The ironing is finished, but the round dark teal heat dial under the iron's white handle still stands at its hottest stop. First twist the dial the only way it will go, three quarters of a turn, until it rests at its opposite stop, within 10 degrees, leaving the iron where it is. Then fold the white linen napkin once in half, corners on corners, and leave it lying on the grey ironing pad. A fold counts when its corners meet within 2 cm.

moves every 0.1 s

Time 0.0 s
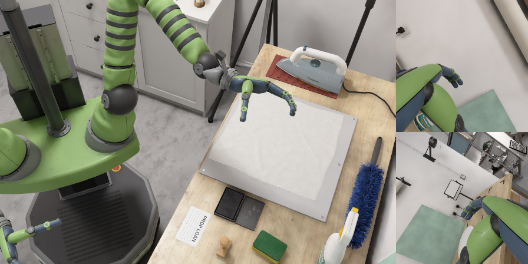C554 R404781364600497499500509400118t515472641i523610644m506610644e305709428 L543737439524496403403496476118t515527641i523390644m506390644e442712552

R499499501 L499499501
Lt508495502i500496499m500499500
Lt539471504i501482494m500490500
Lt569432490i502470487m499465495
R500500500 Lt565397465i503456473m498457490
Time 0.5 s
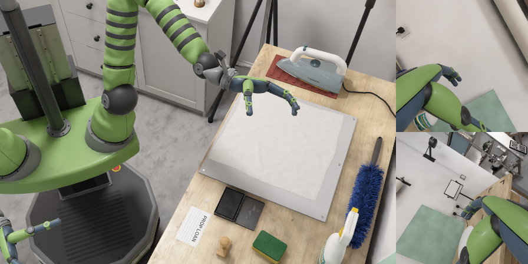C554 R404780365600497499500509400118t515472641i523610644m506610644e305709428 L543737439524496403403496476117t539513645i524379641m506384644e442712552

Lt520385445m498452478
L499499500t481413453i502482484m499473484
Lt476458477i501494493m500486488
Li501500499
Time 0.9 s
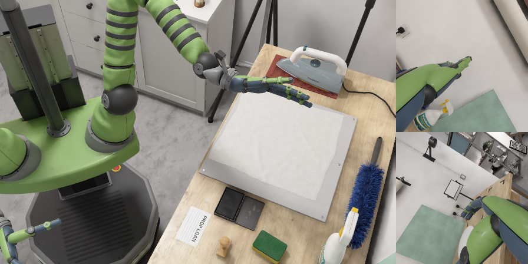C554 R404781364600497500500509400118t515472641i523610644m506610644e305709428 L543737439524496403403496476034t573384587i527340615m504330624e442712552

Lt494505509i502509509m500536522
Lt486513517i502526522m500608518
Lt475519519i502533524m501637466
Lt471519512i502525517m501599427
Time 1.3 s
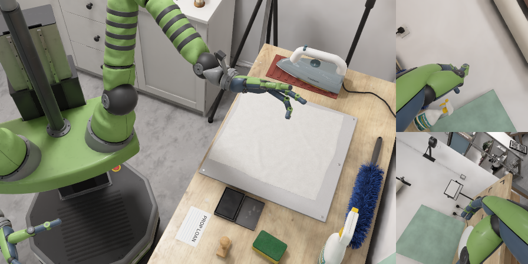C554 R404781364600497500500509400118t515472641i523610644m506610644e305709428 L542737439524496403403496476000t557395603i529362634m504436640e442712551

Lt479510504m501535429
Lt490506500i500510505
Lt497504502i499507503m500498490
Lt498504503m500499497
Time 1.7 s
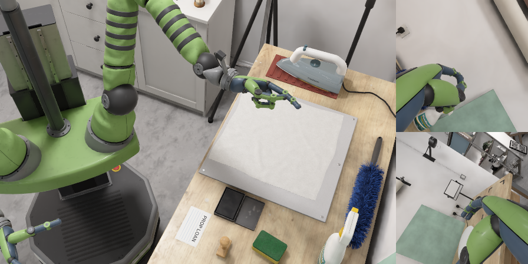C554 R404781364600497500500509400118t515472641i523610644m506610644e305709428 L542737439524496403403496476000t537407608i530380643m505470569e442712551

L503505507501497501500t498502501
L508513517502491502500m500500499
L515524530503484504500
L520532540504478506500t500500499
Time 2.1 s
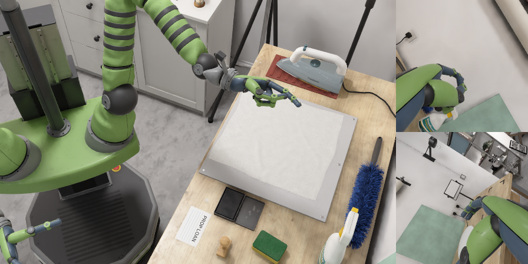C554 R404781364600497499500509400118t515472641i523610644m506610644e305709428 L545740444532498405405494468000t535409609i530381644m505470568e439711549

L523538546505474507500
L525541549505472508500
L527542550506471508500
L528542550506471508500
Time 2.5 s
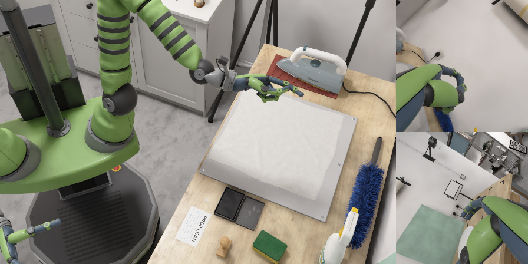C554 R404781364600497499500509400118t515472641i523610644m506610644e305709428 L556754460559507420421489440000t535409608i530381644m505470568e434706538

L528542549506471508500
L528542549505471508500
L528542549505471508500
L529542548506471508500
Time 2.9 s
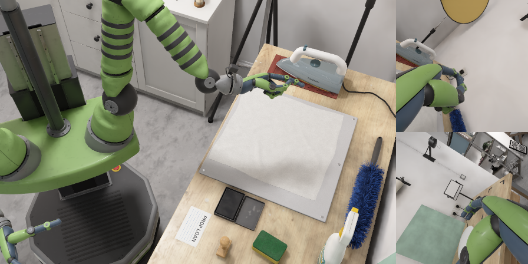C554 R404781364600497499500509400118t515472641i523610644m506610644e305709428 L567770478581518445446488417000t535409608i530381644m505470568e442704527

L530542548506471509500
L530542548506471509500
L531541548505471508500
L532540547506471508500
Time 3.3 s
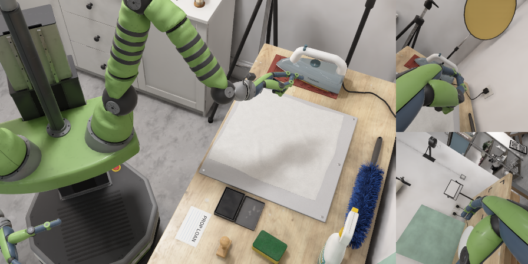C554 R404781364600497499500509400118t515472641i523610644m506610644e305709428 L578785496592530476478490403000t535409608i530381644m505470568e459706519

L533539547506471508500
L534538548506471508500
L536537549506472507500
L537536549506472507500
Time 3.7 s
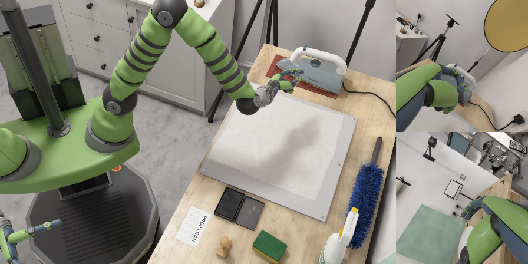C554 R404781364600497499500509400118t515472641i523610644m506610644e305709428 L590799515591539510512496401000t535409608i530381644m505470568e480714512

L538535549505472508500
L538534549505472508500
L535530545505474507500
L530525539504478506500e547547492
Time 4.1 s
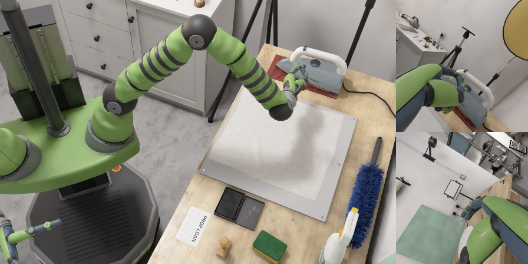C554 R405781364600497499500509400118t515472641i523610644m506610644e305709428 L603811533579546541543505410000t535409608i530381644m505470568e500729506

L520517526503485504500
L510509515
hold
hold
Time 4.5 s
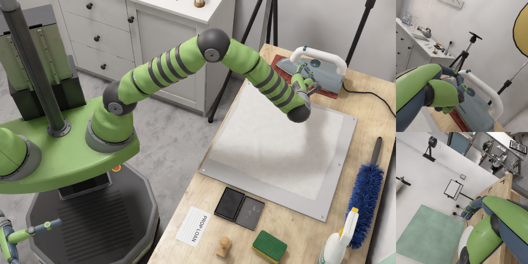C554 R405781364600497499500509400118t515472641i523610644m506610644e305709428 L608816540571547552555509417000t535409608i530381644m505470568e508738505

hold
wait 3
L498497501
L498496501
hold
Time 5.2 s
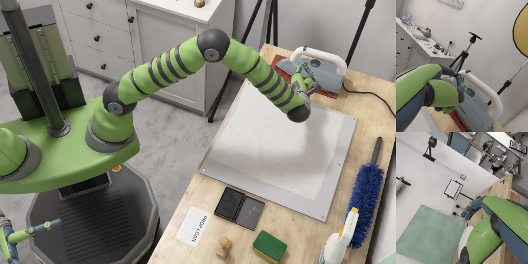C554 R405781364600497500500509400118t515472641i523610644m506610644e305709428 L608816540571547552554509417000t535409608i530381644m505470568e508737505

hold
hold
L505506509
L512514518
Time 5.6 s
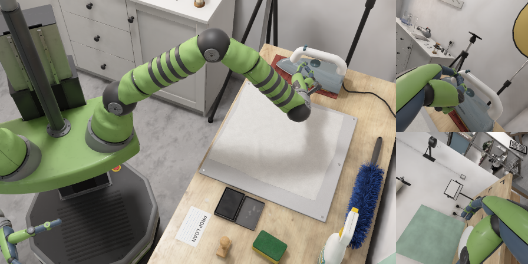C554 R404781364600497499500509400118t515472641i523610644m506610644e305709428 L609816541571547552554509417000t535409608i530381644m505470568e508738505

L519521527
L522524530
L521520529
L519516524
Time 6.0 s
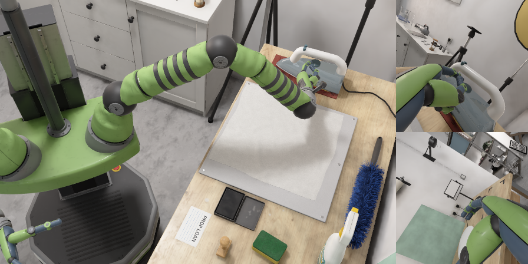C554 R405781364600497500500509400118t515472641i523610644m506610644e305709428 L616824551571547552555509417000t535409608i530381644m505470568e514746507

L513513516
L506512509
L501508504
hold
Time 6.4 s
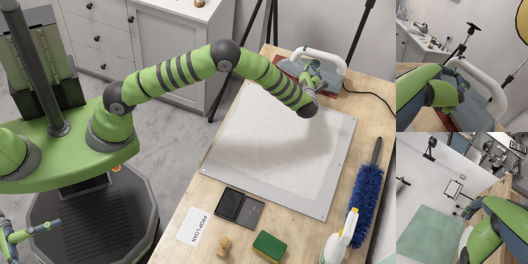C554 R405781364600497499500509400118t515472641i523610644m506610644e305709428 L619828554571547552554509417000t535409608i530381644m505470568e517751507

hold
L499499500
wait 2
L501499499
L504501498
L508502497
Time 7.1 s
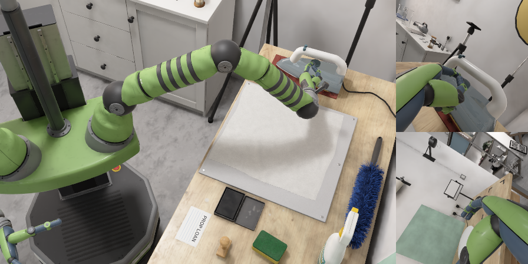C554 R405781364600497500500509400118t515472641i523610644m506610644e305709428 L620829554571547552554509417000t535409608i530381644m505470568e518751507

L511503498
L511503500i500501500
L511504504
L509502508i499503501
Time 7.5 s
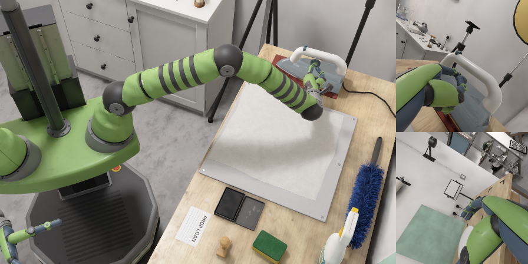C554 R405781364600497499500509400118t515472641i523610644m506610644e305709428 L624830553571547552555510417000t535409608i531379643m505470568e520755507

L507502511
L504501512i497503501
L501501513
L498501514499500499500i496503501
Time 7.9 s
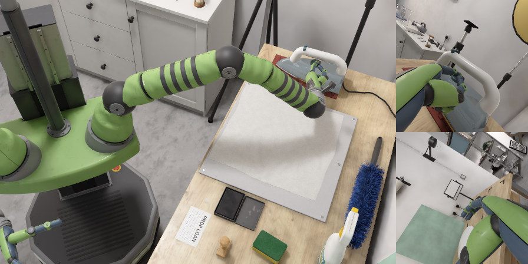C554 R405781364600497499500509400118t515472641i523610644m506610644e305709428 L626830556571547552555510417000t535409608i532381643m505470568e521758508

L494502514
L491502512i495502501
L488502509
L487502506
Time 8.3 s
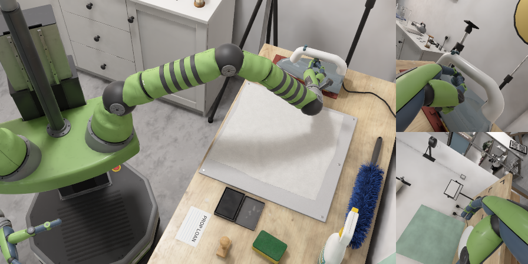C554 R405781364600497500500509400118t515472641i523610644m506610644e305709428 L624830560571546553555511417000t535409608i532382643m505470568e520756509

L486502503i494501501
L486502499
L486502496
L488502493i493500501
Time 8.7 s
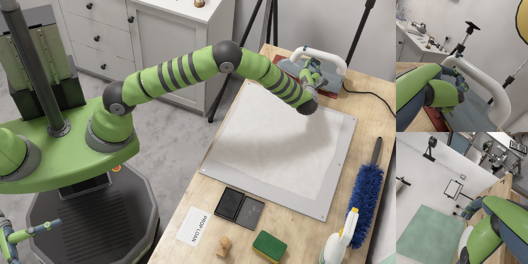C554 R405781364600497500500509400118t515472641i523610644m506610644e305709428 L620830560572546553554511417000t535409608i531382644m505470568e518753509

L491502491
L494502489i493500500
L497502488i493501500
L500502488i493501500
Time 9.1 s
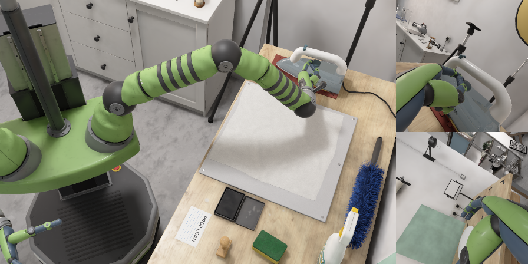C554 R405781364600497500500509400118t515472641i523610644m506610644e305709428 L618830556572546552554511417000t535409608i531380644m505470568e518752508

L504502489
L507502491i493502501
L509502494i493504501
L508503497i494505502
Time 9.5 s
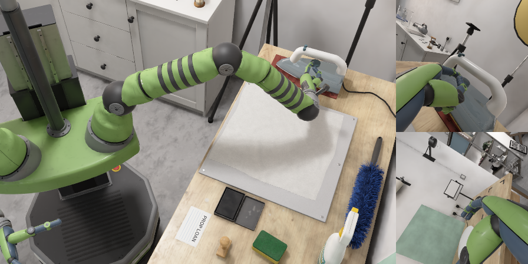C554 R404781364600497500500509400118t515472641i523610644m506610644e305709428 L621830554571546553555511417000t535409608i529375641m505470568e519754506

L506502498
Li496509504
Li497512505
Li497514505
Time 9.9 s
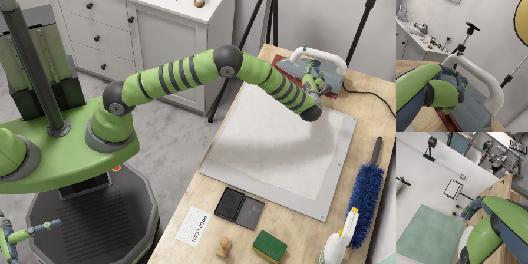C554 R404781364600497499500509400118t515472641i523610644m506610644e305709428 L622830553571546553555511417000t535409608i528373640m505470568e520755506

R499499501 Li497515505
L499498500500500500500i497514505
L498492499498501500500i497515505
L495485497i497513504
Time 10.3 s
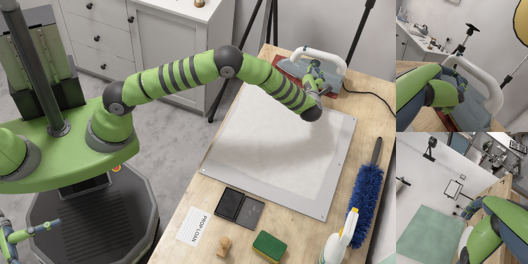C554 R405781364600497499500509400118t515472641i523610644m506610644e305709428 L622829553571546554555511418000t535409608i528383644m505470568e519755506

L484481491i498509503
L472478484i501500500
L463476475i503492498
L462474470i503491497
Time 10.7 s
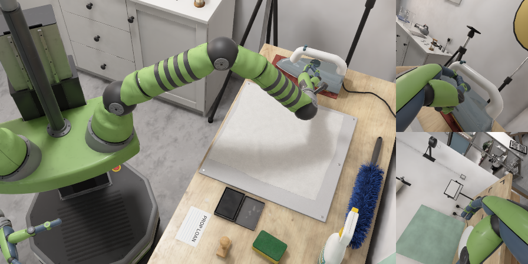C554 R405781364600497499500509400118t515472641i523610644m506610644e305709428 L617824549571547552554510417000t535409608i527390646m505470568e514745505

L466475471i502493498
L473479476i501497499
L483486485
L491493493
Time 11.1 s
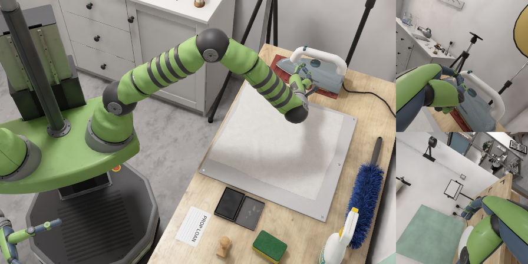C554 R405781364600497500500509400118t515472641i523610644m506610644e305709428 L605816539571547552554509417000t535409608i529381644m505470568e507736504

hold
hold
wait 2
Lt500509510i499501500m500501505
Lt497537531i497504500m500499529
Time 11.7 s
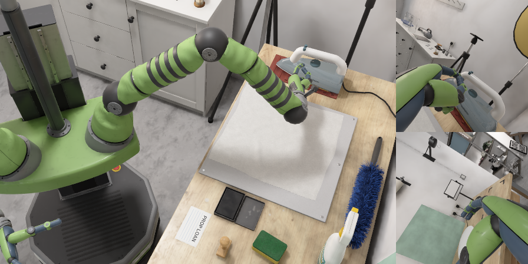C554 R405781364600497500500509400118t515472641i523610644m506610644e305709428 L605815538571547552555509417000t535410610i529382644m505470569e507736504

Lt489579539i495506500m500468564
Lt483604523i495506500m500435567
Lt484576507i497504500m501424545
Lt490544494m501448514
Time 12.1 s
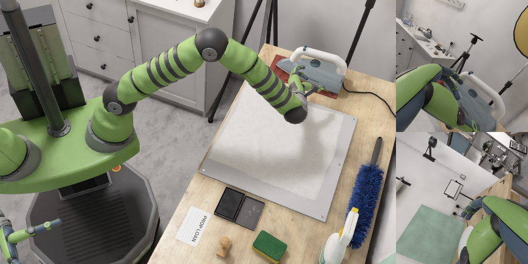C554 R405781364600497500500509400118t515472641i523610644m506610644e305709428 L605815538571547552555509417092t520509647i524389644m505414643e507736504

Lt495519494m501475501
hold
R500500502t500503501i500497500m500497500 L498499501500501500500t499500500i500503500m500503500
R505501506499499502500t500508502i500492500m500492500 L496498502503505503500t499490501i500508500m500511500
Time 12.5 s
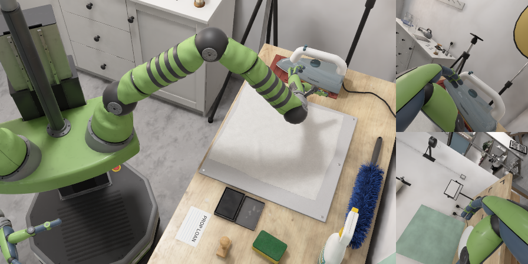C554 R405781364600497499500509400118t515473641i523610644m506610644e305709428 L605815538571547552554509417118t515527641i523390644m506391644e506736504

R512503512497497503500t500510502i500488500m500488500 L493496503506511507500t500488502i500511500m500512500
R520505518496495505500t500510503i500488500m500488500 L490494504509517512500t500491503i500511500m500511500
R525506522495494507500t500510501i500488500m500488500 L487493505511522515500t500489501i500511500m500512500
R529507525494493508500t500510500i500488500m500488500 L486493505512524517500t500490500i500511500m500512500
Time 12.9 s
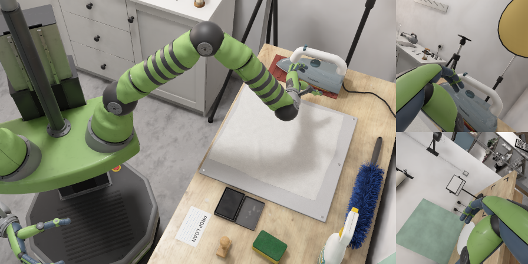C554 R411783370600503504504506400095t515485644i523595644m506596644e307709428 L602814539574551544538523410093t515513645i523404644m506407644e502731506

R530507526494493508500i500488500m500488500 L486493506512525517500t500493499i500511500m500512500
R530508526494493508500t500505500i500488500m500488500 L487492506513525518500t500499499i500512500m500505500
R530507526494493508500t500505501i500495500m500495500 L487492506513525518500t500497500i500505500m500505500
R530507526494492508500t500507499i500496500m500495500 L486492506513525517500t500498498i500505500m500504500
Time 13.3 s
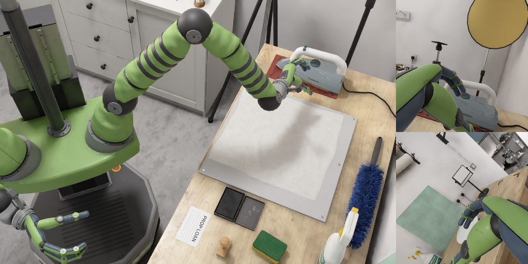C554 R420786378599511511511500401077t515490647i523582644m506582644e312709427 L599813540573560532508539408078t515510647i523417644m506417644e493723510

R530507526494492508500t500508499m500498500 L486493505512525517500t500492499i500503500
R530507526494493508500t500506500 L487493505512525517500t500493501
R530507526494493508500 L488492505512525517500t500498500i499503499m500502499
R530507526494493508500t500501500i500499500m500499500 L488492505513525517500t500490502i499509498m500504498
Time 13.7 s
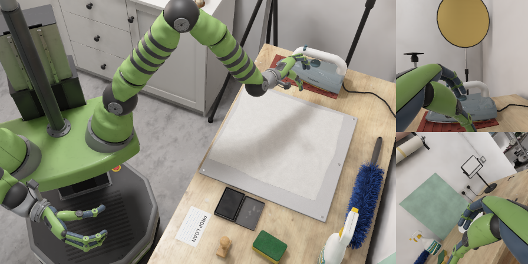C554 R432789388595523519521494402065t515500645i523580644m506580644e318709426 L594811541567572520468551420065t515501645i523420644m506421644e483716515

R531507526494493508500t500504501i500496499m500498499 L488492504513525517500t500497500i499500500m500499500
R531507527494493508500t500502500i500499500m500500499 L488492504513525518500t500494501i500502500m500501500
R531507527494493508500i500501500m500501500e523499505 L489492504512525518500t500502499i501495501m500498501
R530507527494493508500e524499506 L489492504512525518500
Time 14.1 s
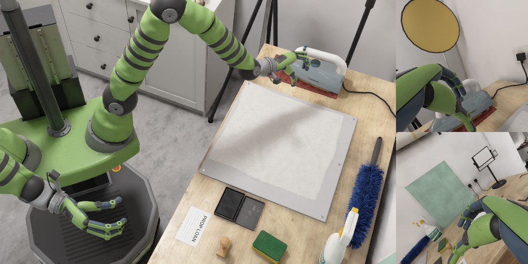C554 R443793397591534525530490405061t515503645i523578644m506579643e325709426 L590810542555582514437552443058t515496646i523423643m506422643e474712518

R531507527494493508500e525499507 L488492504512525517500
R535508529494492509500 L487493504510524516500t500501500i500499500m500499500
R538509532493491510500 L486494504507522514500
R537509531493491510500 L485495505503518511500
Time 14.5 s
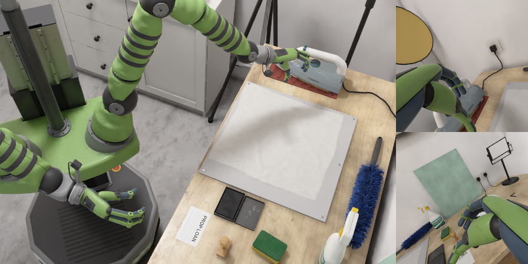C554 R455796407584545531540487409061t516503645i523579644m506580644e334709429 L586808543542590511415543470062t515498645i523421644m506421644e467709521

R534508529493492509500 L485497505500513508500
R531507527494493508500 L486498505498510506500
R530506526494494507500 L488499504498509506500
R529507525494494507500 L490501504498508505500
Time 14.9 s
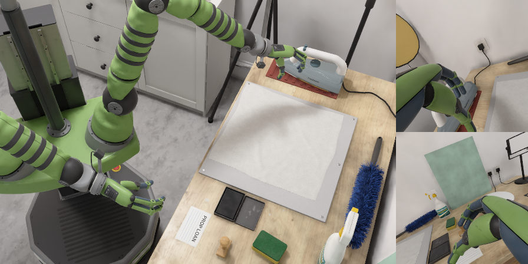C554 R465800415576555534549485414061t516503645i523579644m506580644e344709432 L582808544536593505409536482062t515498645i523421644m506420644e464708523

R528507524494493507500 L490502503498508505500
R528507524495493508500 L490503503498508505500
R529507524495493508500 L491505503498508505500
R533508528494493508500 L492508503497509506500
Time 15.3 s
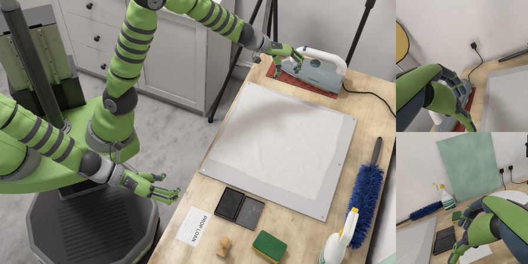C554 R476803425567565536558484420061t516503645i523579644m506580644e352711436 L578809545530595500405530491062t515498645i523421644m506420644e462708527

R537511531493492509500 L492511503497510506500
R543513535492491510500 L491514503496512508500
R549516540491489512500 L490518503496514509500
R554520544490488514500 L489519504496515510500
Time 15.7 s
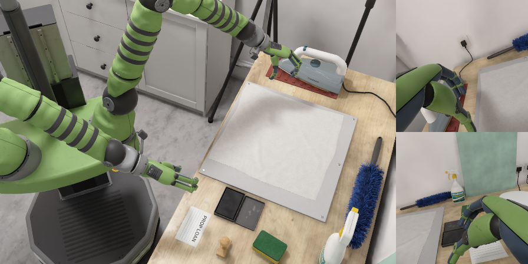C554 R490808436555575536568485428061t516503645i523579644m506580644e366714443 L575814546522597492402522503062t515498645i523421644m506420644e468710525

R557523548489487515500 L489521503495516510500
R557525549489487515500 L490520504495516510500
R556526549489487514500 L490521504495516510500
R556527547489487514500 L490520503495516510500
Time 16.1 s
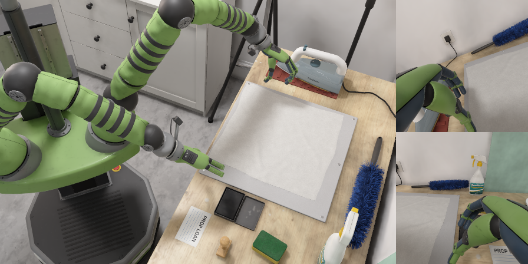C554 R509818452534588533581491441061t516503645i523579644m506580644e385725456 L572821546508598485403511521062t515498645i523421644m506420644e483716515

R554528546489488513500e555556527 L490520503495516510500
R551527544490488513500e552562523 L491519503496515510500
R545524539491490511500e546563518 L492517503496513509500
R535518530493492508500e537556515 L493513502497510507500
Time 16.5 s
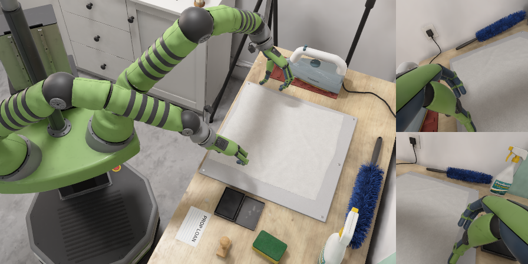C554 R526828467514596526589499454061t516503645i523579644m506580644e403745464 L568828547493598480407501537062t515498645i523421644m506420644e496725511

R520510518496495504500 L495507501
R508503508
hold
hold
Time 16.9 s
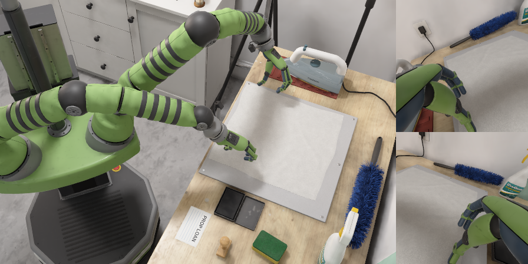C554 R531831471509597523591501458061t516503645i523579644m506580644e408754466 L567830547489597478409499542062t515498645i523421644m506420644e499728511

hold
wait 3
R498498500
hold
hold
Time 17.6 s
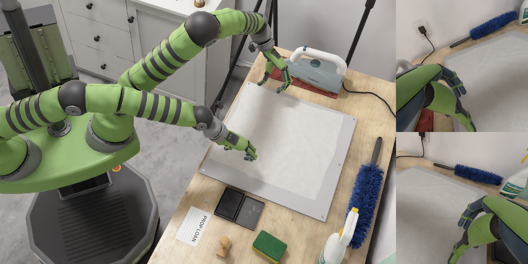C554 R531830471510597523591501458061t516503645i523579644m506580644e408753466 L567830547489597479409499542062t515498645i523421644m506420644e499728511

hold
R499510501 L500510501
R500520501 L501520502
R501528501 L501528502
R501526501 L501527502
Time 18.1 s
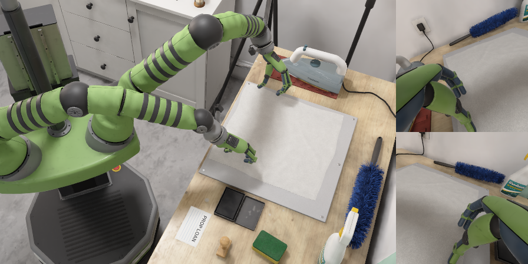C554 R531836471510597523591501458061t516503645i523579644m506580644e409756466 L567836548489597478409499542062t515498645i523421644m506420644e502731511

R500522501 L500522501
R499516501 L499516501
R498510501 L499509500
hold
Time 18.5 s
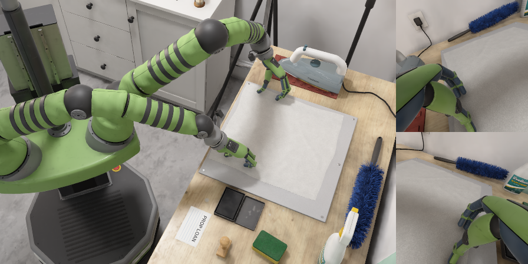C554 R532842472510597523591501458061t516503645i523579644m506580644e411759467 L568843548489597478409499542062t515498645i523421644m506420644e506735511

hold
R499499500
hold
hold
R499500500 L499500500
R499501500 L499501500
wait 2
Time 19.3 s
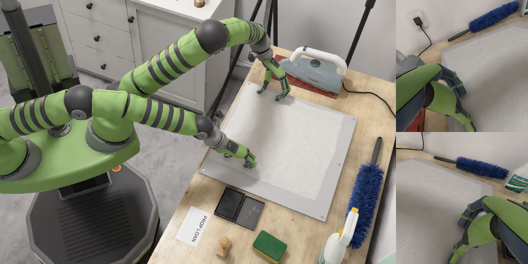C554 R532843472510597523591501458061t516503645i523579644m506579643e411759467 L568843548489597478409499542062t515498645i523421644m506421643e506736511

Rm500500501
R497501500 L498501500
R493501499 L493501499
R487501497 L487501497m499499501
R479502494 L479501493
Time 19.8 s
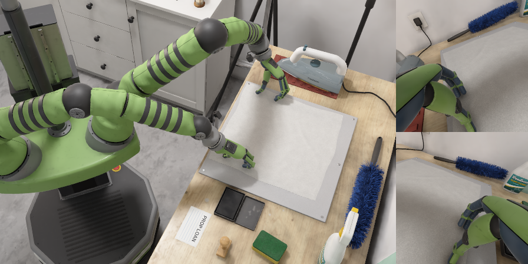C554 R530843471510597523591500458061t516503645i523579644m506580644e410757467 L566843548490597478409500542063t515498645i523421644m506420643e505735511

R472502491 L472501490
R467502489 L467501488
R464501489 L465501488m501501502
R467501490 L467501489
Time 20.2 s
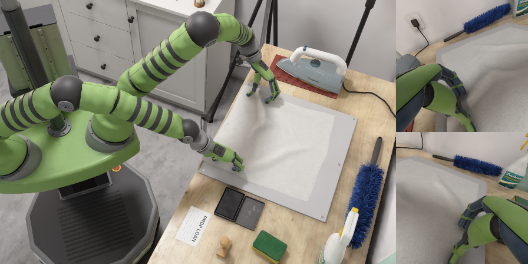C554 R520843468511597523591500459061t516503645i523579644m507580644e405748465 L556843544490597479409500542063t515498645i523421644m506419644e500728512

R472500491 L472499491m501502501
R482490494 L482491493
R494480495m499498500 L493481495
R513477493m499499500 L512478492
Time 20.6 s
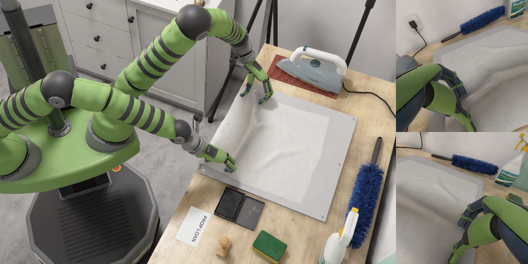C554 R514841466510597523591500458061t516503645i523579644m506579644e400741464 L550841542489597479409499542062t515498645i523421644m506421644e493723513

R530483488 L529482488m500500499
R545493482m500501500 L544492483m500499499
R552499480 L551498481
R549501480 L548501481
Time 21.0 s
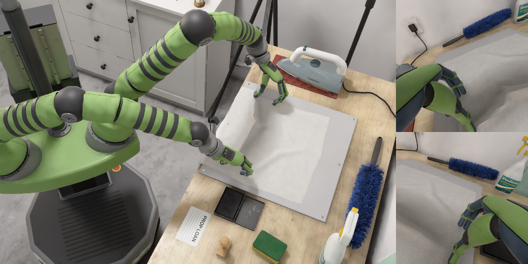C554 R530837460509597523591501458061t516503645i523579644m506580644e407752459 L565837536488597479409498542062t515498645i523421644m506420644e496725509

R542501483 L542501483
R527500488 L527500489
R513499494 L513499494
hold
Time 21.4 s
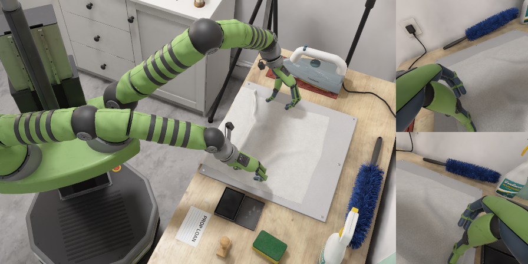C554 R539837456509597523591501458061t516503645i523579644m506580644e415770456 L575837533488597479409498542062t515498645i523421644m506420643e501730506

hold
hold
R504507500500499500500 L499507499500499500500
R508514500500498500500 L498515498500498500500
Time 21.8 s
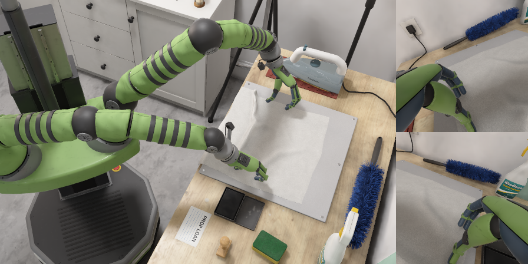C554 R540838456510597523591501459061t516503645i523579644m506580644e415771456 L575838532489597478409499542062t515498645i523421644m506420643e501730506

R507520500 L498520498
R503517500 L498517499500498500500
R500510500 L498510500
L498504500
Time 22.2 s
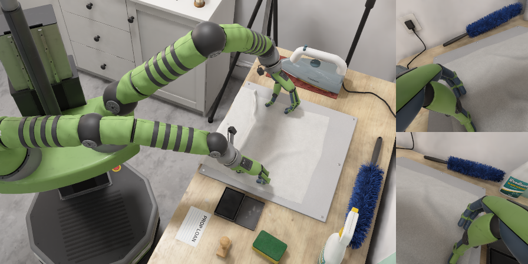C554 R542843456509597523592501460061t516503645i523579644m506579643e417779456 L575843532490597478408499539062t515498645i523421644m507420643e504732505

L498503500500500500500
Rm500501501 Lm499500502
R497504501500499501500
Rm501502501
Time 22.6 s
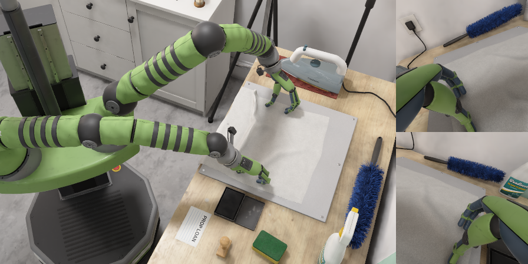C554 R542843455510597523592500460060t516503645i523579644m506578643e417779456 L575843532490597478408500540062t515498645i523421644m506421643e504733505

hold
Rm500503502 Lm499499502
R498503501t499505500i500495500m500497501 Lt500495500i500505500m500504501
Rm500496501 L498502500
Rt499505501i500495500 Lt500495501i500505500
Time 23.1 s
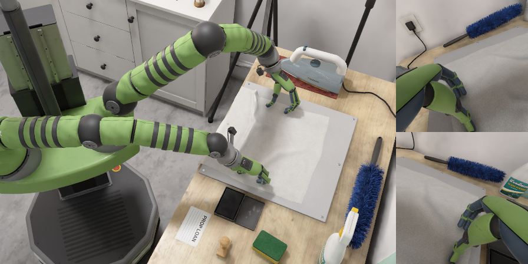C554 R542843455510597523592500461054t515508646i523576644m506577643e417780456 L575843532491597478408500540056t516494646i523424644m507422643e504733506

Rt500505500i500495500m500496501 Lt499495501i500505500m499504501
R496503502t500505500i500495500m500496501 Lt499495501i500505500m499504501
Ri500495500 Li500505500
Rt500505500i500495500m499495500 L497502501t500496500i500505500m500505500
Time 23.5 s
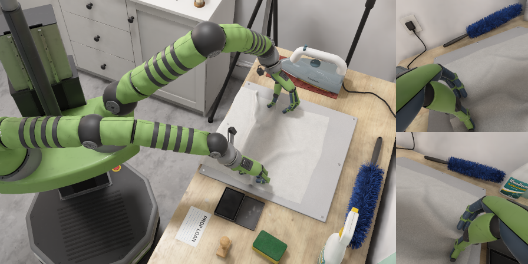C554 R542843455509597523592500461044t515513646i523570644m507574643e417780456 L575843531491597478408500540049t515491646i523430644m506424643e504732505

Rt500505500i500495500m499495500 Lt500496500i500505500
Rt499505500i500495500 Lt500496500i500505500m500505500
R497503501t499505500i500495500m500496501 Lt500495500i500505500m500504501
Rt499505500i500495500m500496501 Lt500495500i500505500m500504501
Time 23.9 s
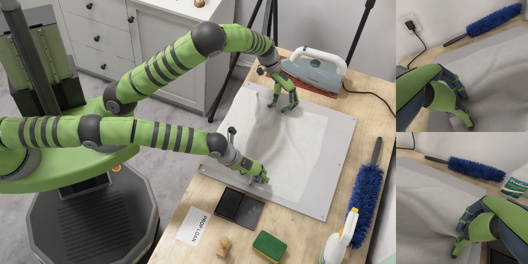C554 R542843456509597523592500461035t515518647i523565644m506570643e417780456 L575843532490597478408500539042t515488646i523435644m507427643e504732505

Rt500505500i500495500m500496501 Lt500495500i500505500m500504501
Rt500505500i500495500m500495500 Lt499495500i500505500m499504500
Rt500505500i500495500m500495500 Lt499495500i500505500m499505500
Rt500505500i500495500m500495500 Lt499495500i500505500
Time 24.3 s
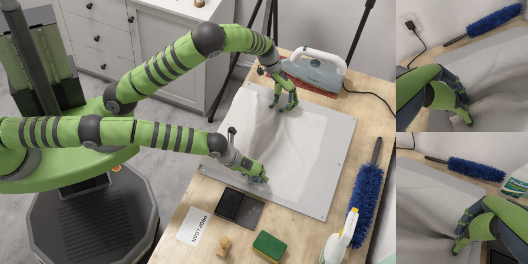C554 R542843455509597523592500461023t515523647i523558644m506565643e417780456 L575843532490597478408500540031t515482647i523442644m506431643e504732505

Rt500505500i500495500m500496500 Lt500495500i500505500m500504501
Rt500505500i500495500m500496501 Lt500495500i500505500m500504501
Rt500505500i500495500m500496501 Lt500495500i500505500m500504501
Rt500505500i500495500m500496501 Lt499495500i500505500m500504501
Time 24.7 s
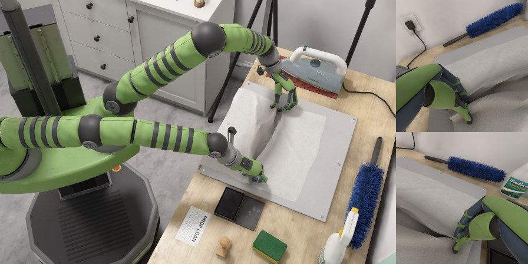C554 R542843456509597523592501461014t515527647i523551644m506561644e417780456 L575843532490597478408499539021t515478647i523448644m506435643e504733505

Rt500505500i500495500m500495500 Lt499495500i500505500m500504501
Ri500495500m500495500 Lt499495500i500505500m500505501
Rt499504499i500495500m500495500 Lt500495500i500506500m500505500
Ri500495500m500496501 Lt500495500i500506500m500505500
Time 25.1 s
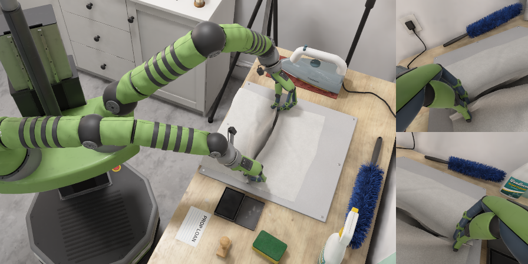C554 R542843456509597523592501461006t515530646i523546644m506555643e417780456 L575843532490597478408500540012t515475646i523455644m506439643e504732505

Rt500505499i500495499m500496500 Lt500495500i500505500m500505500
Rt500505499m500496500
Rt500505499i499497499m500495500 Lt500495500m500504501
Rt500501500 Lm500504500
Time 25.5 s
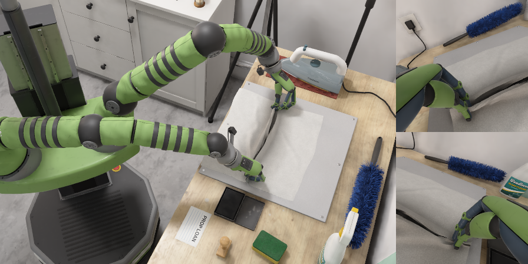C554 R542843456509597523592501461000t515534646i524544645m507551643e417780456 L575843532490597478408499539007t515473646i524459645m506444643e504733505

Rt500499500m500496500 Lm500504500
Ri499497499m500495500 Lt500495499m500504500
Lt500499500m500504501
Rm499495500 Lm500504501
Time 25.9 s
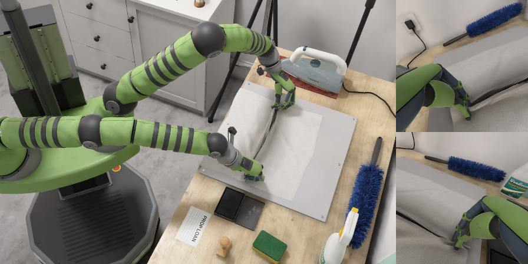C554 R542843455509597523592501461000t515532646i524543645m507547644e417780456 L575843532490597478408499539003t515472646i524458645m507449643e504733505

Rm499495500 Lt500501500m500504501
Rm500495500 Lm500505500
Rt500503500i499497499m500499500 Lm500505500
Rt501508500i498494498m500498499 Lm500505500
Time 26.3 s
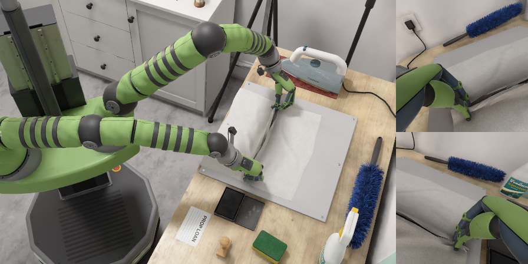C554 R542843455509597523592501461000t515531646i524542644m506545644e417780456 L575843532490597478408499540002t515473646i524459645m507453643e504733505

Rt501514499i497492496m499497498 Lm500504501
Rt501516499i497491496 Lt500498500i499502499m499500500
Ri497492495m500496498 Lt500493500i498505497m499501499
Lt501487500i497507496m499502499
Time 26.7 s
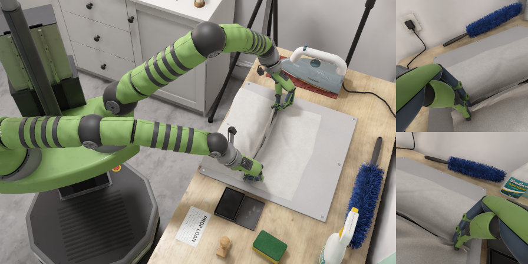C554 R542843456509597523592501461000t514532646i523541644m506546644e417780456 L575843532490597478408499539000t515472646i524459644m506456643e504733505

Lt501485499i497509495m500503498
Ri498492496
hold
Lt501486499
Lm500503499
R498499501 L499497499
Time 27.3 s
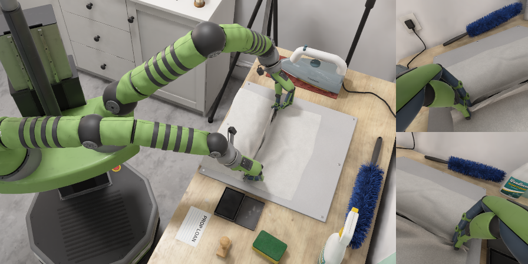C554 R542843456509597523592501461000t514532646i523540643m507546644e417780456 L574843532489597478408499539000t515471646i525459644m506457642e504733505

R498490501 L499488499
R497480501 L499478499
R497470501t501512499i498494497m499496498 L499469500t501490500i497506497m500502500
R497471501t501508500i498496499m499498499 L498471501t501494500i497505498m500501500
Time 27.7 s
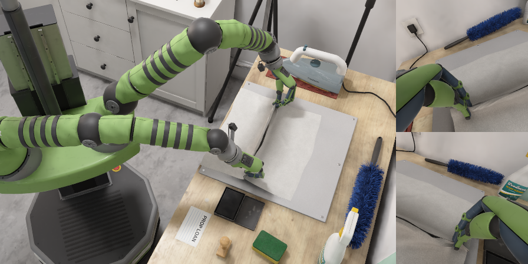C554 R542837456509597523592501461000t514532646i523540643m506546644e417778456 L575836532489597478408499540000t515470646i524458644m506457643e501729506

R498481500t501506500i499497499 L499481501
R498492500
Ri499497498 Lt501494500
hold
hold
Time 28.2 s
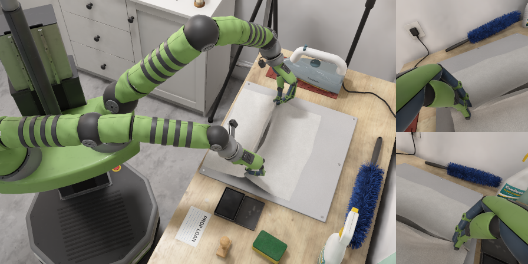C554 R542834456509597523592501461000t514533646i523540644m506546644e417778456 L575833532489597478408499540000t514470646i524458645m506457643e498727506

hold
hold
R497499501
hold
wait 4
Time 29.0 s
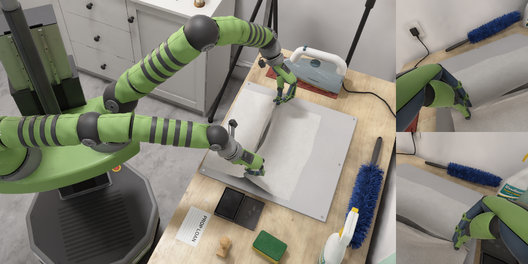C554 R542834456508597523592501461000t514533646i523541644m506546644e417777456 L575833532489597478408499540000t514470646i524458645m506457643e498727506

R502489498497500494500 L504488497499500498500
R508478495495500488500 L511477494498500496500
R513466493493500483500 L517465491497500494500
R516461491492500480500 L521460489497500493500
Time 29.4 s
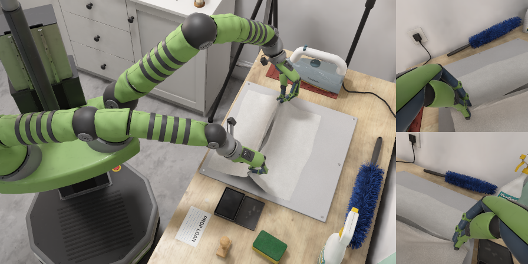C554 R545828454519596519592490461000t514533646i523541644m506546644e415770457 L578828530493597476408503540000t514470646i524458645m506457643e496725507

R519459490491500478500 L523458488497500493500
R519458489490500477500 L523457488497500492500
R520458489490501477500 L523456488497500492500
R520458489490500477500t501507499 L523456488497500492500
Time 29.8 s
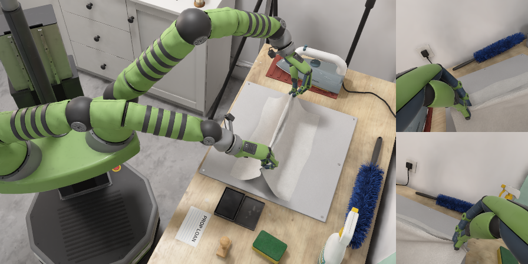C554 R553814449543590508585463464000t514533646i523541644m506546644e412762460 L587813525501596473409512539000t514471646i524458645m506457643e492722508

R520459489490500477500 L523456487497500492500
R519461489490500478500t501508499i498496498 L523457487496500492500
R518464491491500479500t501509500i498495498m500496499 L521461489496500493500
R515468493493500482500t501511499i498494497m500496498 L518467491497500494500
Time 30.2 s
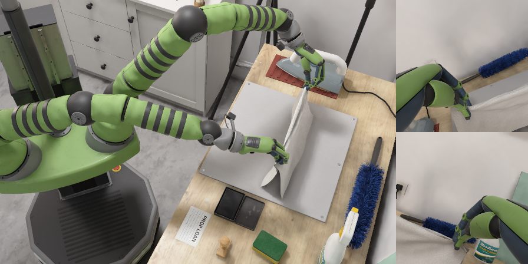C554 R562800445564576499572438469000t514533646i523541644m506546644e413763465 L596799521509595469410521539000t514471646i524458645m506457643e490720508

R509479496495500488500t502512499i498493497m500495498 L511478494
R504488498t502514499m500495497
Rt501510499i498495497m500496498 L500495499
Rt501507500i499497499m500497499
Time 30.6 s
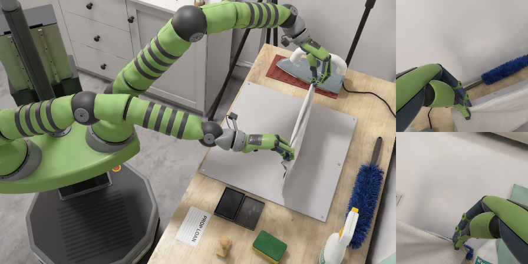C554 R565794444572569496566430472000t514533646i523540644m506546644e414766467 L599794519512594468411525538000t514471646i524458645m506457643e490720508

hold
hold
hold
hold
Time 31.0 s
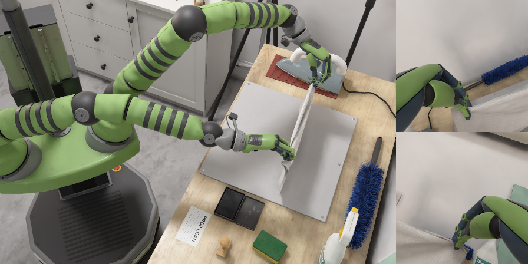C554 R565794443572569496566430472000t514533646i523540644m506546644e414766467 L599794519512594468411525538000t514471646i524458645m506457643e490720508

hold
hold
hold
hold
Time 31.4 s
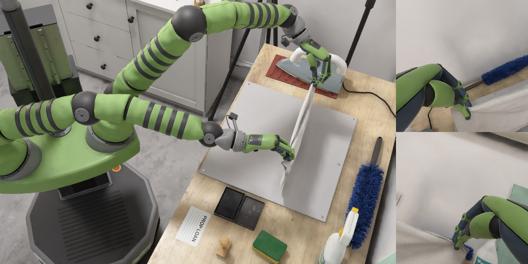C554 R565794443572569496566430472000t514533646i523540644m506546644e414766467 L599794519512594468411525538000t514471646i524458645m506457643e490720508

hold
hold
hold
hold
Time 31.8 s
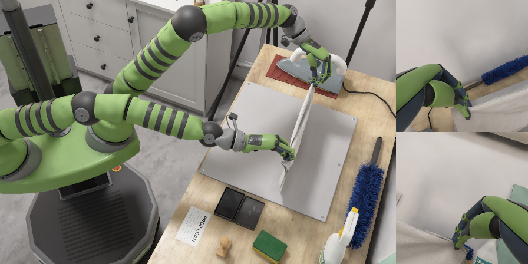C554 R565794443572569496566430472000t514533646i523540644m506546644e414766467 L599794519512594468411525538000t514471646i524458645m506457643e490720508

hold
R494508503501500502500 L495509501500500499500
R489518505502500505500 L492520503499500498500
R484525507503500507500 L487528506499500497500
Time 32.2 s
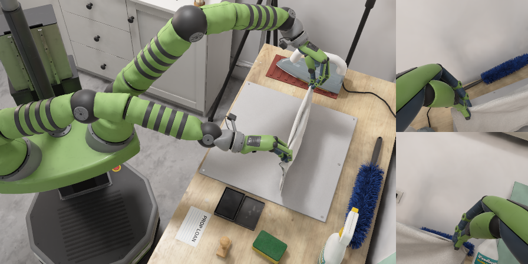C554 R563798444570572497568433471000t514533646i523540644m506546644e413765468 L598798519514594468411526538000t514471646i524458645m506457643e490720509

R480526508503500508500 L482528508499500497500
R475523510504500508500 L474524511499500497500
R470520513504500509500 L468519513499500497500
R468517514504500509500 L464517515499500497500
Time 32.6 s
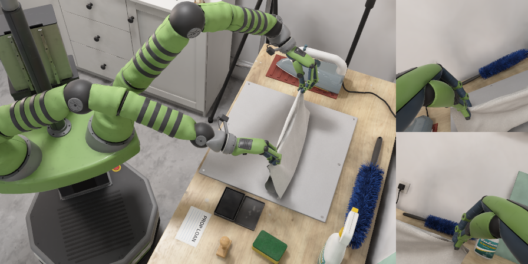C554 R556806447564577499573439468000t514533646i523540644m506546644e410758471 L591806522517593467412529538000t514471646i524458645m506457643e488719511

R467518515504500509500t501508499i498496497 L463518516499500497500
R467522514504500510500t501510499i498495497m500496498 L463522516498500497500
R467526515504500511500t501507499i499497498m500497498 L463526516498500497500
R467529514504500511500t501507500i499497499m500496498 L463530515498500497500
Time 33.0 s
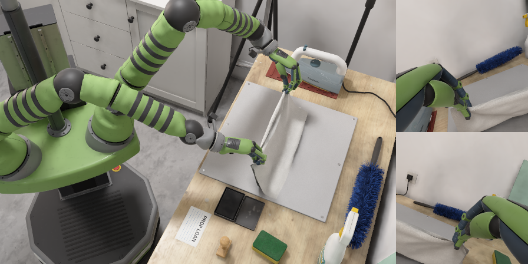C554 R544815453553584504580451465000t514534646i523540643m506547644e405749474 L578814528521591465414534537000t514471646i524458645m506457643e485717515

R468531513504500511500t501509500i498496498 L464532515499500497500
R468532512504500511500t501506500i498496499 L464533515499500497500
R469532513505500511500i498496498 L465533515499500497500
R469532513505500511500 L464533515499500497500
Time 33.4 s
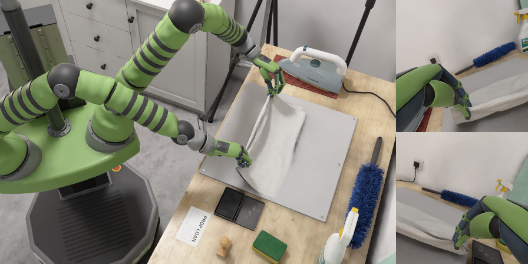C554 R533827458543590508585463463000t514533646i523541644m506546644e402744474 L566826533524590463415538536000t514471646i524458645m506457643e488719516

R469531513505500510500 L465533515498501497500
R470529512504500509500 L467530514
R472525511503500508500 L470526513499500498500
R475520510 L473521511e520518502
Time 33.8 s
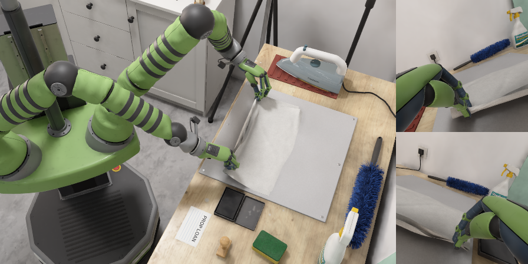C554 R522837462533594512588473462000t514533646i523541644m506546644e400742474 L555836538527589462416541536000t514471646i524458645m506457643e496725517

R477516510 L475517510
R478514510 L477515509
R480513508 L479512508
R485508505 L485508506
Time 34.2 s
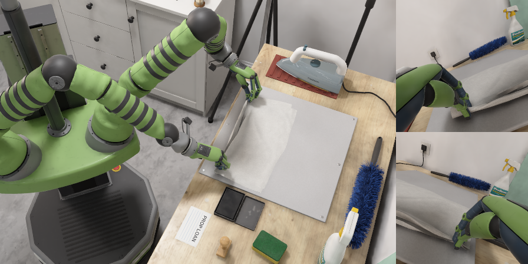C554 R515842465532594513589475462000t514533646i523541644m506546644e399740478 L548841541527588462416541536000t514471646i524458645m506457643e500730518

R492504503
L497501501
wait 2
Lt501492500i498506497
Lt501491500i498507497m500502499
R500500500 Lt501490500i497508496m500503499
Lt501488500
Lt501487499i496509495m499504498
Lt501486499
hold
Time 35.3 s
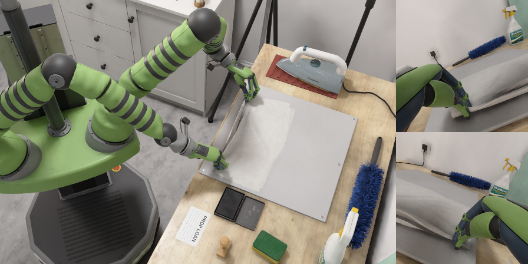C554 R514843465532594513589475462000t514533646i523541644m506546644e398740479 L547842542527589462416541536000t514470646i523458645m506457643e501731518

hold
R499499500i499496498m500497498 L499499500t502487499m500503498
Rt501497501i501506501m500505500 L499498500t501497500i500499498m501494500
R499498500t501481500i502523501m500519500 L499497500t501515500i501483500m501477501
R499497500t501473500i501535501m500525500 L499496499t501527500i502466501m500472501
Rt500470498i502530499m500527499 L499496499t501528499i500473500m500472500
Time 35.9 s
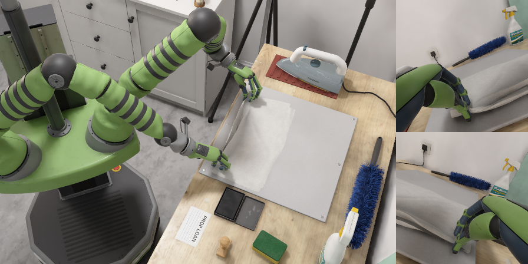C554 R515842465532594513589475462026t515521647i525561645m506563644e398740479 L547841542527588462416541536023t515478647i525442645m507438644e500730518

R498497500t500474497i498518498 L498497500t500525498i499478499m500483500
R496492499t499480497i498507499m500509500 L496493503t499522496i498491499
R493483498t499484497 L494485507t499520496m500497500
R492474498 L492477509t498516496
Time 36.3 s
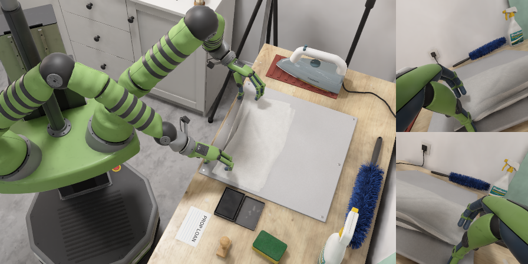C554 R514840465532594513589475462069t515495644i523579644m506579644e397738479 L546839542527589462416541536066t515503644i523421644m506421644e498728518

R491469497t500503500 L492470510t500502500
R491466497t500509502 L492467509t500493501
R492462497 L493463508t500491502
R494452498t500505501 L494453506t500493501
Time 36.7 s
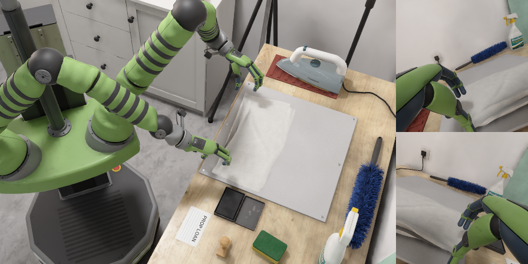C554 R511829464532594513589475462065t515500645i523579644m506580644e391731476 L544828545527589462416541536065t515501645i523421644m506421644e488720520

R495445498 L495445505
R496445498t500501500 L496446504
R496453499 L496454504
R497470500 L498470502
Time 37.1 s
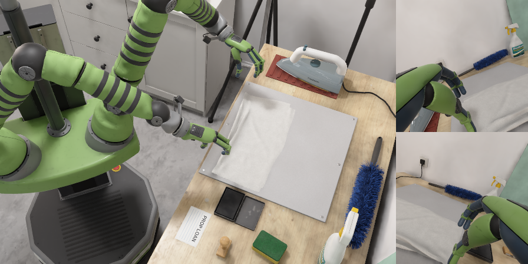C554 R510811464532594512589475462063t515502645i523579644m506580644e383724473 L543811547527589462416541536062t515498645i523421644m506421644e466709526

L499485501
hold
hold
hold
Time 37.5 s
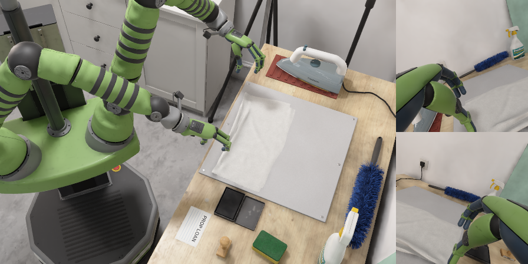C554 R510808464532594512589475462063t515502645i523579644m506580644e382722472 L543808547527589462416541536062t515498645i523421644m506421644e461708528

hold
hold
hold
L499499498
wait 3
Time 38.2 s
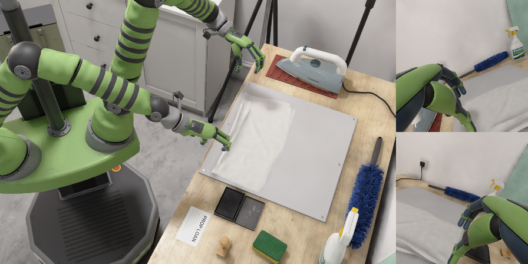C554 R510808464532594512589475462063t515502645i523579644m506580644e382722472 L543808547527589462416541536062t515498645i523421644m506421644e461708528

hold
L507507493501500503500
L517516485503500506500
L528526475505500511500
L535532470506500514500
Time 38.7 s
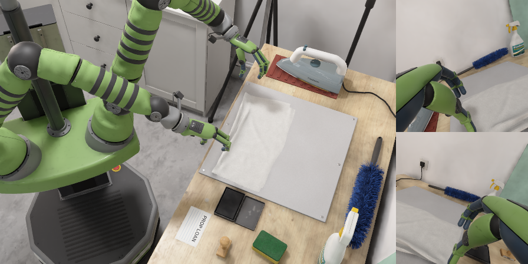C554 R510808464532594512589475462063t515502645i523579644m506580644e382722472 L546811544523590464415537537062t515498645i523421644m506421644e465709526

L538535467507500515500
L540537466507500515500
L540537465507500515500
L539537467507500515500
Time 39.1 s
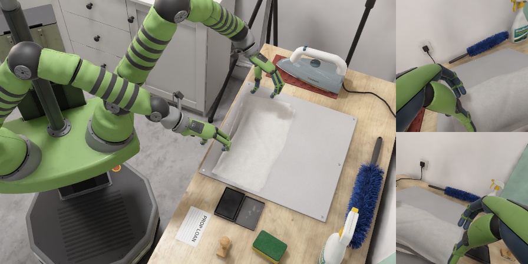C554 R510808464532594512589475462063t515502645i523579644m506580644e382722472 L558824534506595471410518539062t515498645i523421644m506421644e480714518

L534532470506500513500
R499499500 L528526476505500510500
L517515485503500506500
L507507493
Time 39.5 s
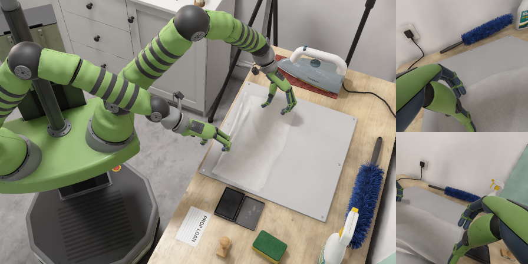C554 R510808463532594513589475462063t515502645i523579644m506580644e382722472 L569835524491597477408501540062t515498645i523421644m506421644e492722510

hold
hold
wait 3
L499498501
L499498502
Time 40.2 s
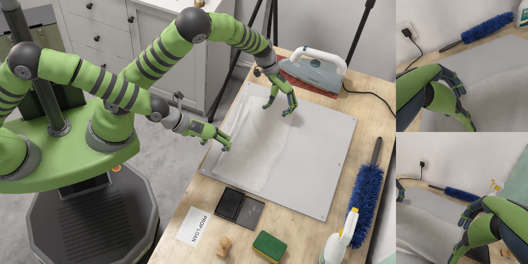C554 R510808463532594513589475462063t515502645i523579644m506580644e382722472 L570836523490597478408499540062t515498645i523421644m506421644e493722509

hold
hold
hold
L499508500
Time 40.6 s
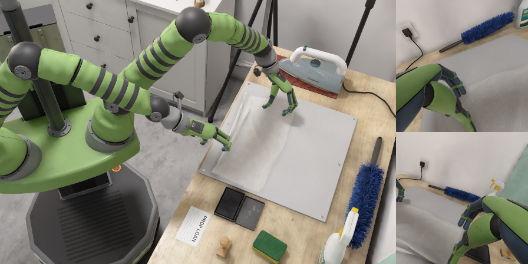C554 R510808464532594513589475462063t515502645i523579644m506580644e382722472 L570836524490597478408499540062t515498645i523421644m506421644e493722509

L499517500
L499521500
L499518500
L498511500
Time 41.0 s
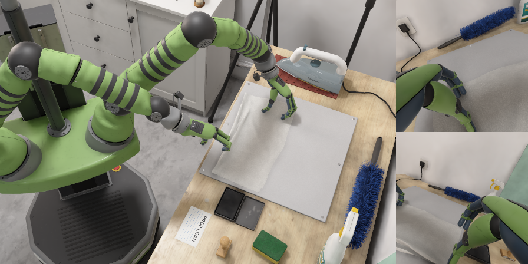C554 R510808464532594513589475462063t515502645i523579644m506580644e382722472 L570843523490597478408499540062t515498645i523421644m506421644e497726508

L498505500
hold
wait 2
L498500501m499500501
L497500503501499501500
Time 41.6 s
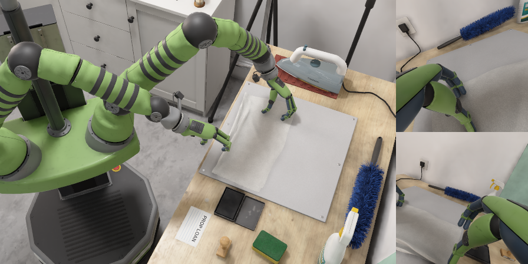C554 R510808464532594513589475462063t515502645i523579644m506580644e382722472 L570843523490597478408500540062t515498645i523421644m506421643e497726508

L496500505501498501500
L494500509500497501500
L493501511500496501500
L491501513500495501500
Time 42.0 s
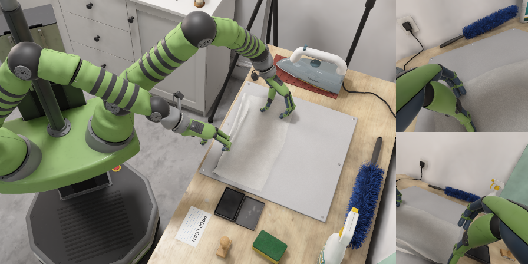C554 R510808464532594513589475462063t515502645i523579644m506580644e382722472 L569843526491597477407500537062t515498645i523421644m506420644e497726509

L491501513501495501500
L492501512501496501500
L493501510501496500500
hold
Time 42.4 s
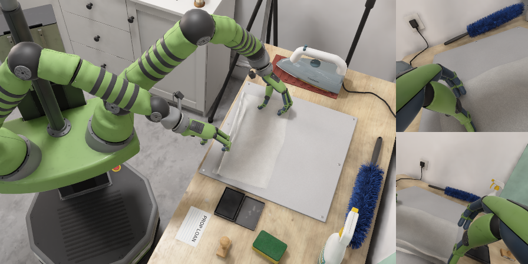C554 R510808464532594513589475462063t515502645i523579644m506580644e382722472 L567843529492597477405500532062t515498645i523421644m506420644e496725510

L496499504500499500500
L497491502499500498500
L496481502498501495500m499501501
L491471503496501492500m500501500
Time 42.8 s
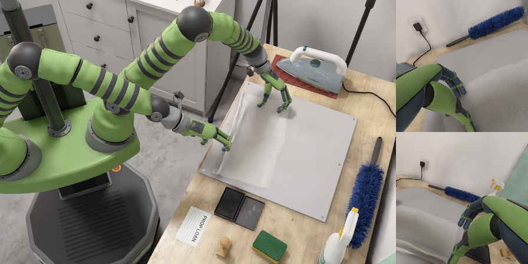C554 R510808464532594513589475462063t515502645i523579644m506580644e382722472 L567840530496597476406504532062t515498645i523421644m505421644e493723511

L485467506496502490500
L474463511495503487500m501500499
L465460515494504484500
L458457518493504482500
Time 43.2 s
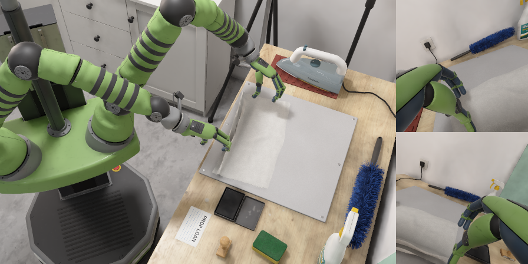C554 R510808464532594513589475462063t515502645i523579644m506580644e382722472 L559827534510595470409521535062t515498645i523421644m506421643e481715518

L456457518493504482500
L461462516493503484500
L468469513494503487500
L480481508
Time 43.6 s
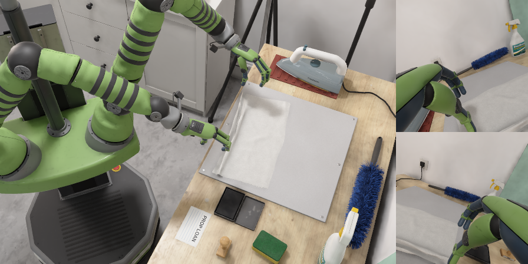C554 R510808464532594512589475462063t515502645i523579644m506580644e382722472 L547815538526589463416540536062t515498645i523421644m506421643e466709525

hold
hold
L498499500500500500500
hold
hold
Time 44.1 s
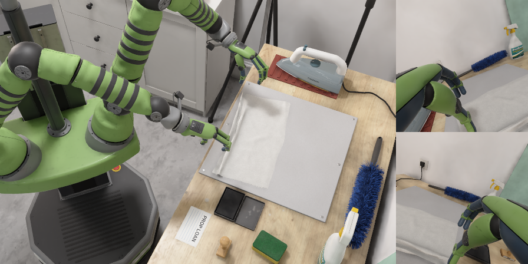C554 R510808464532594512589475462063t515502645i523579644m506580644e382722472 L546813539527588462416541536062t515498645i523421644m506421643e464708526

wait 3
L500499499
hold
hold
L499499499
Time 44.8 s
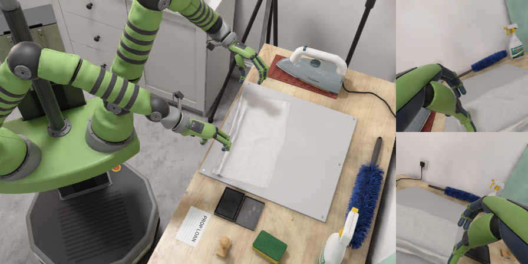C554 R510808464532594512589475462063t515502645i523579644m506580644e382722472 L546814539527588462416541536062t515498645i523421644m506421643e464709526

hold
hold
R508507500501500502500
R518516500502500504500
R531527500503500507500
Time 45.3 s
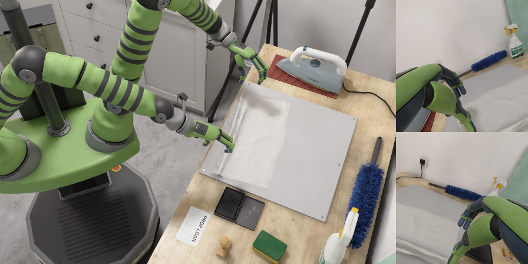C554 R513811464529595514590478461063t515502645i523579644m506580644e385725471 L546813539527588462416541536062t515498645i523421644m506421643e464708526

R539533501504500508500e543542478
R543537501504500509500
R544539500504500509500
R542538501504500508500
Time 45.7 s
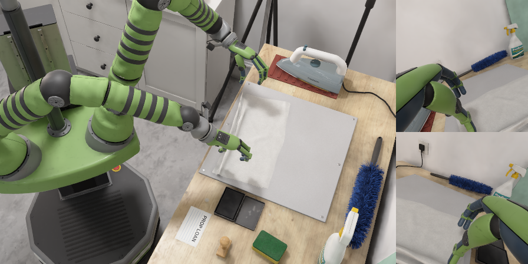C554 R528824464518597518591490461063t515502645i523579644m506580644e400741464 L546814539527588462416541536062t515498645i523421644m506421643e464708526

R541536501504500508500
R536532501504500507500
R531527500503500506500
R520517500
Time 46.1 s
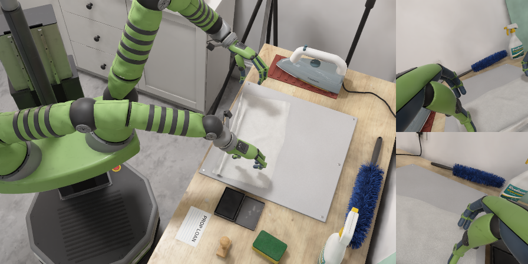C554 R540835465509597522592500460063t515502645i523579644m506580644e414766461 L546814539527588462416541536062t515498645i523421644m506421643e464708526

R509508500502500501500
hold
hold
hold
hold
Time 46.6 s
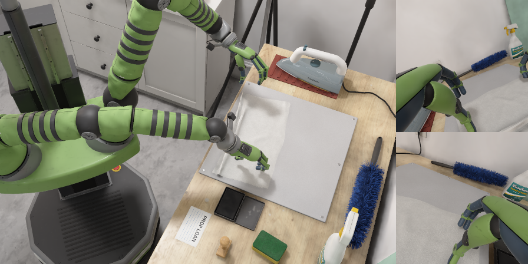C554 R541836465509597523592501461063t515502645i523579644m506580644e416774460 L546814539527588462416541536062t515498645i523421644m506421643e464708526

hold
hold
R498498500
hold
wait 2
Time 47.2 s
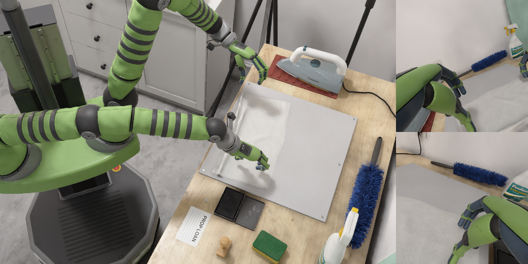C554 R541836465509597523592501461063t515502645i523579644m506580644e416774460 L546814539527588462416541536062t515498645i523421644m506421643e464708526

R499508500
R499516500
R498521500
R498518500
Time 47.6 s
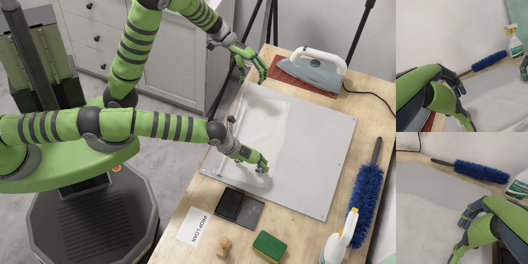C554 R541840465509597523592501461063t515502645i523579644m506580644e417776460 L546814539527588462416541536062t515498645i523421644m506421643e464708526

R498511500
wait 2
R498502500
hold
R497502500
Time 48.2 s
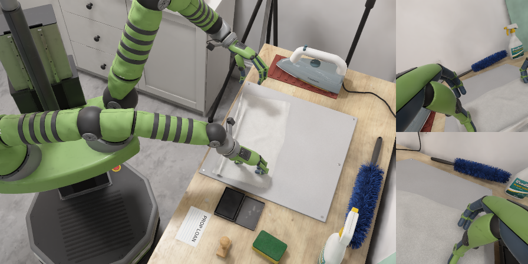C554 R541843465509597523592500461062t515502645i523579644m507579643e417776460 L546814539527588462416541536062t515498645i523421644m506421643e464708526

R496501500m499501501
R494501501500501501500
R493501501
R492502501500502501500
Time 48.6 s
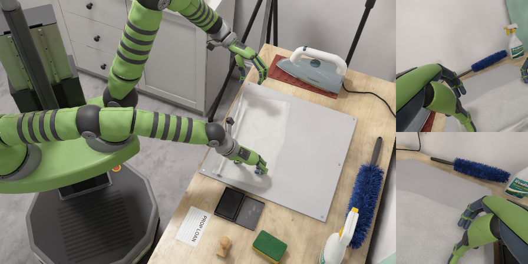C554 R541843465510597523592500460063t515502645i523579644m506580644e416774461 L546814539527588462416541536062t515498645i523421644m506421643e464708526

R491502501
R492502502500502501500
R493502501
R495502501
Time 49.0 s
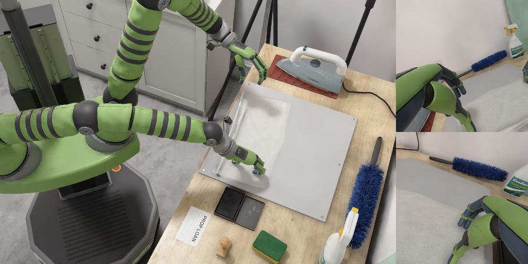C554 R539843465510597522591500458064t515502645i523579644m506581644e415770461 L546814539527588462416541536062t515498645i523421644m506421643e464708526

R496500501m500498500
R497492501500500499500
R496482501499500497500m500497500
R492472503498500495500
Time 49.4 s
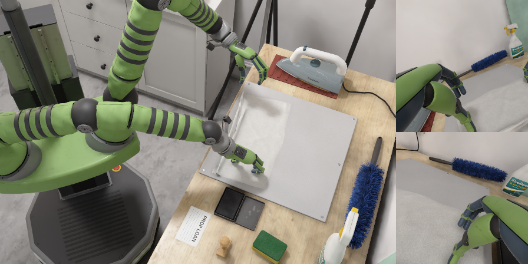C554 R538841465511597522591499458063t515502645i523579644m506579644e414767462 L546814539527588462416541536062t515498645i523421644m506421643e464708526

R485467506497499494500m500500499
R475463511496499492500m500501500
R465460515496499490500
R458457518495499490500
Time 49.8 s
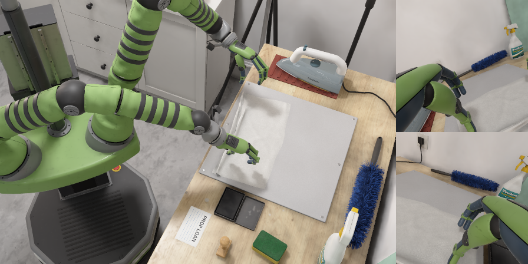C554 R532829468520596518591489459063t515502645i523579644m506579644e406749467 L546814539527588462416541536062t515498645i523421644m506421643e464708526

R457457518495499490500
R462461515496499491500
R469469512497499493500
R480480507498499496500
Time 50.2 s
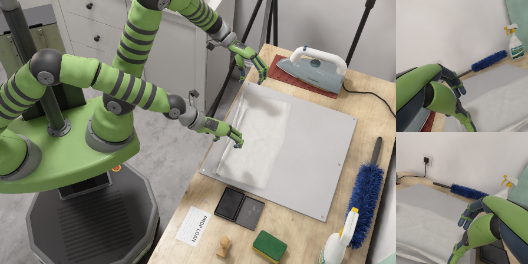C554 R520816473531594514589477461063t515502645i523579644m506579644e391732478 L546813539527588462416541536062t515498645i523421644m506421643e464708526

hold
R496497501
hold
hold
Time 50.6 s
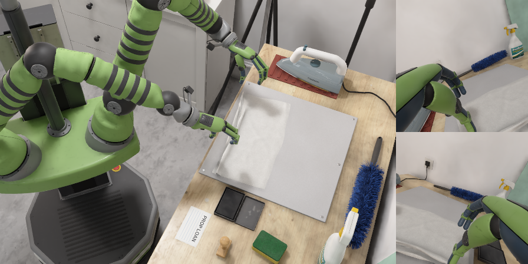C554 R517814474532594513589475462063t515502645i523579644m506579644e389729479 L546814539527588462416541536062t515498645i523421644m506421643e464708526

hold
hold
hold
hold
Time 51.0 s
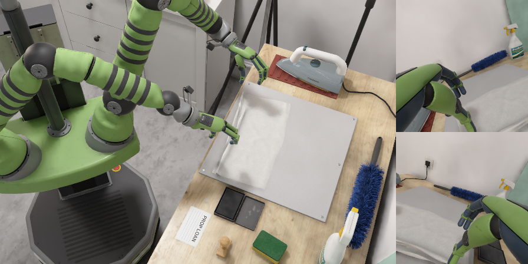C554 R517814474532594513589475462063t515502645i523579644m506579644e389729479 L546814539527588462416541536062t515498645i523421644m506421643e464708526

hold
hold
hold
hold
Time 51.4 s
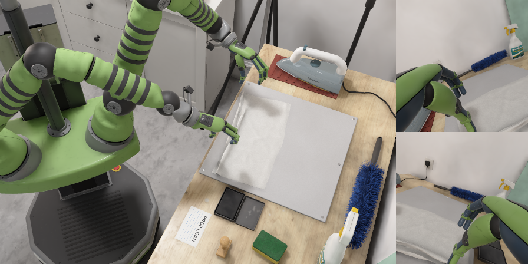C554 R517814474532594513589475462063t515502645i523579644m506579644e389729479 L546814539527588462416541536062t515498645i523421644m506421643e464708526

done
